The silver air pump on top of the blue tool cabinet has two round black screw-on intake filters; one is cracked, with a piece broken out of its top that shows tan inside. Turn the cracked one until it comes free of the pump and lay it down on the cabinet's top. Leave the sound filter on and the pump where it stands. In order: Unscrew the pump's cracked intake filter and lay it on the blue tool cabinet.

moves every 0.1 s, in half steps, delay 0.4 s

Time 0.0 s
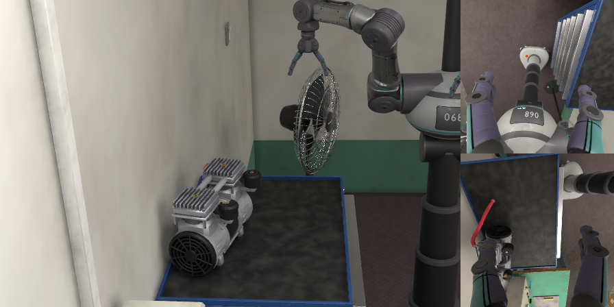C524 R544636699500600500599500489083t500450596i508549597m492549597e587601665 L628628613500600500401500511083t500550596i508451597m492451597e664610648

hold
R492504486502494502500t500504500i500496500m500496500
R481510464502484508500t500507500i500493500m500493500
R469518442504474512500t500510500i500490500m500490500
R459524427506464516500t500507501i500498501m500498501
R453528417506460518500t500514502i500490502m500490502
R453530415506458520500t500498499i500499499m500499499
R453532417508458520500t500498499
R455532419508458520500t500497499i500502499m500502499
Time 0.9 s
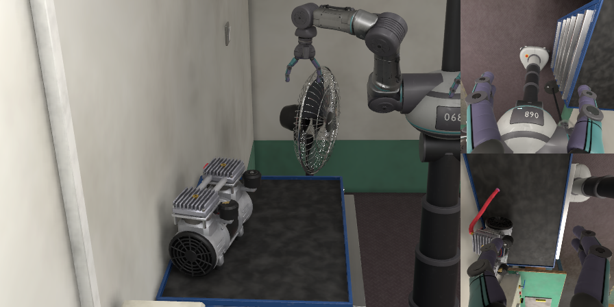C524 R537640687491600503599508508070t500460597i508541597m492541597e589605659 L628628613500600500401500511083t500550596i508451597m492451597e664610648

R455534419506456520500t500512500i500492501m500492501
R455538419506454520500t500500499i500499500m500499500
R455540421508454522500t500504500i500497500m500497500
R455542421508454522500t500495499i500503499m500503499
R457544421508452522500e484530478
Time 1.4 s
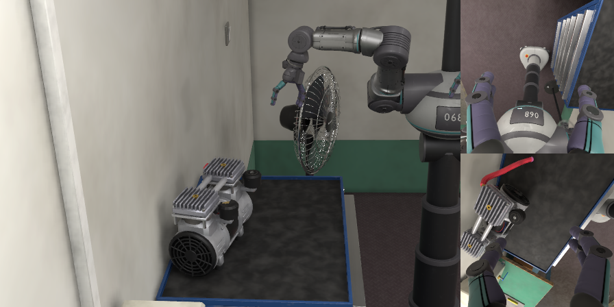C524 R524649664472596502585524547062t500464597i508537597m492537597e590611652 L628628613500600500401500511083t500550596i508451597m492451597e664610648

R457546423508452522500
R457550427508450524500
R457552427508448524500
R459556429508448524500
R459558431508448524500
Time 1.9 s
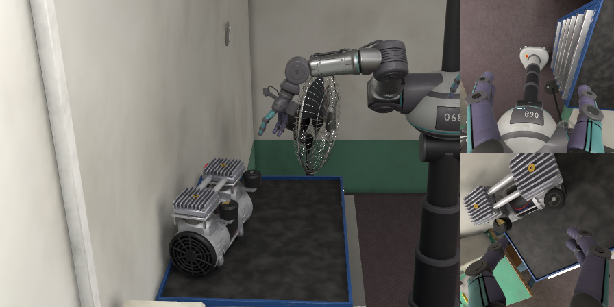C524 R511661642454589493550532581063t500462596i508537597m492537597e586618646 L628628613500600500401500511083t500550596i508451597m492451597e664611648

R465554438508452522500
R471544452506460518500e462526499
R482528470504474512500e476520500
R494512488
R500502498500498502500
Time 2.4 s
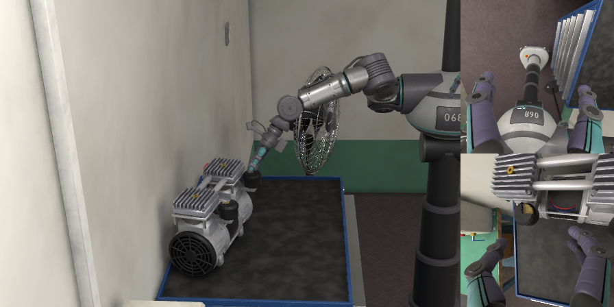C524 R500676622443578475499530595064t500462596i508537597m492537597e576625645 L628628613500600500401500511083t500550596i508451597m492451597e664611648

hold
Rt500501500
R494506496500510500500t500503500i500496500m500496500
R484518488500526500500t500508500
R478528482500534500500t500502500i500499500m500499500
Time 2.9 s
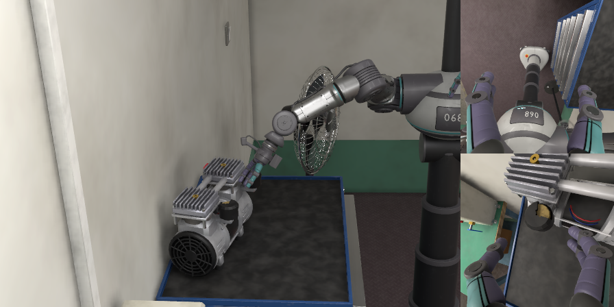C524 R497680618442576470487528595064t500462596i508537597m492537597e572628645 L628628613500600500401500511083t500550596i508451597m492451597e664611648

R478530480498536500500t500501500i500498500m500498500
R478532484498538500500t500507500i500492500m500492500
R480534488498538500500t500498500i500499500m500499500
R482532492498534500500t500498500
R488526494498528500500t500496500
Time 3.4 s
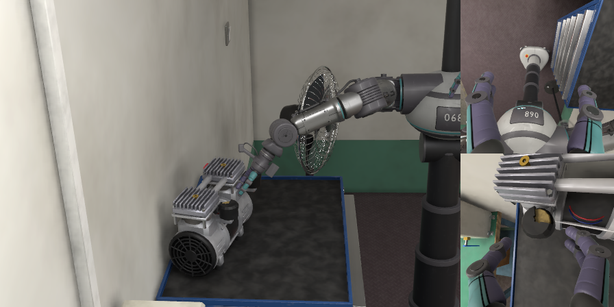C524 R493685615437576483508528596057t500466596i508534597m492534597e572641640 L628628613500600500401500511083t500550596i508451597m492451597e664611648

R492518496498520500500i500502500m500502500
R496512500498514500500
R498506500
R500502500500502500500
hold
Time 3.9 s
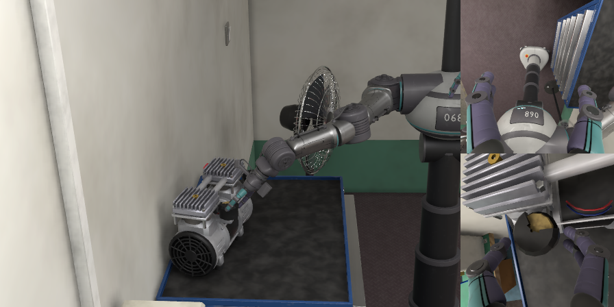C524 R489693613434575501534529589056t500466596i508533597m492533597e563655643 L628628613500600500401500511083t500550596i508451597m492451597e664611648

hold
Rt500501500
Rt500505500i500497500m500497500
Rt500508500i500493500m500493500
Rt500510500i500490500m500490500
Rt500498500
Rt500506500i500496500m500496500
Rt500520496i500488498m500489498
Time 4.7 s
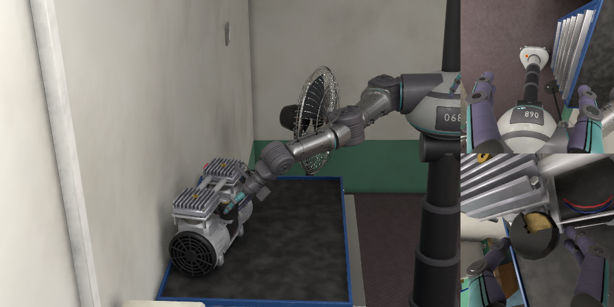C524 R489694613434575503537529588053t500468596i508532597m492532597e562657644 L628628613500600500401500511083t500550596i508451597m492451597e664611648

Rt500532490i500481495m500481495
Ri500480495m500480495
R498500502500496500500t500533487i500475493m500476493
R498502504498488500500i500475492
R498500504498474500500
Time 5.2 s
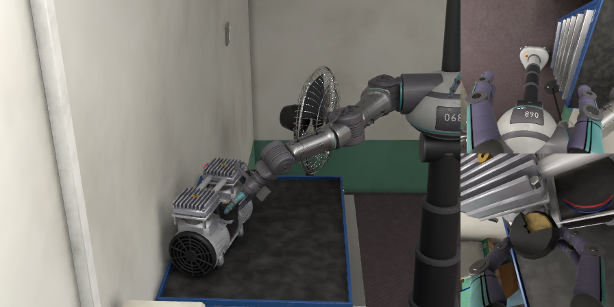C524 R489694613434575503537529588044t500471596i508526597m492526597e562657644 L628628613500600500401500511083t500550596i508451597m492451597e664611648

R496500506500458500500
R494500510500444502500
R490500512498434502500
R486500512498428502500
R486500510498426504500 L494498504
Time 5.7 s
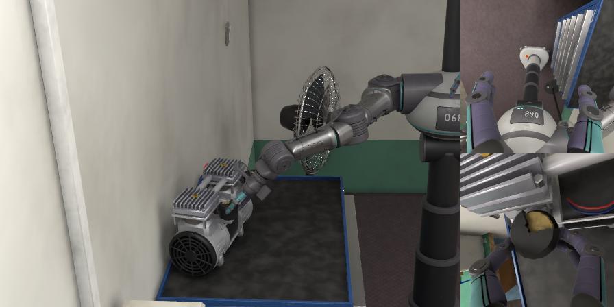C524 R489694613436576494525529592042t500472596i508526596m492525596e565653642 L629628613500600500401500511083t500550596i508451597m492451597e664611648

R486498506498434504500
R486496504498450502500 L496500500
R488494502498468502500
hold
hold
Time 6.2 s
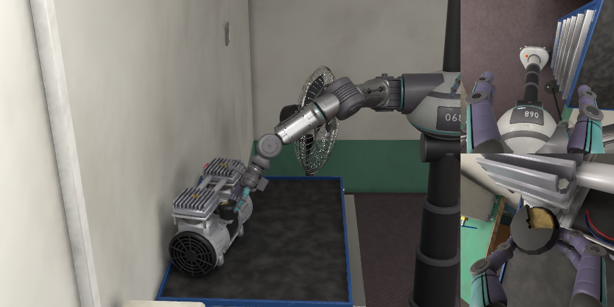C524 R489694615451576458467529590039t500474596i508525596m492524596e555637652 L629628614500600500401500511083t500550596i508451597m492451597e664611648

hold
Rt500523493i500481496m500483496
Rt500508498i500493499m500494499
Rt500499500i500500501m500501500
Ri500501500
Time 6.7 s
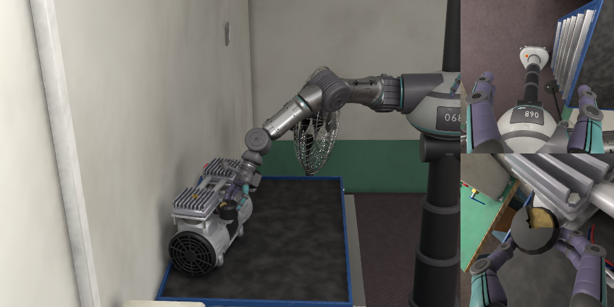C524 R489694615460576449451529582039t500474596i508525596m492524596e552637656 L629628613500600500401500511083t500550596i508451597m492451597e664611648

Rm500501500
Rt500501500m500501500
Rt500499500i500502500m500503500
Rt500495500i500506500m500508500
Rt500495500i500507500m500509500
Rt500495500i500505500m500506500
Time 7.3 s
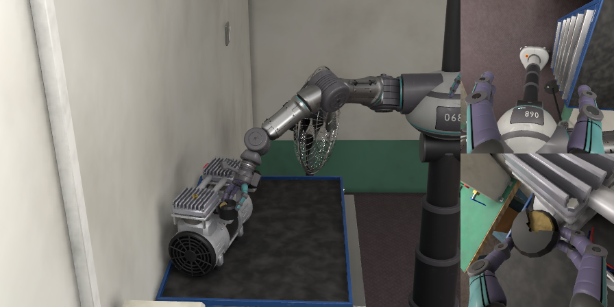C524 R488694615459575449450529582046t500470596i508528596m492526596e552637656 L629628613500600500401500511083t500550596i508451597m492451597e664611648

Rt500499500i500506500m500502500
Ri500507500
hold
Ri500508500
R500500500500504500500i500509500
R500504498500532500500i500509500
R500506496500562500500i500509500
R502502494500574500500
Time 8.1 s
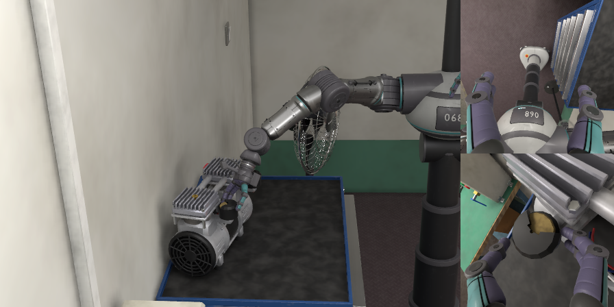C524 R488694615459575448451529582055t500465596i508530596m492534596e552637656 L629628613500600500401500511083t500550596i508451597m492451597e664611648

R504500492500574500500i500499500
R502498490498570500500i500495500
R502500492498558500500
R502500494498546500500
R500498496498540500500
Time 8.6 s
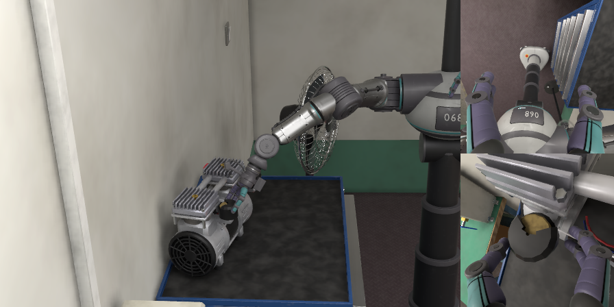C524 R488695614441576471491529595060t500466596i508539597m492534596e563645644 L628628613500600500401500511083t500550596i508451597m492451597e664611648

R500498496498536500500
R500500500500526500500
hold
hold
hold
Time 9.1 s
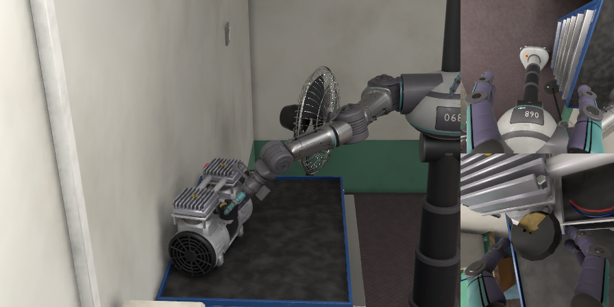C524 R488694613434575501535529589057t500466596i508534597m492534596e560657645 L629628613500600500401500511083t500550596i508451597m492451597e664611648

hold
Rt500499500m500498500
Rt500503500i500496500m500495500
Rt500506500i500493500m500492500
Rt500510500i500490500m500490500
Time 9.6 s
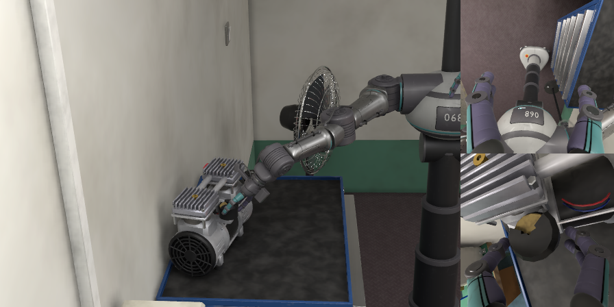C524 R488695613435575506542529586057t500466596i508534597m492534596e557658648 L628628613500600500401500511083t500550596i508451597m492451597e664611648

Rt500510500i500490500m500495500
Rt500497500i500499500m500500501
Rt500506500i500494499m500493500
Rt500520496i500485497m500483497
Rt500531490i500476493m500475493
R498498500498488500500t500530490
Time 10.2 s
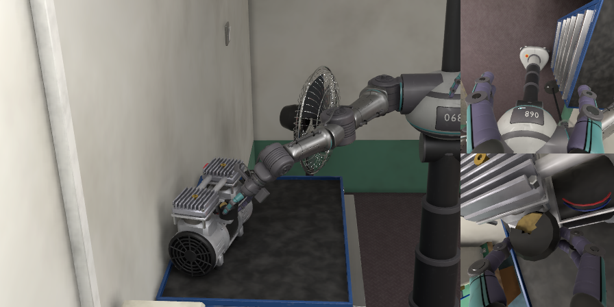C524 R488695613435575506542529586046t500470596i508526597m492526597e557658647 L629628613500600500401500511083t500550596i508451597m492451597e664611648

R498498502498474500500t500532488i500474492m500473491
R500498506498464500500t500531489
R496498510498446500500
R494500514500430502500e484410518
R496500514500420502500e445398559
R496500510500414500500e417426591
R496496506498426502500i500475493m500475493e427464587
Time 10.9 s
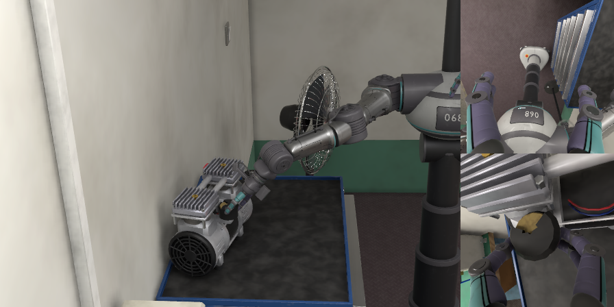C524 R488695613436576492522529593043t500472596i508526596m492526596e564651642 L629628613500600500401500511083t500550596i508451597m492451597e664611648

R496494504496448502500
R498492502496470500500
hold
Ri500474492m500473492
hold
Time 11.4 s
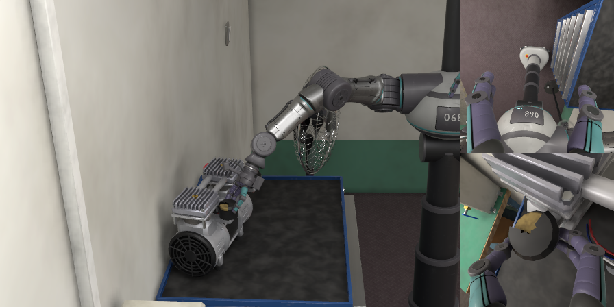C524 R488695615455576453458528586043t500471596i508525596m492525596e549635659 L628628614500600500401500511083t500550596i508451597m492451597e664610648

Rt500529489m500474492
Rt500515497i500487498m500487498
Rt500499500i500500501m500500501
Ri500501500m500501500
hold
Rt500499500i500500499m500500499
Ri500501500
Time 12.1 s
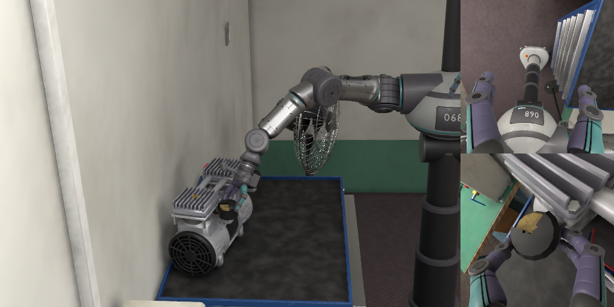C524 R488694615459575449450529582045t500471596i508527597m492527597e548635661 L628628613500600500401500511083t500550596i508451597m492451597e664610648

Rt500495500i500505500m500505500
Rt500495500i500507500m500506500
Rt500497500m500504500
Rt500500501i500508499
R498500502t500501500i500508499
Ri500509499
R500502500502520500500
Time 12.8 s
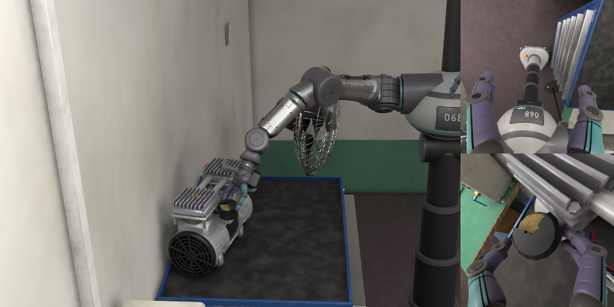C524 R488694615459575448450530582055t500465596i508529597m492533597e548635661 L629628613500600500401500511083t500550596i508451597m492451597e664610648

R502506498502552500500i500510499
R502506498502574500500i500510499
R502502494500580500500i500504499
R502498490498578500500i500497500e565596433
R504498490498566500500i500495501e530590466
R504500492498548500500e498558496
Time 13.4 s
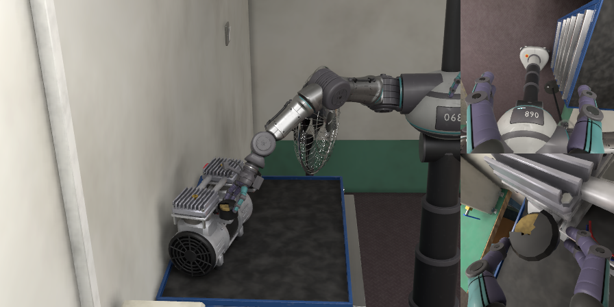C524 R488695615445576465480529594059t500465596i508538596m492533597e556637651 L628628614500600500401500511083t500550596i508451597m492451597e664610648

R500498496498540500500e478538514
R498498496500538500500
R498500500500526502500i500499500
R500500504
hold
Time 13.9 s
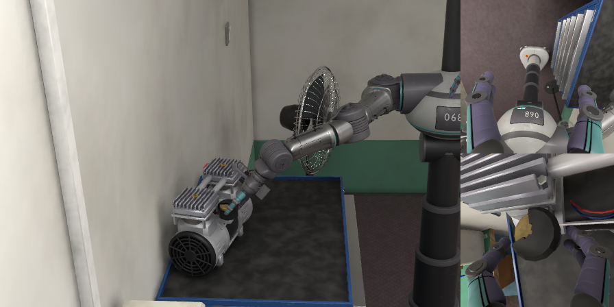C524 R488694613435576498532529590057t500466596i508534597m492533597e563656643 L628628613500600500401500511083t500550596i508451597m492451597e664610648

hold
hold
hold
Rt500502500i500497500m500497500
Rt500506500i500494500m500493500
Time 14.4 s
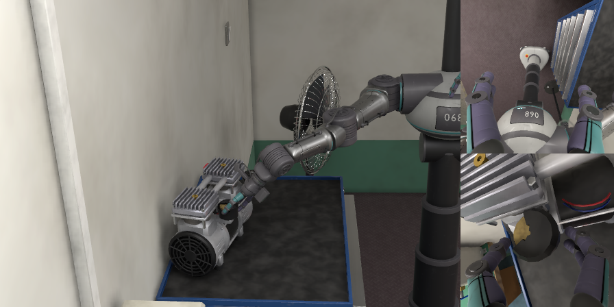C524 R488695613434575506542530586057t500466596i508534597m492533597e558658647 L629628613500600500401500511083t500550596i508451597m492451597e664610648

Rt500509500i500491500m500490500
Rt500510500i500489500m500490500
Rt500508500i500495500m500498500
Rt500505499i500494499m500493499
R498500500500494498500t500503499i500495499m500494499
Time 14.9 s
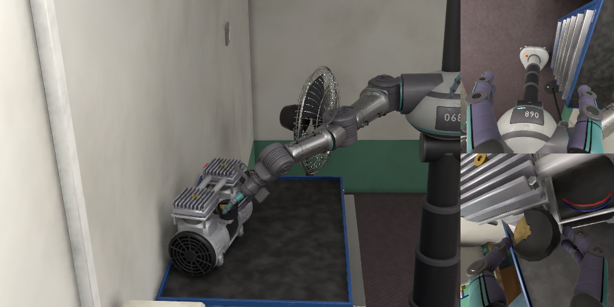C524 R488695613434575506542530586046t500471596i508528597m492528597e558658647 L628628613500600500401500511083t500550596i508451597m492451597e664610648

R498500502500480498500t500506499i500492499m500491499
R500498504500466500500
R498498506500450502500i500491499e530454480
R494500512500432502500e496414508
R496502514502422500500e453398547
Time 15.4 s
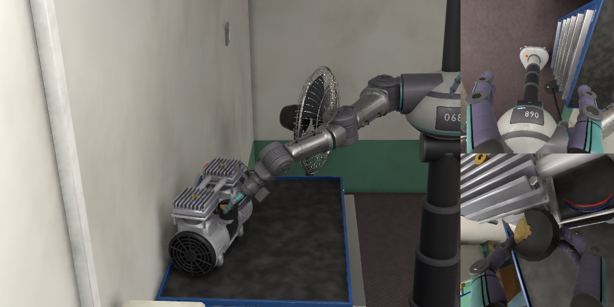C524 R488694613435576501536530588043t500473596i508527597m492527596e561657645 L629628614500600500401500511083t500550596i508451597m492451597e664610648

R498502510502416500500m500491499e423416583
R498500504500420502500t500510499m500493499e423454589
R498496502500440502500
R500494500500464502500
R500496500500484502500
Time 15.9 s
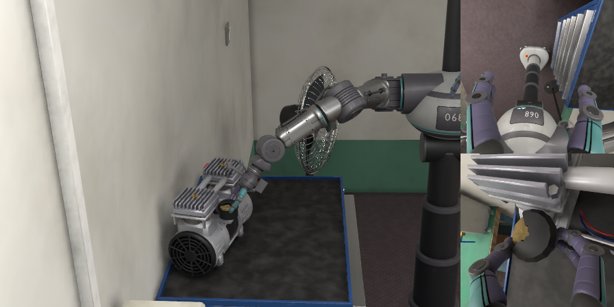C524 R488694615447576463478529593042t500471596i508524597m492524596e556637652 L629628613500600500401500511083t500550596i508451597m492451597e664611648

R502496500500494500500t500509499i500490499m500490499
Rt500510498i500489498m500488498
Rt500511498i500487498m500487498
Rt500507499i500492499m500492499
Rt500501500i500499500m500499500
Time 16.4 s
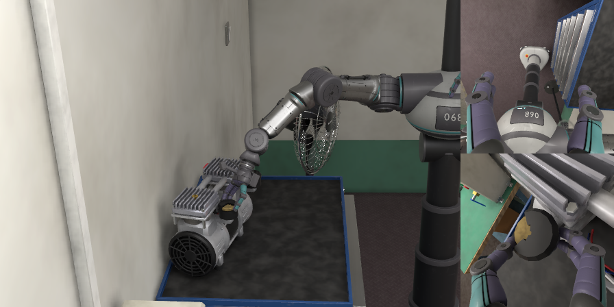C524 R487694615460575448450529582041t500474596i508526597m492526597e548635661 L628628613500600500401500511083t500550596i508451597m492451597e664610648

Rt500499500i500501500m500501500
Rt500499500i500501500m500501500
R500498500t500499500i500501500
Rt500498500i500501500m500501500
Rt500495500i500504500m500504500
Rt500493500i500507500m500506500
Rt500495500i500508499
Ri500509499m500502500
Ri500509499
Ri500510499
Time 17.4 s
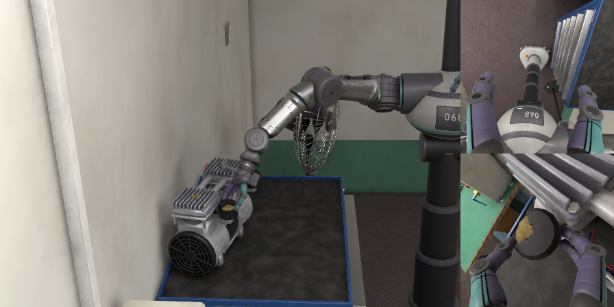C524 R488694615460576448450529582048t500470596i508529597m492530597e548635661 L629628613500600500401500511083t500550596i508451597m492451597e664610648

R498500502500512500500i500510499
R500504500500544500500i500511499
R502508498502570500500
R500504496502578500500i500509498
R500498490500580500500i500498500e571592427
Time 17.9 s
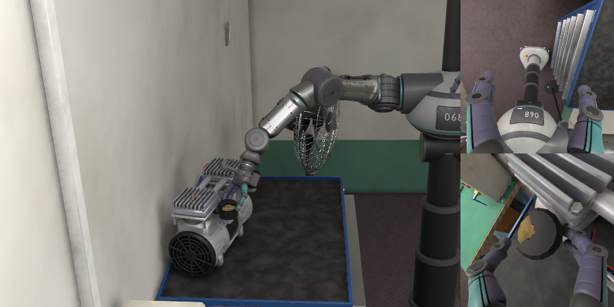C524 R488694615458575449453530583054t500466596i508530597m492533597e549635660 L629628613500600500401500511083t500550596i508451597m492451597e664610648

R504498488498570500500i500494501e543592459
R506500490498552502500e510562490
R500498498498540502500e484540506
R498496498498534500500i500498500
R500500498500530500500
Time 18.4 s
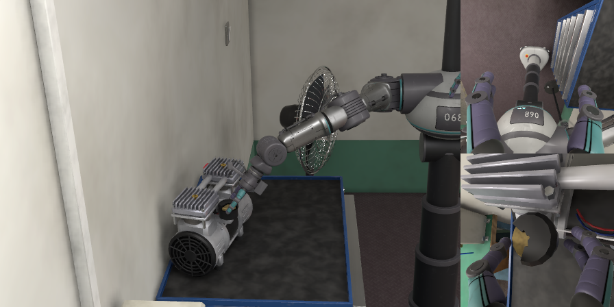C524 R488695613436576487515529595058t500466596i508538596m492533597e564651642 L629628613500600500401500511083t500550596i508451597m492451597e664610648

R500500502500520500500i500499500
hold
hold
hold
hold
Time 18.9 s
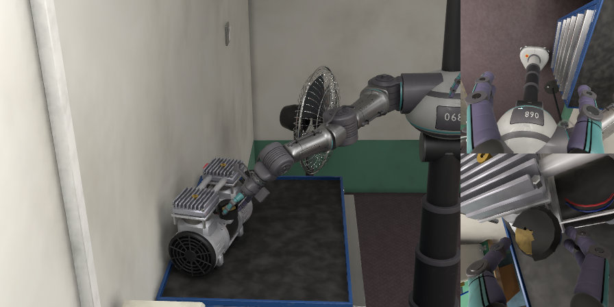C524 R488695613435576506542529586056t500466596i508534597m492533597e557658648 L628628613500600500401500511083t500550596i508451597m492451597e664610648

Rt500501500i500498500m500498500
Rt500505500i500495500m500495500
Rt500508500i500491500m500491500
Rt500510500i500489500m500489500
Rt500508500i500495500m500495500
Rt500502500i500496500m500496500
Rt500515497i500487497m500486497
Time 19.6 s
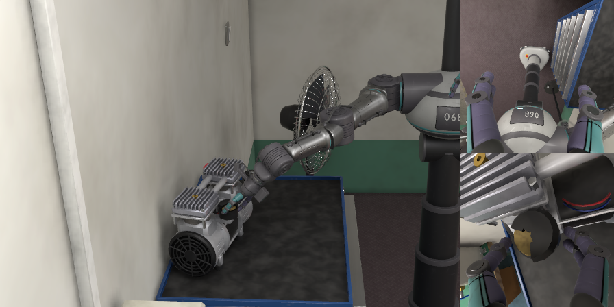C524 R488695613435576506542529586051t500469596i508531597m492530597e557657648 L628628613500600500401500511083t500550596i508451597m492451597e664610648

Rt500526491i500478494m500477494
R500500500500496500500t500528490i500476493m500476493
R498500500500484500500i500475493m500475493
R500500502500472500500t500526490i500474492m500474492
R500500504500460500500t500527490i500473492m500473492
R496500508500442500500t500528489i500473491m500473491e514438494
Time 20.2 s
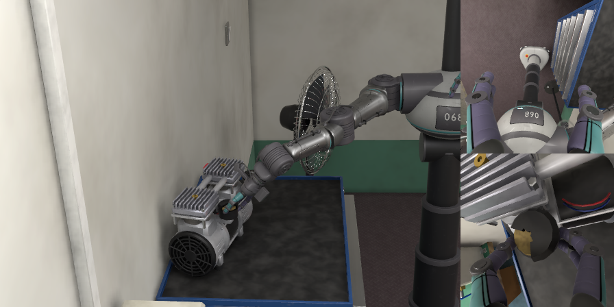C524 R488694613435576506542529586040t500474596i508525597m492525597e558657647 L629628614500600500401500511083t500550596i508451597m492451597e664610648

R494502512502428502500e474404528
R496502510502418502500
R496502508500414500500
R496498504498430500500
R498494502500452502500
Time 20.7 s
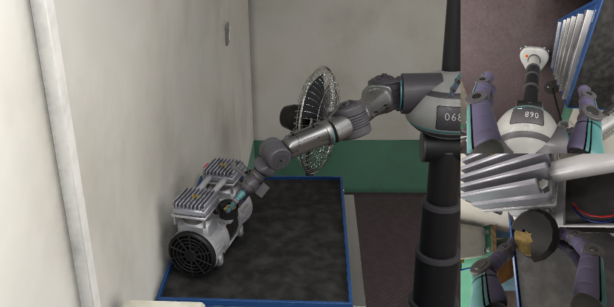C524 R488694614438576481507530595039t500475595i508524597m492525596e562644645 L629628613500600500401500511083t500550596i508451597m492451597e664610648

R500494500500474502500
hold
hold
hold
Rt500525491i500477493m500477493
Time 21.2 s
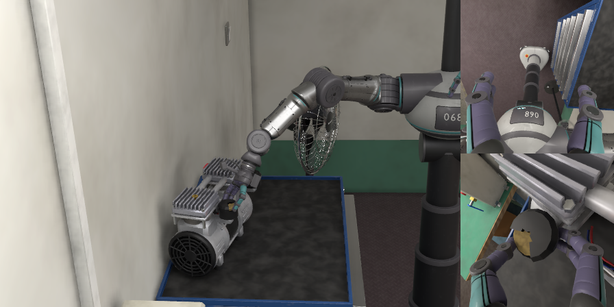C524 R487694615459576449452529583039t500475595i508524597m492524596e548635661 L628628613500600500401500511083t500550596i508451597m492451597e664610648

Rt500511498i500490498m500490498
Rt500499500i500500501m500500501
Ri500501500m500501500
Rt500499500
Rt500499500i500499499
Rt500497500i500500499m500500499
Rt500494500i500505499m500504499
Rt500494501i500507500m500506500
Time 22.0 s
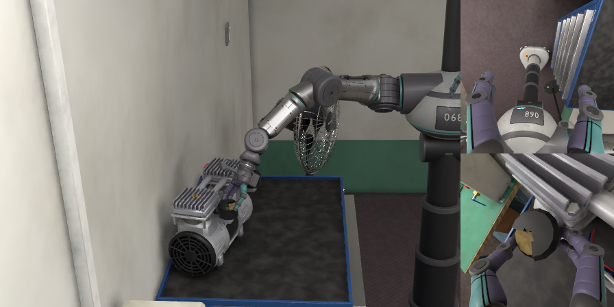C524 R488694615459575448450529582043t500473595i508527597m492528597e548635661 L629628613500600500401500511083t500550596i508451597m492451597e664610648

Ri500508500
Ri500508500m500502501
Rt500499500i500508499
R498500504500502500500i500509499
R500504500500526500500
R500506498502558500500i500510499
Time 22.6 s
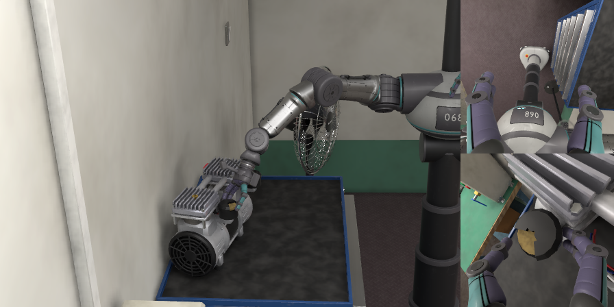C524 R488693614459575448450530582054t500467596i508530597m492534597e548635661 L629628613500600500401500511083t500550596i508451597m492451597e664610648

R500506498502576500500i500510499
R502500494500580500500i500503500e579572413
R504498490498576500500i500496501e557596439
R504500490498560500500e524580476
R502500494498544500500i500495500e492550500
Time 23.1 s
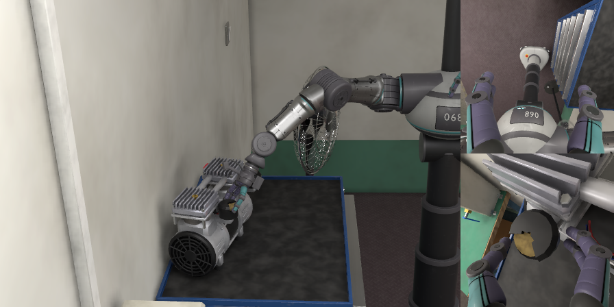C524 R487695615444576467483529594058t500466596i508538596m492533597e557638650 L628628614500600500401500511083t500550596i508451597m492451597e664610648

R498498498500536500500
R498498498500534500500
R500498500500526500500
R500500502500514502500
hold
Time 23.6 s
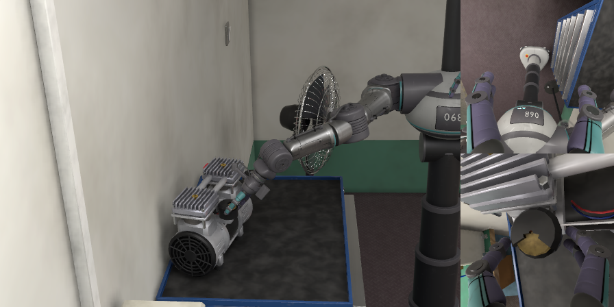C524 R488695613435576498531529590056t500466596i508533597m492533597e562656644 L628628613500600500401500511083t500550596i508451597m492451597e664610648

hold
hold
R500498500
hold
R500496500
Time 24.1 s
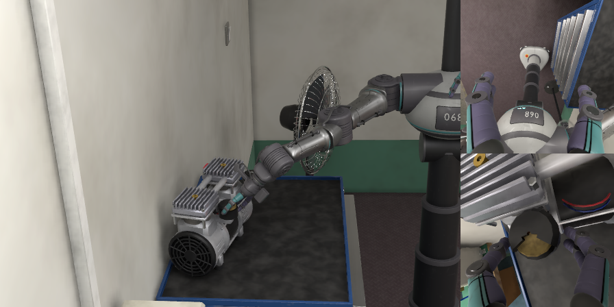C524 R488695613434575507542529586056t500466596i508533597m492533597e556658649 L629628613500600500401500511083t500550596i508451597m492451597e664610648

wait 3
Rt500502500i500496500m500498500
Rt500505500i500493500m500494500
Rt500508500i500490500m500491500
Rt500510500i500495500m500489500
Rt500502500m500498500
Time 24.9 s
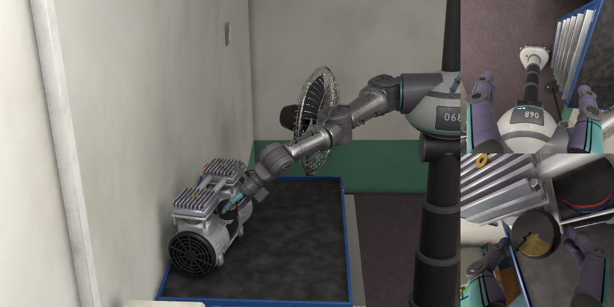C524 R488694613434575507542529586055t500466596i508532597m492533597e555657649 L628628613500600500401500511083t500550596i508451597m492451597e664610648

Rt500515498i500487498m500489498
Rt500526492i500478495m500480495
Rt500530490i500475494m500477494
R498498498498494498500t500531489i500473492m500475493
R498498500498482500500t500532488i500473492
R500500502498474500500t500531489i500472492
R500500504500470502500t500530489i500471491m500474493
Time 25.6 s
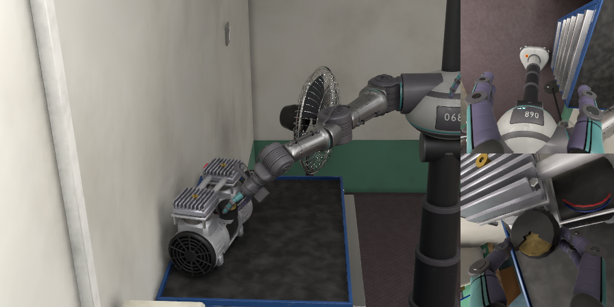C524 R488694613435575507542529586044t500471596i508526596m492527597e555658649 L628628613500600500401500511083t500550596i508451597m492451597e664610648

R498498508498456502500
R496498514498436500500e494418510
R496500514500422500500e451398551
R496502512500416500500
R496498508496424502500i500474492m500476493
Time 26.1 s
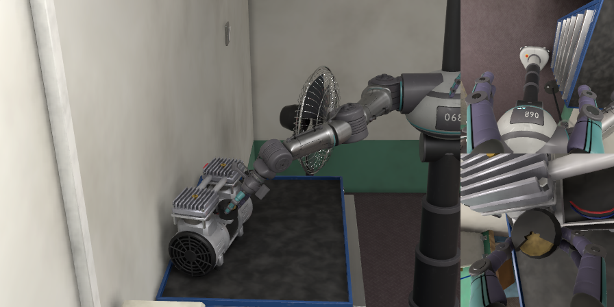C524 R488694613436576489518529594044t500472596i508527596m492527597e564652642 L629628613500600500401500511083t500550596i508451597m492451597e664610648

R496494506496444502500
R496492504498464500500
hold
hold
hold
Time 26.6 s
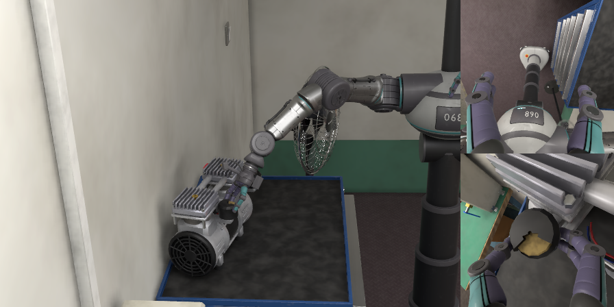C524 R488694615456576452456528585044t500471596i508526596m492526596e550635659 L628628614500600500401500511083t500550596i508451597m492451597e664610648

Rt500519496i500485497m500487498
Rt500502500i500498500m500499500
Rt500499500i500501500m500501500
hold
Rt500499500
Ri500501500m500500499
Rt500496500i500504500m500503500
Rt500496500i500507500m500506500
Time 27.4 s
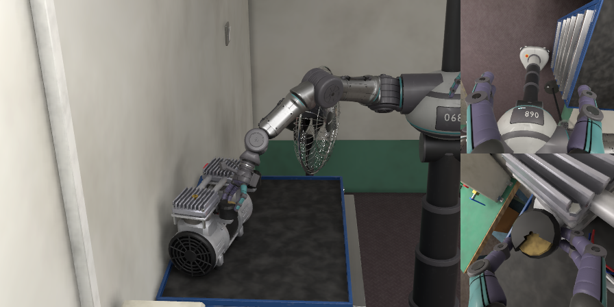C524 R488694615459576449450529582048t500469596i508527597m492528597e548636661 L628628613500600500401500511083t500550596i508451597m492451597e664610648

Rt500497500i500508500m500504501
Rt500499500i500509499m500502500
Rt500501500i500509499
Ri500510499
R498500502500514500500
R500504498500546500500i500511499
R500506498502572500500i500511499
R500504496502580500500
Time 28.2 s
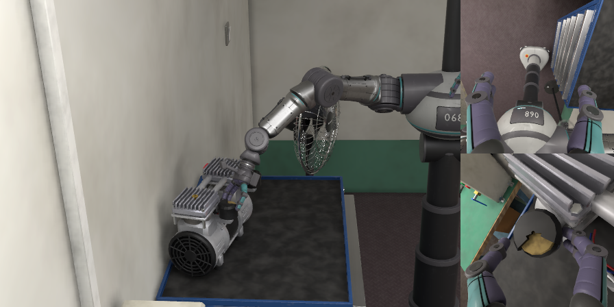C524 R488693614460575448450529582055t500466596i508530597m492533597e548635661 L629628613500600500401500511083t500550596i508451597m492451597e664610648

R502498490498580500500i500498500e567592429
R504498490498566500500i500494500e535590461
R504500492498548500500
R500498498498538500500
R498498498500534500500
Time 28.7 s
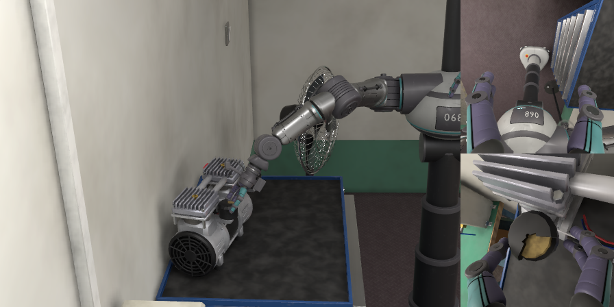C524 R487694614439576476498529596060t500466596i508540596m492533597e563646644 L629628613500600500401500511083t500550596i508451597m492451597e664610648

R500500498500532500500
R500500500500520502500
hold
hold
R502498500
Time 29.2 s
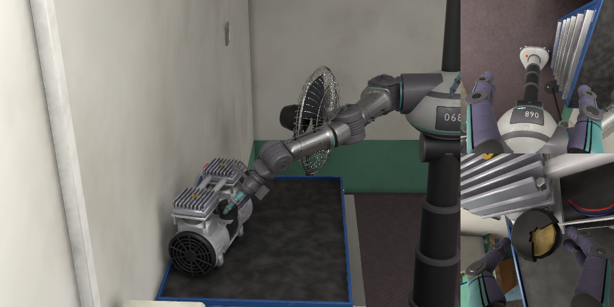C524 R488694613435576503537529588056t500466596i508534596m492533597e558657647 L629628613500600500401500511083t500550596i508451597m492451597e664610648

hold
hold
Ri500497500m500498500
Rt500504500i500493500m500494500
Rt500507500i500490500m500491500
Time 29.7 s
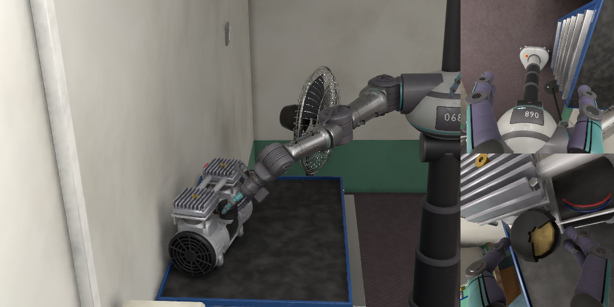C524 R488694613434575507542529586056t500466596i508534596m492533597e556658648 L629628613500600500401500511083t500550596i508451597m492451597e664610648

Rt500510500i500489500m500489500
Rt500497500i500495500m500499500
Rt500505500i500494500m500494500
Rt500519497i500486498m500485498
Rt500531491i500478495m500477494
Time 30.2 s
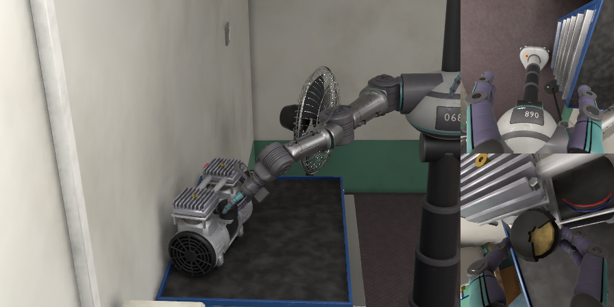C524 R488694613435575506542529586047t500470596i508527596m492527597e556657648 L628628613500600500401500511083t500550596i508451597m492451597e664610648

R498498498500496500500t500530490i500476493m500476493
R498498500498484500500t500531488i500473492m500473492
R500498504498472500500t500530489
R500498506500464500500m500472492
R496498510498446500500
R494500514498430502500e482408522
R494502514500420502500e441402561
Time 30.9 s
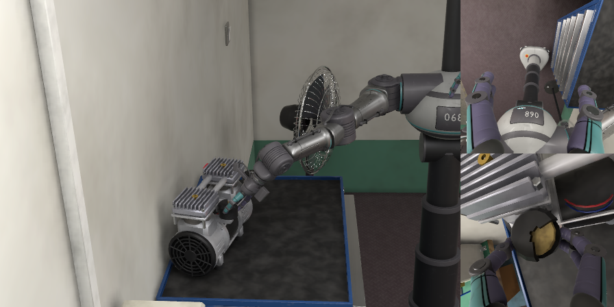C524 R488694613435576501535529589043t500472596i508527596m492527597e562655644 L629628614500600500401500511083t500550596i508451597m492451597e664610648

R496500508500416500500m500475493e419430589
R496496506498428502500e431466583
R496492504496450502500
R496492502496472500500
hold
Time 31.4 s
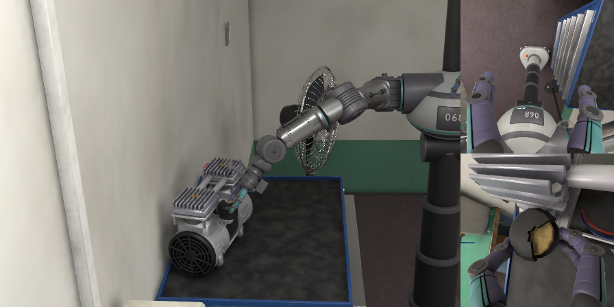C524 R488694614446576465479528594043t500471596i508525596m492525597e554636653 L629628613500600500401500511083t500550596i508451597m492451597e664610648

R498494500498498500500
hold
Rt500529491i500477494m500477494
Rt500514498i500489498m500489498
Rt500499500i500499500m500500501
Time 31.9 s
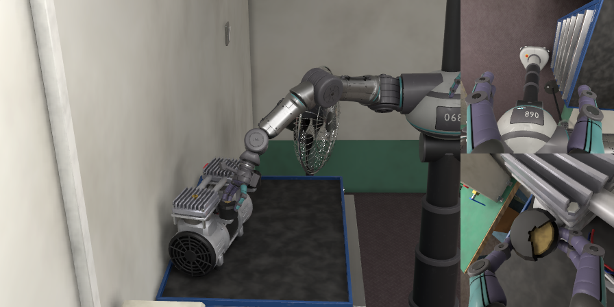C524 R488694615460576449450529582043t500471596i508525597m492525597e548636661 L628628613500600500401500511083t500550596i508451597m492451597e664610648

Ri500501500m500501500
Rt500499500
hold
Rt500498500i500501500m500501500
Rt500495500i500506500m500505500
Ri500507500m500506500
Rt500498500i500508500m500504500
R498498502t500501500i500508499
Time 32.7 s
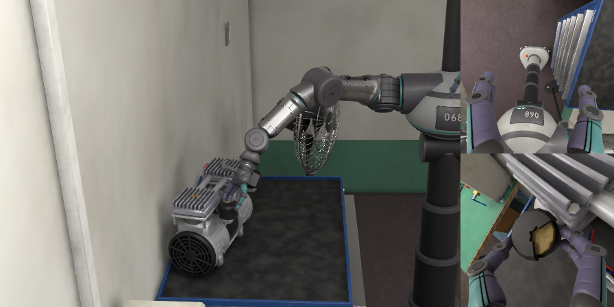C524 R488694615460575448450529582049t500469596i508528597m492529597e548635661 L629628613500600500401500511083t500550596i508451597m492451597e664610648

Rt500501500i500509499
Ri500509499
R498502500500524500500
R500506498502556500500i500510499
R500504498502576500500i500510499
R500500494500580500500i500504499e577570415
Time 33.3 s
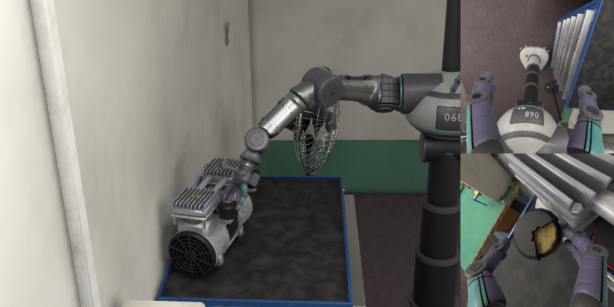C524 R488693614460575448450530582055t500466596i508530597m492534597e548635661 L629628613500600500401500511083t500550596i508451597m492451597e664610648

R502496490498578500500i500497500e559596439
R504498490498562500500i500494501e526580474
R502500494498544500500e496550500
R500500496500536500500
R498498496500534500500
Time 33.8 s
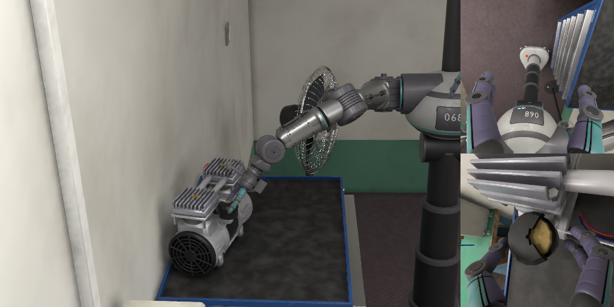C524 R487694614437576483509529595059t500466596i508538596m492534597e564648643 L629628613500600500401500511083t500550596i508451597m492451597e664610648

R500498500500528502500
hold
R502500502498504500500
hold
R500498498
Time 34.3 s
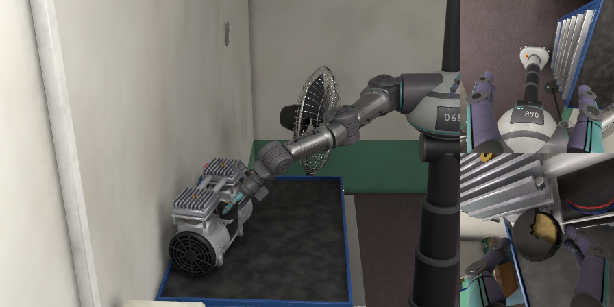C524 R488694613435575506540529587057t500466596i508533597m492534597e557657648 L628628613500600500401500511083t500550596i508451597m492451597e664610648

hold
hold
hold
Rt500501500i500498500m500498500
Rt500505500i500494500m500494500
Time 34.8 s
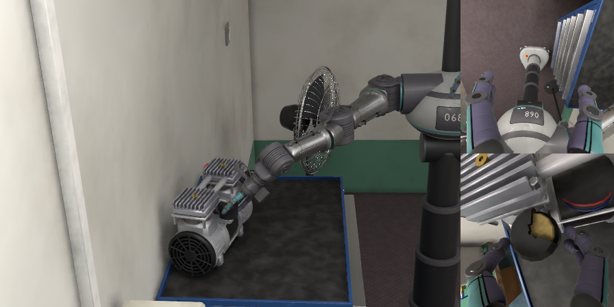C524 R488694613435575506542530586057t500466596i508533597m492534597e556658648 L628628613500600500401500511083t500550596i508451597m492451597e664610648

Rt500508500i500491500m500491500
Rt500510500i500489500m500489500
Rt500501501i500498500m500498500
Rt500514498i500489498m500489498
Rt500526493i500480495m500480495
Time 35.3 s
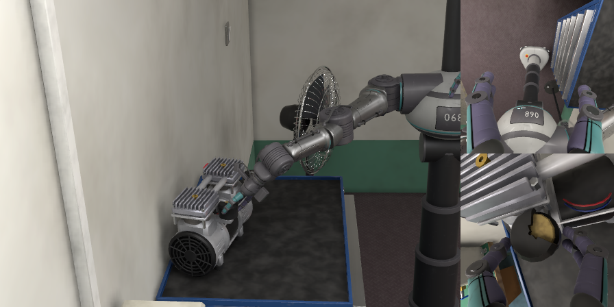C524 R488694613435575506542530586049t500469596i508529597m492529597e556658648 L628628613500600500401500511083t500550596i508451597m492451597e664610648

Rt500530490i500477494m500477494
R500498500500492500500t500531489i500474492m500475493
R500498502500478500500t500532488i500474492m500475493
R500498504500468500500t500531488i500473492m500474493
R498496506498458500500
R496498512498440500500e506428500
R496500514500424502500e467396538
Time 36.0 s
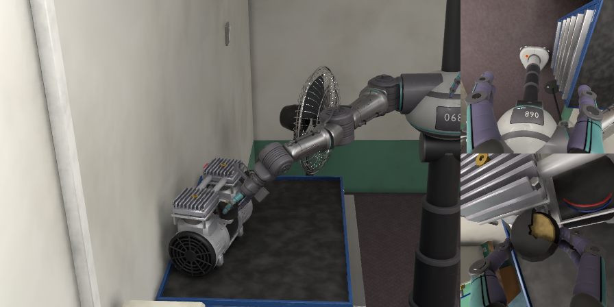C524 R488694613435576503538529588044t500472596i508527597m492527596e561656645 L628628613500600500401500511083t500550596i508451597m492451597e664610648

R496500512500418502500
R496498508498420500500
R496494506496436500500
R496492504496458502500
R498492504498478500500
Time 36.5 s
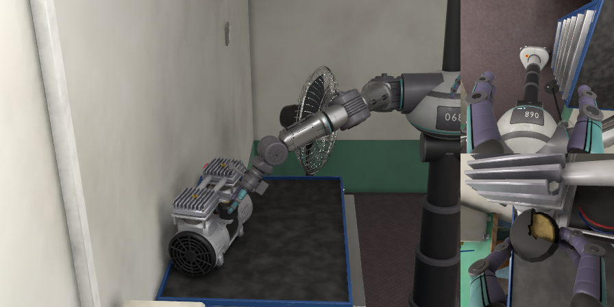C524 R488694614442576470488528595043t500472596i508526597m492526597e557638650 L629628613500600500401500511083t500550596i508451597m492451597e664610648

hold
hold
Rt500530489i500475493m500476493
Rt500515497i500488498m500488498
Rt500499500i500500501m500500501
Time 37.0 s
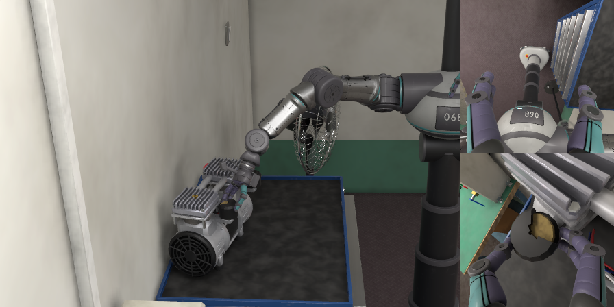C524 R488694615460576449450528582043t500472596i508526597m492526597e548636661 L628628613500600500401500511083t500550596i508451597m492451597e664610648

Ri500501500m500501500
hold
Rt500499500i500500499
Ri500501500m500501500
Rt500495500i500506500m500505500
Ri500507500m500505500
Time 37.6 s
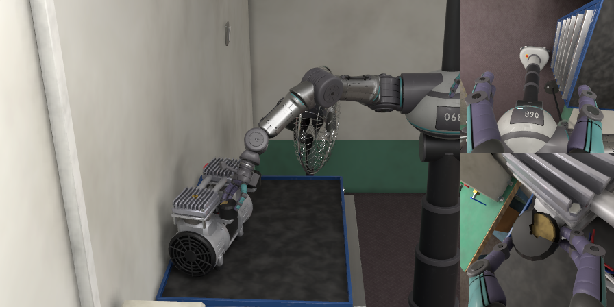C524 R488693615460576448450529582048t500470596i508528597m492529597e548635661 L629628613500600500401500511083t500550596i508451597m492451597e664610648

Rt500498500i500508499
Ri500508499m500501500
Ri500509499
Ri500509499
R498502500500522500500i500510499
R500506498500554500500
R502506498502574500500i500511498
R500502496502580500500i500507499e577566413
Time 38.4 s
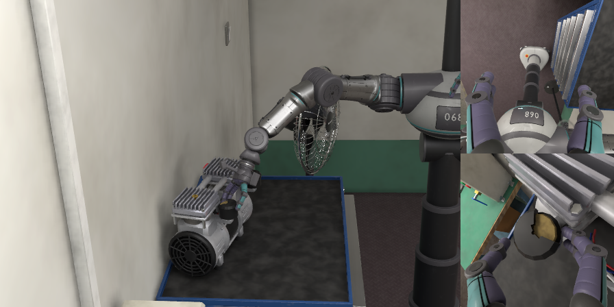C524 R488693615460576448450530581055t500466596i508530597m492533597e548635661 L629628613500600500401500511083t500550596i508451597m492451597e664610648

R502498490500578502500i500498500e561596433
R506498488498564502500i500494501e532584468
R504500494498546500500e500556498
R500498498498538500500
R498498498498536500500
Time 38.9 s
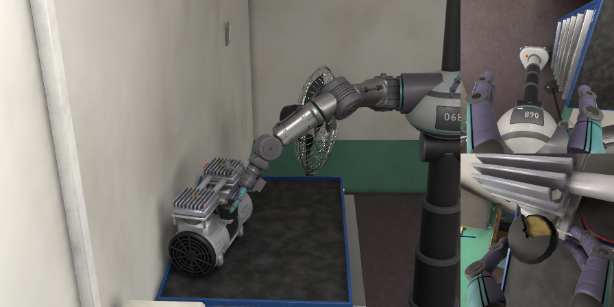C524 R487694614439576478501529596060t500465596i508540596m492533597e564647643 L629628613500600500401500511083t500550596i508451597m492451597e664610648

R498500500500528500500
R500500502500514500500
hold
hold
hold
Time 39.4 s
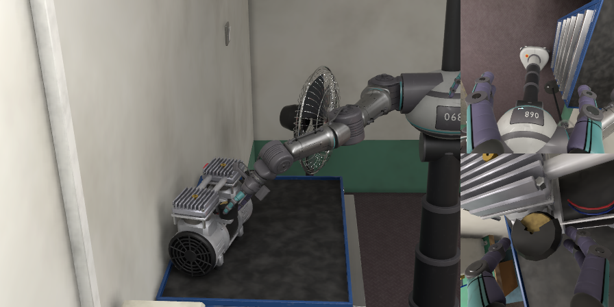C524 R488694613435576504539529587057t500466596i508534597m492533597e557657647 L629628613500600500401500511083t500550596i508451597m492451597e664610648

Rt500502500i500497500m500497500
Rt500505500i500493500m500494500
Rt500509500i500490500m500491500
Rt500510500i500489500m500490500
Rt500504500i500497500m500496500
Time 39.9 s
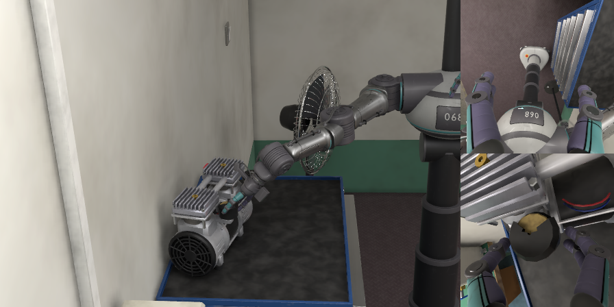C524 R488694613435576506542529586057t500466596i508534597m492533597e557657648 L629628613500600500401500511083t500550596i508451597m492451597e664610648

Rt500516498i500488498m500487498
Rt500528492i500480495m500479495
Rt500530490i500478494m500477494
R498498500500492500500t500532488i500474492m500474492
R498498502500478500500m500474492
R500498504498466500500i500473492m500473492
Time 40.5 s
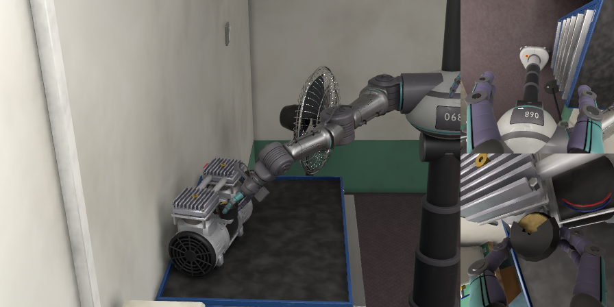C524 R488694613435576506542529586045t500470596i508527597m492527597e557657648 L628628613500600500401500511083t500550596i508451597m492451597e664610648

R498498508498452502500
R494498512500436502500e500418508
R494500514500424502500e453398547
R496500512498416500500
R496498508498422500500
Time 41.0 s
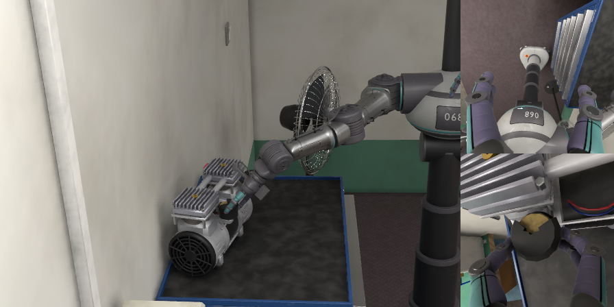C524 R488694613436576493525529592043t500472596i508527597m492527597e564652642 L629628613500600500401500511083t500550596i508451597m492451597e664610648

R496494506498440502500i500475493m500475493
R496492504498462502500
R498492502498482500500
hold
hold
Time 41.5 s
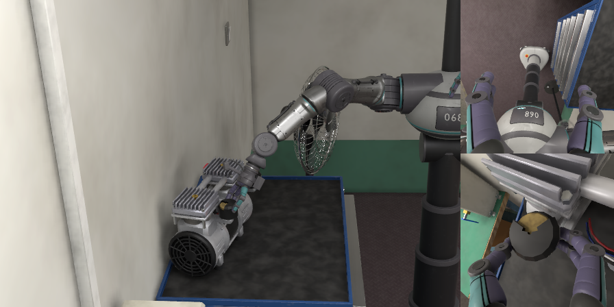C524 R488694615454576454460529587043t500472596i508526597m492526596e550635659 L628628614500600500401500511083t500550596i508451597m492451597e664610648

Rt500520496i500484497m500484497
Rt500504500i500497500m500497500
Rt500499500i500501500m500501500
hold
Rt500499500
Ri500501500m500499500
Rt500496500i500504500m500503500
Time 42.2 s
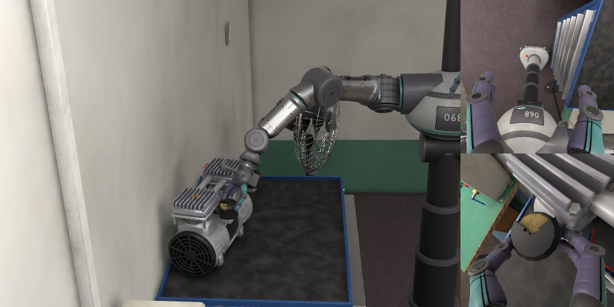C524 R488694615460576449450529582046t500471596i508527597m492528597e548635661 L628628613500600500401500511083t500550596i508451597m492451597e664610648

Rt500495500i500507500m500506500
Rt500497500m500505500
Ri500508499m500502500
Ri500508499
Ri500509499
R498502502500512500500i500509499
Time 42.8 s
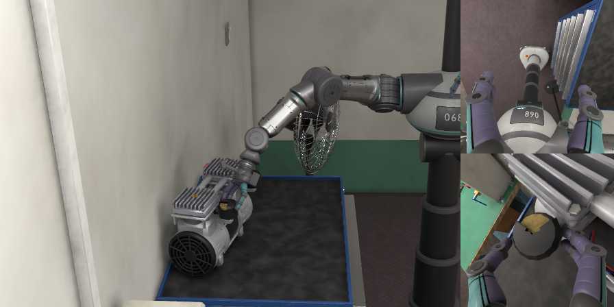C524 R488693615460575448450529581054t500466596i508529597m492532597e548635661 L629628613500600500401500511083t500550596i508451597m492451597e664610648

R500504498500544500500i500510499
R502508498502570500500i500511498
R502504496502578500500i500507499
R502498492498580500500i500498500e571592423
R504498490498570500500t500501500i500495501e543594457
R504500490498552500500i500495501
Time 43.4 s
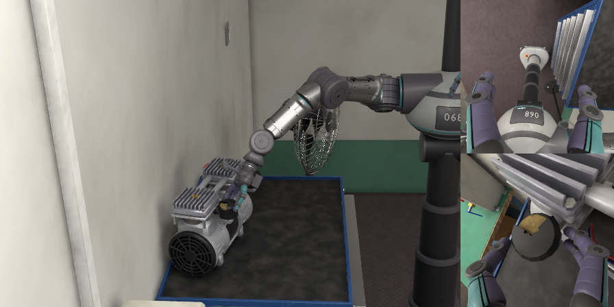C524 R487694615447576462476529593059t500466596i508537596m492534597e555636652 L628628614500600500401500511083t500550596i508451597m492451597e664610648

R500498496500540500500
R498498496500536500500
R498500500500532500500
R500500502500518502500
hold
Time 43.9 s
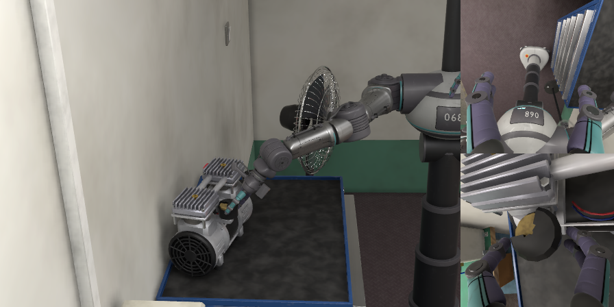C524 R488694613435576497529529591057t500466596i508534597m492534597e563655643 L628628613500600500401500511083t500550596i508451597m492451597e664610648

R502498500498500500500
hold
hold
hold
R500498500i500498500m500498500
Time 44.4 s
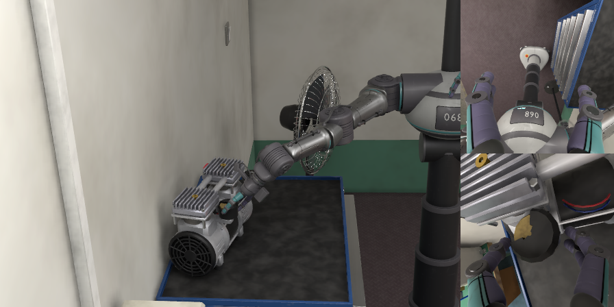C524 R488694613435575506542529586056t500466596i508534597m492534597e557657648 L629628613500600500401500511083t500550596i508451597m492451597e664610648

Rt500504500i500495500m500494500
Rt500508500i500491500m500491500
Rt500510500i500489500m500489500
Rt500497500i500495500m500495500
Rt500505500i500495499m500494499
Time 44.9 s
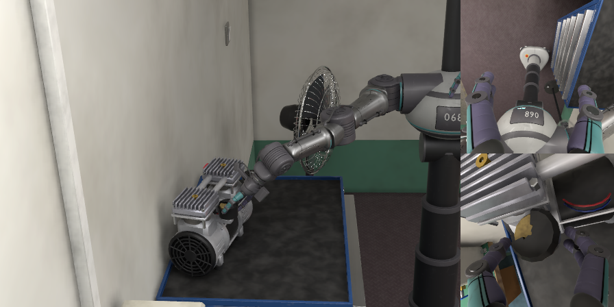C524 R488694613435575506542529586054t500467596i508532597m492532597e557657648 L628628613500600500401500511083t500550596i508451597m492451597e664610648

Rt500519496i500486497m500486497
Rt500531491i500478494m500478494
R500498498500496500500t500530490i500477494m500477494
R500498500500482500500t500532488i500474492m500474492
R500498504498468500500
R498498506498456500500t500530489i500473492m500473492
R496498510498440502500
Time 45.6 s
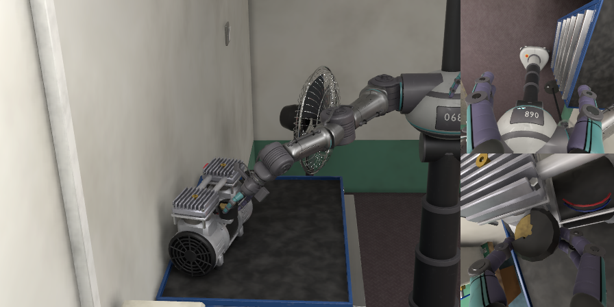C524 R488694613435576506541529587043t500472596i508526597m492526596e557657647 L628628613500600500401500511083t500550596i508451597m492451597e664610648

R496500514500426502500e470404532
R500502512502418500500t500527490m500472491e433402573
R500500506500418500500
R500498506498434502500
R502494504498454502500
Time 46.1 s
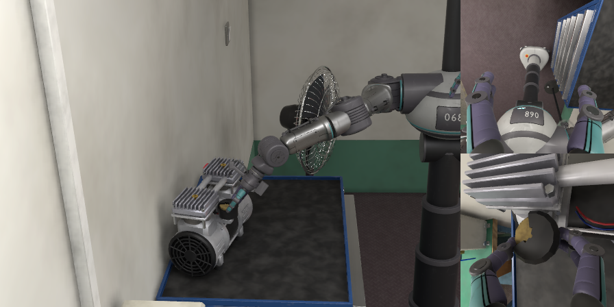C524 R487694614440576475497529596040t500474595i508524597m492526597e562643645 L629628613500600500401500511083t500550596i508451597m492451597e664610648

R502494504500476500500
hold
hold
hold
Rt500515497i500487497m500485497
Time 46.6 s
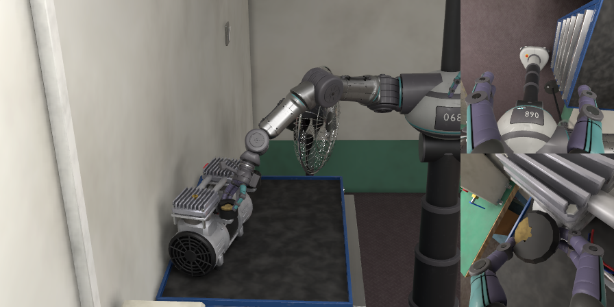C524 R487694615459575449451529582040t500475595i508525597m492526597e548635661 L628628613500600500401500511083t500550596i508451597m492451597e664610648

R502496502t500500501i500501500m500500501
Rt500499500m500501500
hold
Rt500499499i500500499
Rm500499500
R500496502t500495500i500505499m500503500
Rt500493500i500508499m500506499
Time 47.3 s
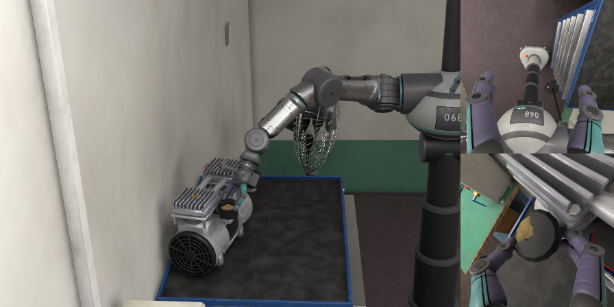C524 R487694615459575448451529582044t500473596i508527598m492529597e548635661 L628628613500600500401500511083t500550596i508451597m492451597e664610648

Rt500494501i500508499m500505500
Rt500497501i500508499m500502500
Ri500509499
Rt500501500i500509499
R498502502500518500500i500510499
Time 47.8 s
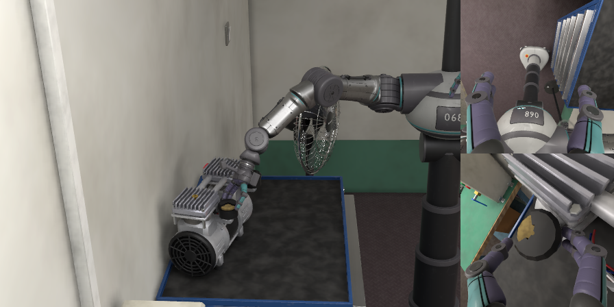C524 R488693615460575448450530582054t500466595i508529597m492533597e548635661 L629628613500600500401500511083t500550596i508451597m492451597e664610648

R500506498500550500500i500511499
R502506496502572500500
R502500494502578500500
R502496490498578500500i500497500e565592431
R504498490498566500500i500494501e535592463
R504500492500548500500
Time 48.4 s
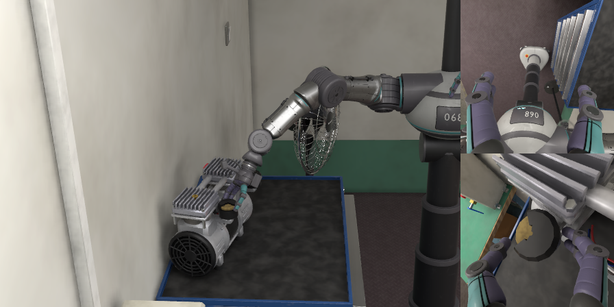C524 R487694615448576460472529591058t500466596i508536597m492534597e556637651 L628628614500600500401500511083t500550596i508451597m492451597e664610648

R500500496500538500500
R498498496498534502500
R500498498498530502500
R500500502500518500500
hold
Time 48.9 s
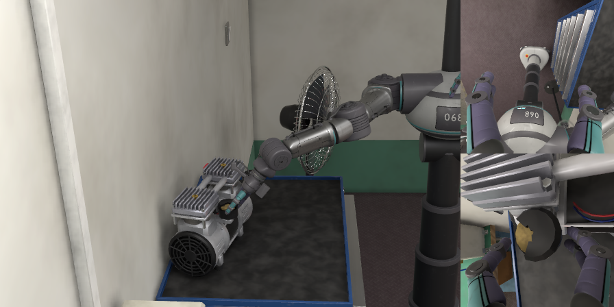C524 R488694613435576495527529592057t500467596i508534597m492534597e563655643 L628628613500600500401500511083t500550596i508451597m492451597e664610648

hold
hold
hold
R500498500t500499500
Rt500502500i500496500m500496500
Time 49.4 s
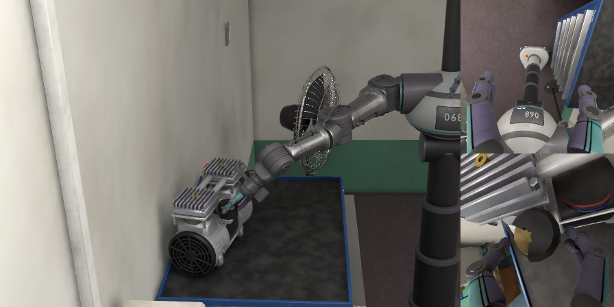C524 R488694613435575507542529586056t500467596i508534597m492534597e555658649 L628628613500600500401500511083t500550596i508451597m492451597e664610648

Rt500506500i500493500m500492500
Rt500509500i500490500m500490500
Rt500510500i500490500m500490500
Ri500501500m500501500
Rt500504500i500494499m500494499
Rt500502500
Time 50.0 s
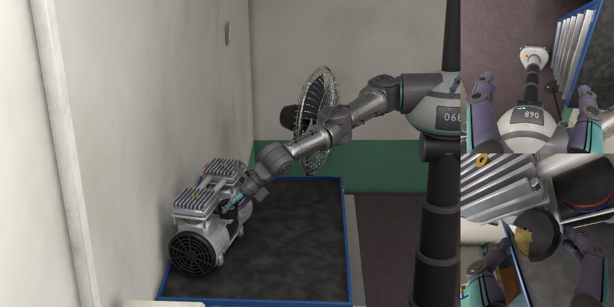C524 R488694613435576506542529586048t500470596i508529597m492529597e555657649 L628628613500600500401500511083t500550596i508451597m492451597e664610648

Rt500504499i500490499m500490499
R500498500500490500500t500505499
R500500500500474500500i500492499m500492499
R500500502500466500500i500491499
R496498506500454500500m500491499
R494500512500434500500e500420508
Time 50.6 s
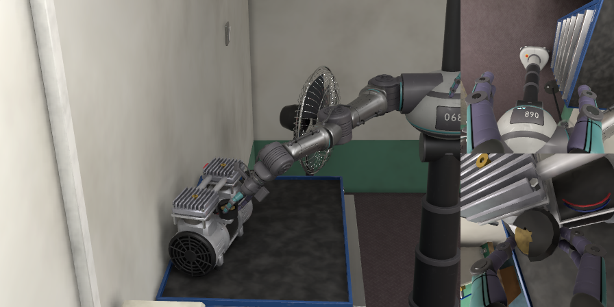C524 R488694613435576506541529586043t500473596i508527597m492527597e558657647 L629628614500600500401500511083t500550596i508451597m492451597e664610648

R496502512500422502500e459396545
R498502508502416502500t500506499i500493499e425414581
R498500504500420502500t500509499e425454587
R498496502498440500500
R500494500500462500500
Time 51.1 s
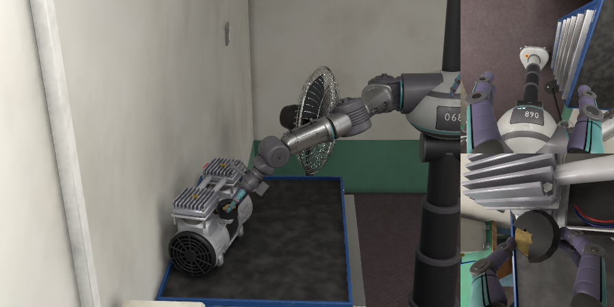C524 R488694614439576477500529596042t500473596i508525597m492526596e560641646 L629628613500600500401500511083t500550596i508451597m492451597e664610648

R502494498500482502500t500509499i500492499m500492499
Rt500509499i500490499m500490499
Rt500509498i500488498m500488498
Rt500510498i500487498m500486498
Rt500506499i500492499m500492499
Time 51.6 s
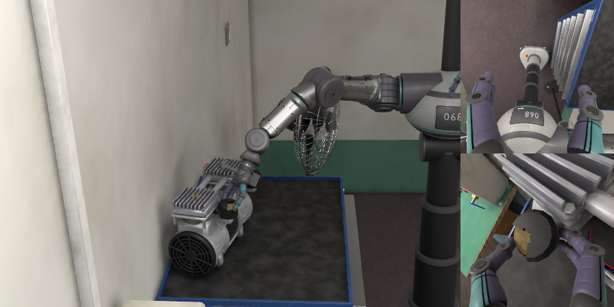C524 R487694615460576448451530582041t500474596i508526597m492526597e548635661 L628628613500600500401500511083t500550596i508451597m492451597e665610648

Rt500501500i500499500m500499500
Rt500499500i500501500m500501500
Rt500499500
R498498500t500498500i500501500m500501500
Rt500498500
Rt500495500i500504500m500503500
Rt500493500i500507500m500506500
Ri500508499
Ri500509499m500502500
Ri500510499
Ri500510499m500499500
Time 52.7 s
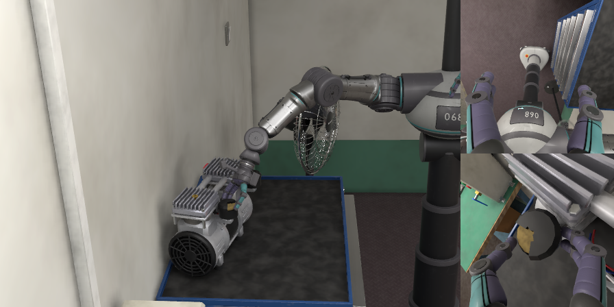C524 R488693615460575448450530581048t500471596i508529597m492531597e548635661 L629628613500600500401500511083t500550596i508451597m492451597e664610648

R498500502502514500500i500511499
R500504498502544500500i500512498
R500506498502570500500i500512498
R500504496500580500500i500510498
R502498492500580502500i500498500e569592425
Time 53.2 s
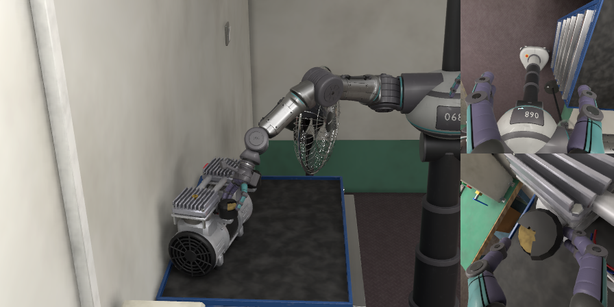C524 R488693614458575449453530583055t500466596i508530597m492534597e549635660 L629628613500600500401500511083t500550596i508451597m492451597e664610648

R506498488500568500500i500493501e541592459
R506498488498550500500
R500498498498538500500
R498498498498534500500
R498498498500532500500i500499500
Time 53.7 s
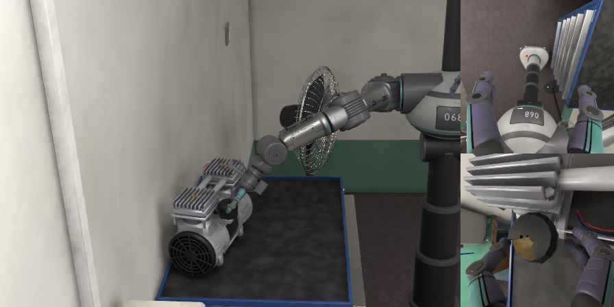C524 R488694613436576487515529595059t500466596i508538596m492534597e564651642 L629628613500600500401500511083t500550596i508451597m492451597e664610648

R500500502500520502500
R500500502500508502500
hold
hold
hold
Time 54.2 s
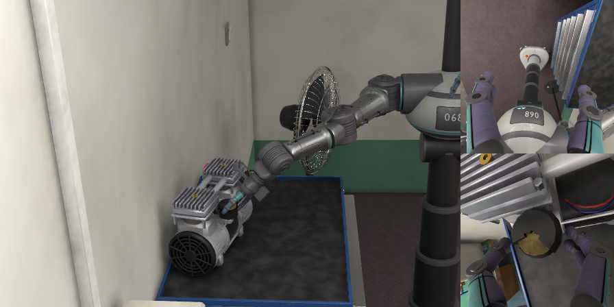C524 R488694613435575506541529586057t500466596i508534596m492534597e557657647 L628628613500600500401500511083t500550596i508451597m492451597e664610648

Rt500501500i500498500m500499500
Rt500504500i500494500m500495500
Rt500508500i500491500m500492500
Rt500510500i500489500m500489500
Rt500499500i500495500m500495500
Rt500502500
Rt500516497i500487498m500488498
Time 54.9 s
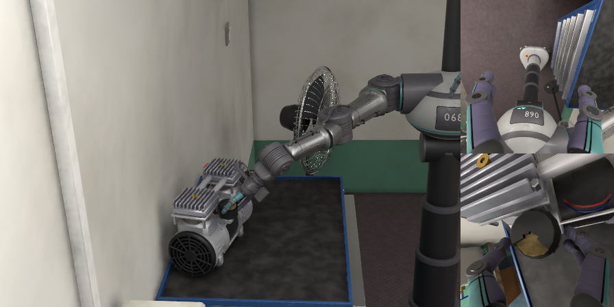C524 R488694613434575506542529586052t500468596i508530596m492531597e556657649 L628628613500600500401500511083t500550596i508451597m492451597e664610648

Rt500528492i500479495m500479495
R500500500500498500500t500530490i500476494m500476494
R500498500498486498500t500531488i500473492m500474492
R500498502498474500500
R500498504498466502500t500530489i500472492m500473493
R496498508498450500500
R494498512500432500500e490416516
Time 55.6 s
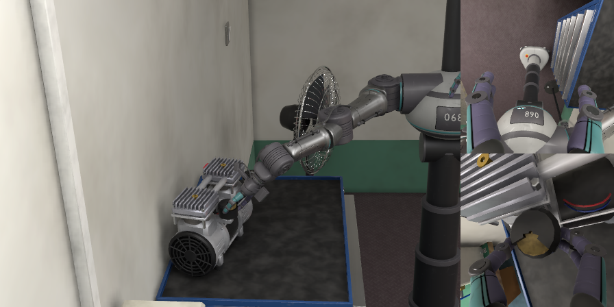C524 R488694613435576505540529587043t500472596i508527596m492527596e559657646 L628628613500600500401500511083t500550596i508451597m492451597e664610648

R496500514500422502500e451400553
R496500510498416502500
R496498506498424502500
R496494504498444500500
R496492502498468500500
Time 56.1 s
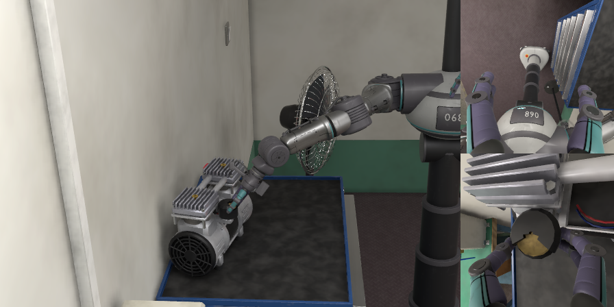C524 R488694614440576475497529596043t500472596i508526596m492526596e560640647 L629628613500600500401500511083t500550596i508451597m492451597e664610648

R498492502496486500500
hold
R498494500498500500500
hold
hold
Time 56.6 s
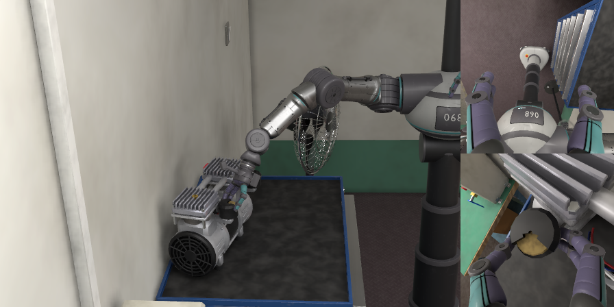C524 R488694615459576449450528582043t500472596i508526597m492526597e548635661 L628628613500600500401500511083t500550596i508451597m492451597e664611648

Rt500517497i500486498m500486498
Rt500499500i500499500m500499500
Ri500501500m500501500
hold
Rt500499500
Ri500501500m500499500
Rt500495500i500505500m500504500
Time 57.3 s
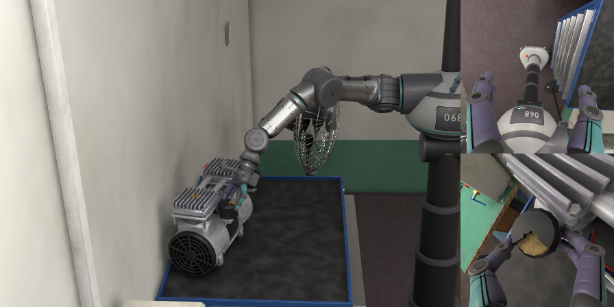C524 R488694615460576449450529582046t500471596i508527597m492528597e548636661 L628628613500600500401500511083t500550596i508451597m492451597e664611648

R498498502i500506500m500505500
Rt500497500i500507499
Ri500507499m500502500
R498502502500518500500i500507499
R500504498502550500500i500508499
R502506498502572500500i500509499
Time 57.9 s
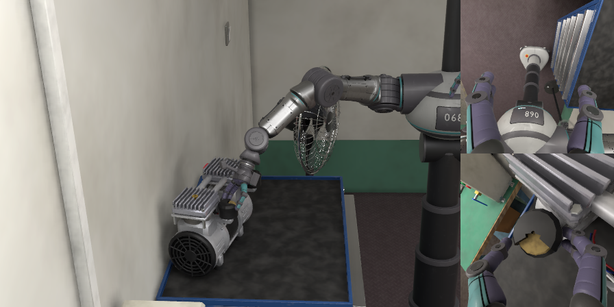C524 R488693614460575448450530581054t500466596i508530597m492533597e548635661 L629628613500600500401500511083t500550596i508451597m492451597e664611648

R502502494500580500500i500505499
R502496490498580500500i500499500e565592431
R504498488498566500500t500501500i500496501e538590465
R504500492500548500500
R500500498500538500500
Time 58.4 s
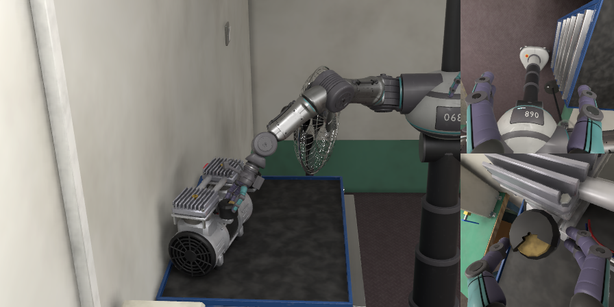C524 R487694615443576468485529595059t500466596i508537596m492534597e560641647 L628628613500600500401500511083t500550596i508451597m492451597e664611648

R498498498498534500500
R498498500498530502500
R500500502
R500500502500504500500
hold
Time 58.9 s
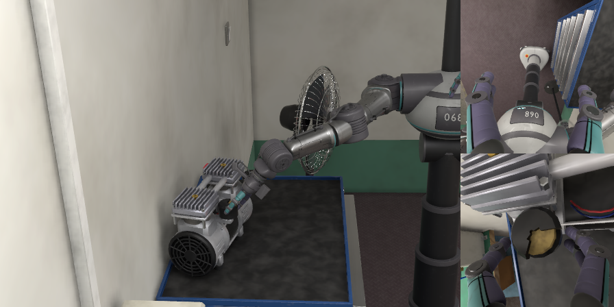C524 R488694613435576499533529590056t500466596i508534597m492534597e560656645 L628628613500600500401500511083t500550596i508451597m492451597e664610648

R500498500
hold
hold
Rt500501500i500498500m500498500
Rt500505500i500494500m500494500
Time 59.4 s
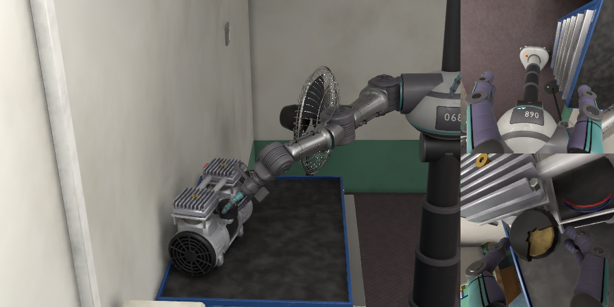C524 R488694613435575506542529586056t500466596i508533597m492534597e557657648 L628628613500600500401500511083t500550596i508451597m492451597e664610648

Rt500508500i500491500m500491500
Rt500510500i500489500m500489500
Rt500503500i500497500m500497500
Rt500516497i500489498m500488498
Rt500528492i500480495m500480495
Rt500530490i500477494m500477494
R500498500500496500500t500532488i500473492m500474493
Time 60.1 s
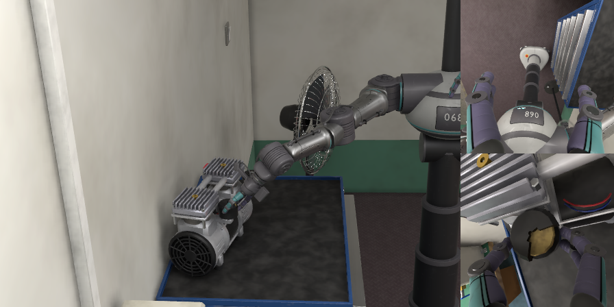C524 R488694613435575506542529586046t500471596i508527597m492527597e557657648 L628628613500600500401500511083t500550596i508451597m492451597e664610648

R498498502498482500500
R498498504498470500500
R498498508500458502500
R494498512500440502500e508430498
R494500514500426500500e468402534
R496500514500418500500
R494498510498418502500
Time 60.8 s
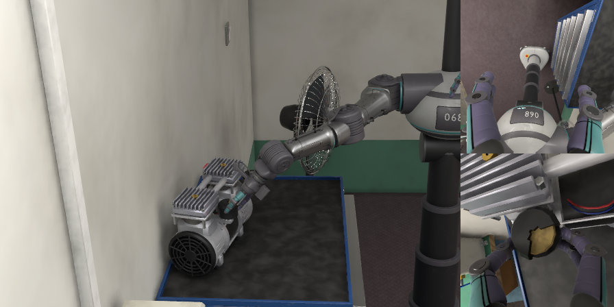C524 R488694613435576495527529592043t500473595i508527597m492527596e564653642 L629628613500600500401500511083t500550596i508451597m492451597e664610648

R494496506496434502500
R494492504496456500500
R496492502498478500500
hold
hold
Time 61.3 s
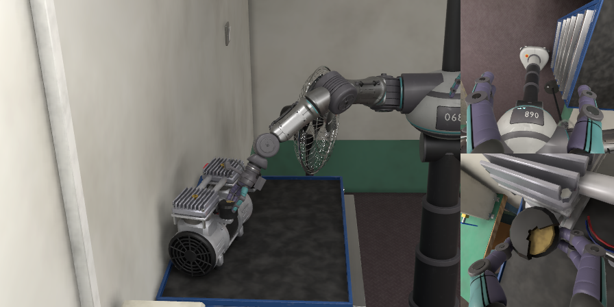C524 R488694615453576455463529588043t500472595i508527597m492526597e551635658 L628628614500600500401500511083t500550596i508451597m492451597e664610648

Rt500524493i500480496m500481496
Rt500509499i500493499m500493499
Rt500499500i500501500m500501500
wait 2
Rt500500499i500501500m500499500
Rt500498500i500503500m500502500
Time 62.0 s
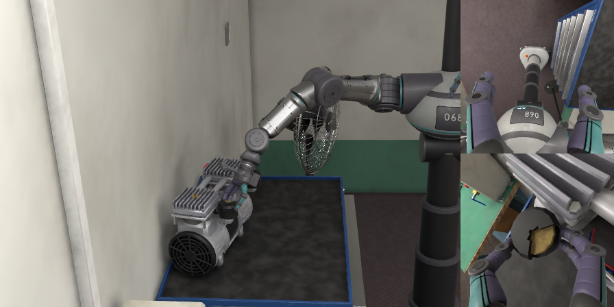C524 R488694615460576449450529582045t500471596i508528597m492527597e548635660 L628628613500600500401500511083t500550596i508451597m492451597e664610648

Rt500495500i500506500m500505500
Ri500507500m500506500
Rt500498501m500503500
Ri500508500
Ri500508499
R498500502500504500500i500509499
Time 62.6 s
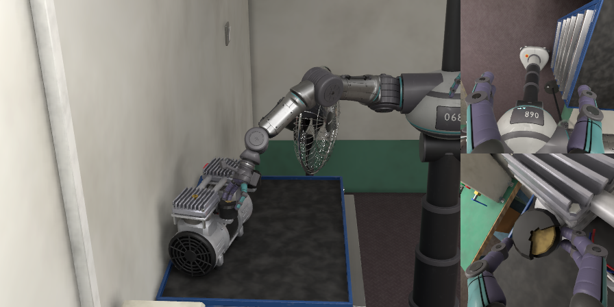C524 R488693615460575448451530582053t500467595i508529597m492532597e548635661 L629628613500600500401500511083t500550596i508451597m492451597e664610648

R498502500500532500500
R500506498502564500500i500510499
R502504496502578500500
R502500492500580500500i500502500e573580419
R502498490498574500500i500496500e549596449
R504498490498556500500i500495501e516574482
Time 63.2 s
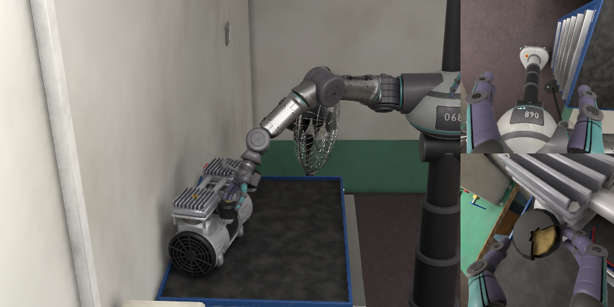C524 R488694615452576456465530589057t500466596i508533597m492534597e554636654 L628628614500600500401500511083t500550596i508451597m492451597e664610648

R502500494500542500500i500496500
R500498496500538502500
R498498498498534502500
R500500502498522500500
hold
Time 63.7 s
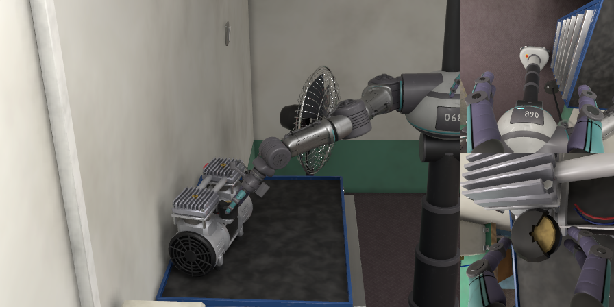C524 R488694613435576493524529593058t500466596i508535597m492534597e563654643 L628628613500600500401500511083t500550596i508451597m492451597e664611648

R500498500500502500500
R500498500
hold
hold
Ri500498500m500499500
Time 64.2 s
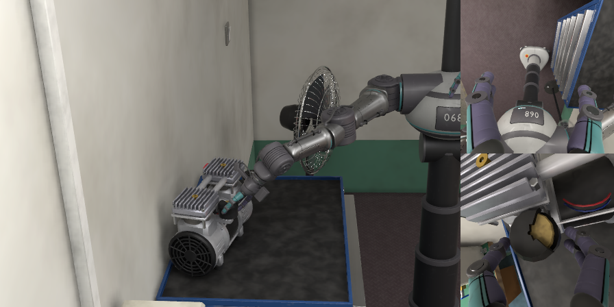C524 R488694613435576506542529586057t500466596i508534597m492534597e556657648 L628628613500600500401500511083t500550596i508451597m492451597e664611648

Rt500503500i500495500m500495500
Rt500507500i500492500m500492500
Rt500510500i500490500m500490500
Rt500509500i500495500m500495500
Rt500501500
Rt500514497i500487498m500487498
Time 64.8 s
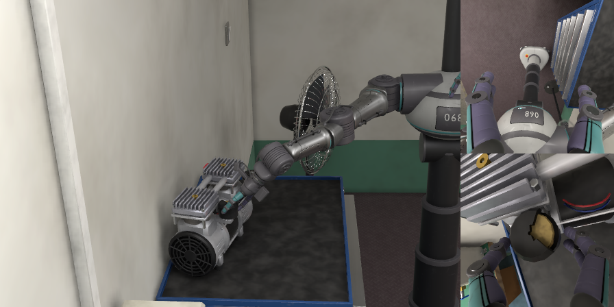C524 R488694613435575506542529586053t500467596i508531597m492531597e557657648 L628628613500600500401500511083t500550596i508451597m492451597e664611648

Rt500526492i500478495m500478495
R500498500500498500500t500530490i500476493m500476493
R500498500500486500500t500530489i500473492m500474492
R500498502498472500500t500531488m500474492
R500498504498462500500t500530489m500473492
R496498508498444502500
R494498514500428502500e482406522
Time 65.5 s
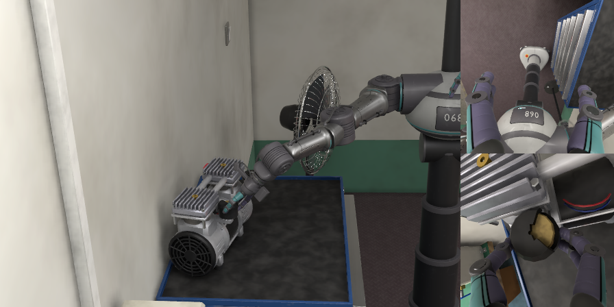C524 R488694613435576504538529588043t500472596i508526596m492526596e559657646 L628628613500600500401500511083t500550596i508451597m492451597e664611648

R496500512500420502500e439398563
R496500508498416500500
R496496506498428500500
R496492504498450502500m500475493
R498492502496472502500
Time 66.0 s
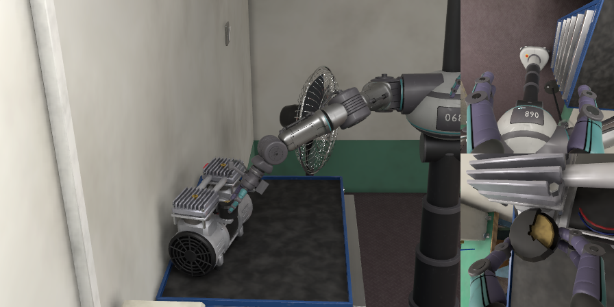C524 R488694614443576469486528595043t500471596i508525597m492525596e559639648 L629628613500600500401500511083t500550596i508451597m492451597e664610648

hold
R498498502
hold
hold
R502494500
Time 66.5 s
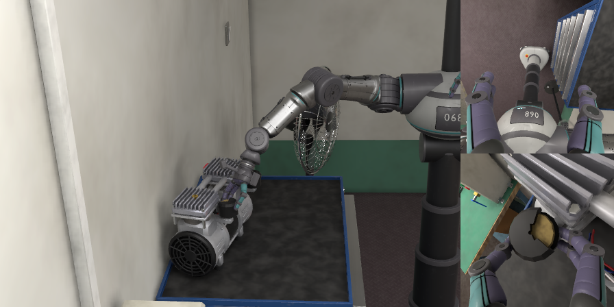C524 R488693615459575448450529582042t500472596i508525597m492525597e548635661 L629628613500600500401500511083t500550596i508451597m492451597e664610648

R504486500
R512476500
R522468500
R538474501
R552492505502500500500
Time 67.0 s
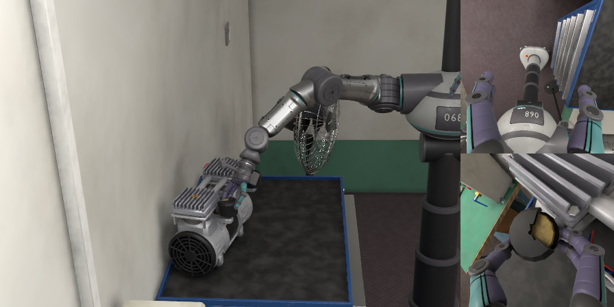C524 R488692615459575448450530582042t500472596i508525597m492525597e549634661 L628628613500600500401500511083t500550596i508451597m492451597e664610648

R556526505
R556560503
R554578501500498498500
R552582501
R550582503
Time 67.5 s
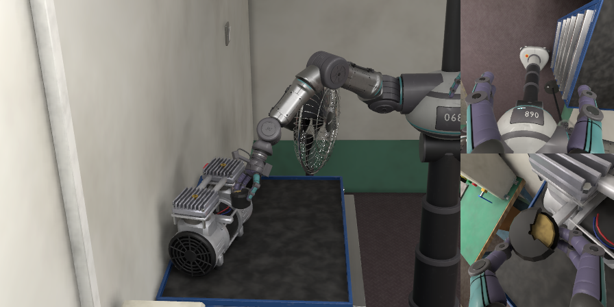C524 R499690615459575448450529582042t500472596i508525597m492525597e552624664 L629628613500600500401500511083t500550596i508451597m492451597e664610648

R548582503
R538586501
R524588502
R512574502
R506554500
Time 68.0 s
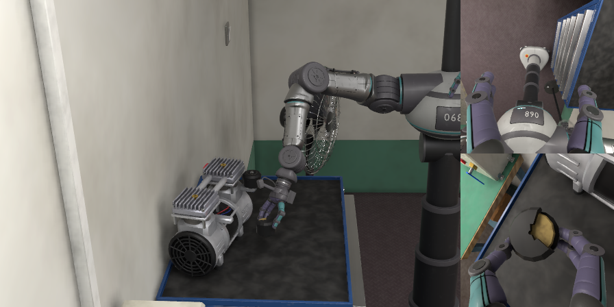C524 R513712616460576448450529581042t500472596i508525597m492525597e540639675 L628628613500600500401500511083t500550596i508451597m492451597e664610648

R504536500
R502524500
R500516500
R500510500
R502506500
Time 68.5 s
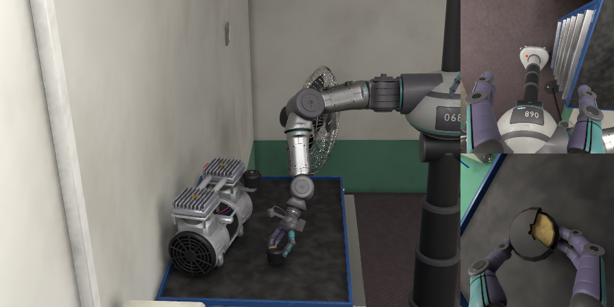C524 R516730616460576448450529581042t500472596i508525597m492525597e539654672 L628628613500600500401500511083t500550596i508451597m492451597e664610648

R500506500
hold
hold
R500504500t500522495i500482496m500484496
R500502500t500505500i500496500m500496500
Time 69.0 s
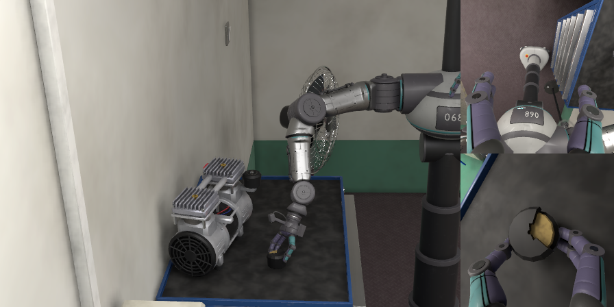C524 R516732616460575448450529581043t500472596i508525596m492525597e539655671 L629628614500600500401500511083t500550596i508451597m492451597e664610648

Rt500499500i500501500m500501500
R500500500
R502496500t500501500i500501500m500501500
R502494502t500501500i500501500m500501500
R504486506t500498500i500504500m500503500
R510474512t500493500i500508500m500508500
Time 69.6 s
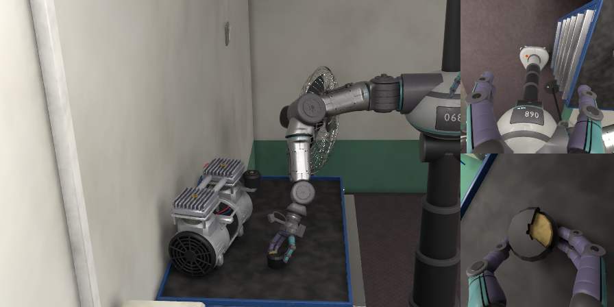C524 R516732616460576448450529581047t500468596i508527597m492526596e539655671 L628628613500600500401500511083t500550596i508451597m492451597e664610648

R516452522t500491500i500510500m500511500
R520434528500502502500t500491500i500511500m500511500
R520432526t500495500i500507500
R518440520500500500500m500504500e493476556
R516442516500498498500e502456528
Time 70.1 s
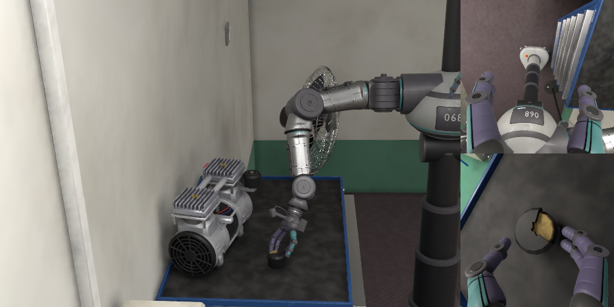C524 R518726618460576448450529581060t500463596i508534597m492534597e537651677 L628628613500600500401500511083t500550596i508451597m492451597e664610648

R514444514e510438508
R508452512e514440502
R502472508e512460496
R500490502
hold
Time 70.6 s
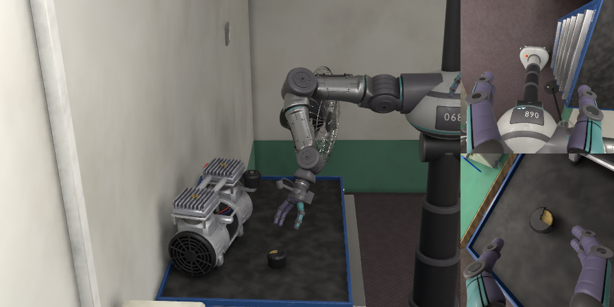C524 R523709624460576448450529581072t500458596i508541597m492541597e537640688 L628628613500600500401500511083t500550596i508451597m492451597e664610648

hold
hold
hold
hold
hold
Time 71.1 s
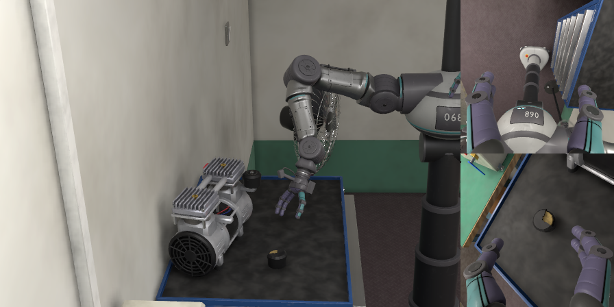C524 R523706625460576448450529581072t500458596i508541597m492541597e538634687 L628628613500600500401500511083t500550596i508451597m492451597e664610648

hold
hold
hold
hold
hold
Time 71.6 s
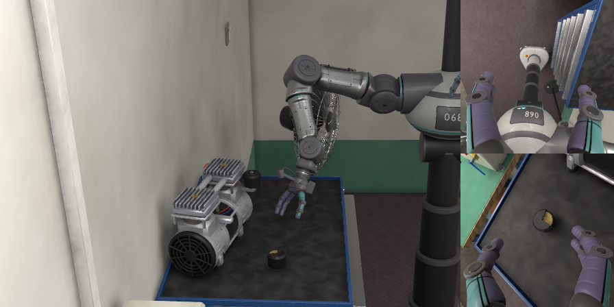C524 R523706625460576448450529581072t500458596i508541597m492541597e538634687 L628628613500600500401500511083t500550596i508451597m492451597e664610648

hold
hold
hold
hold
hold
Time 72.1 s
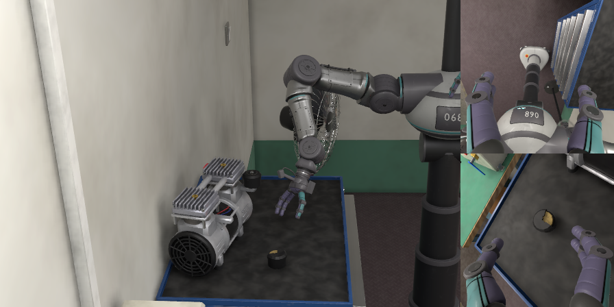C524 R523706625460576448450529581072t500458596i508541597m492541597e538634687 L628628613500600500401500511083t500550596i508451597m492451597e664610648

done
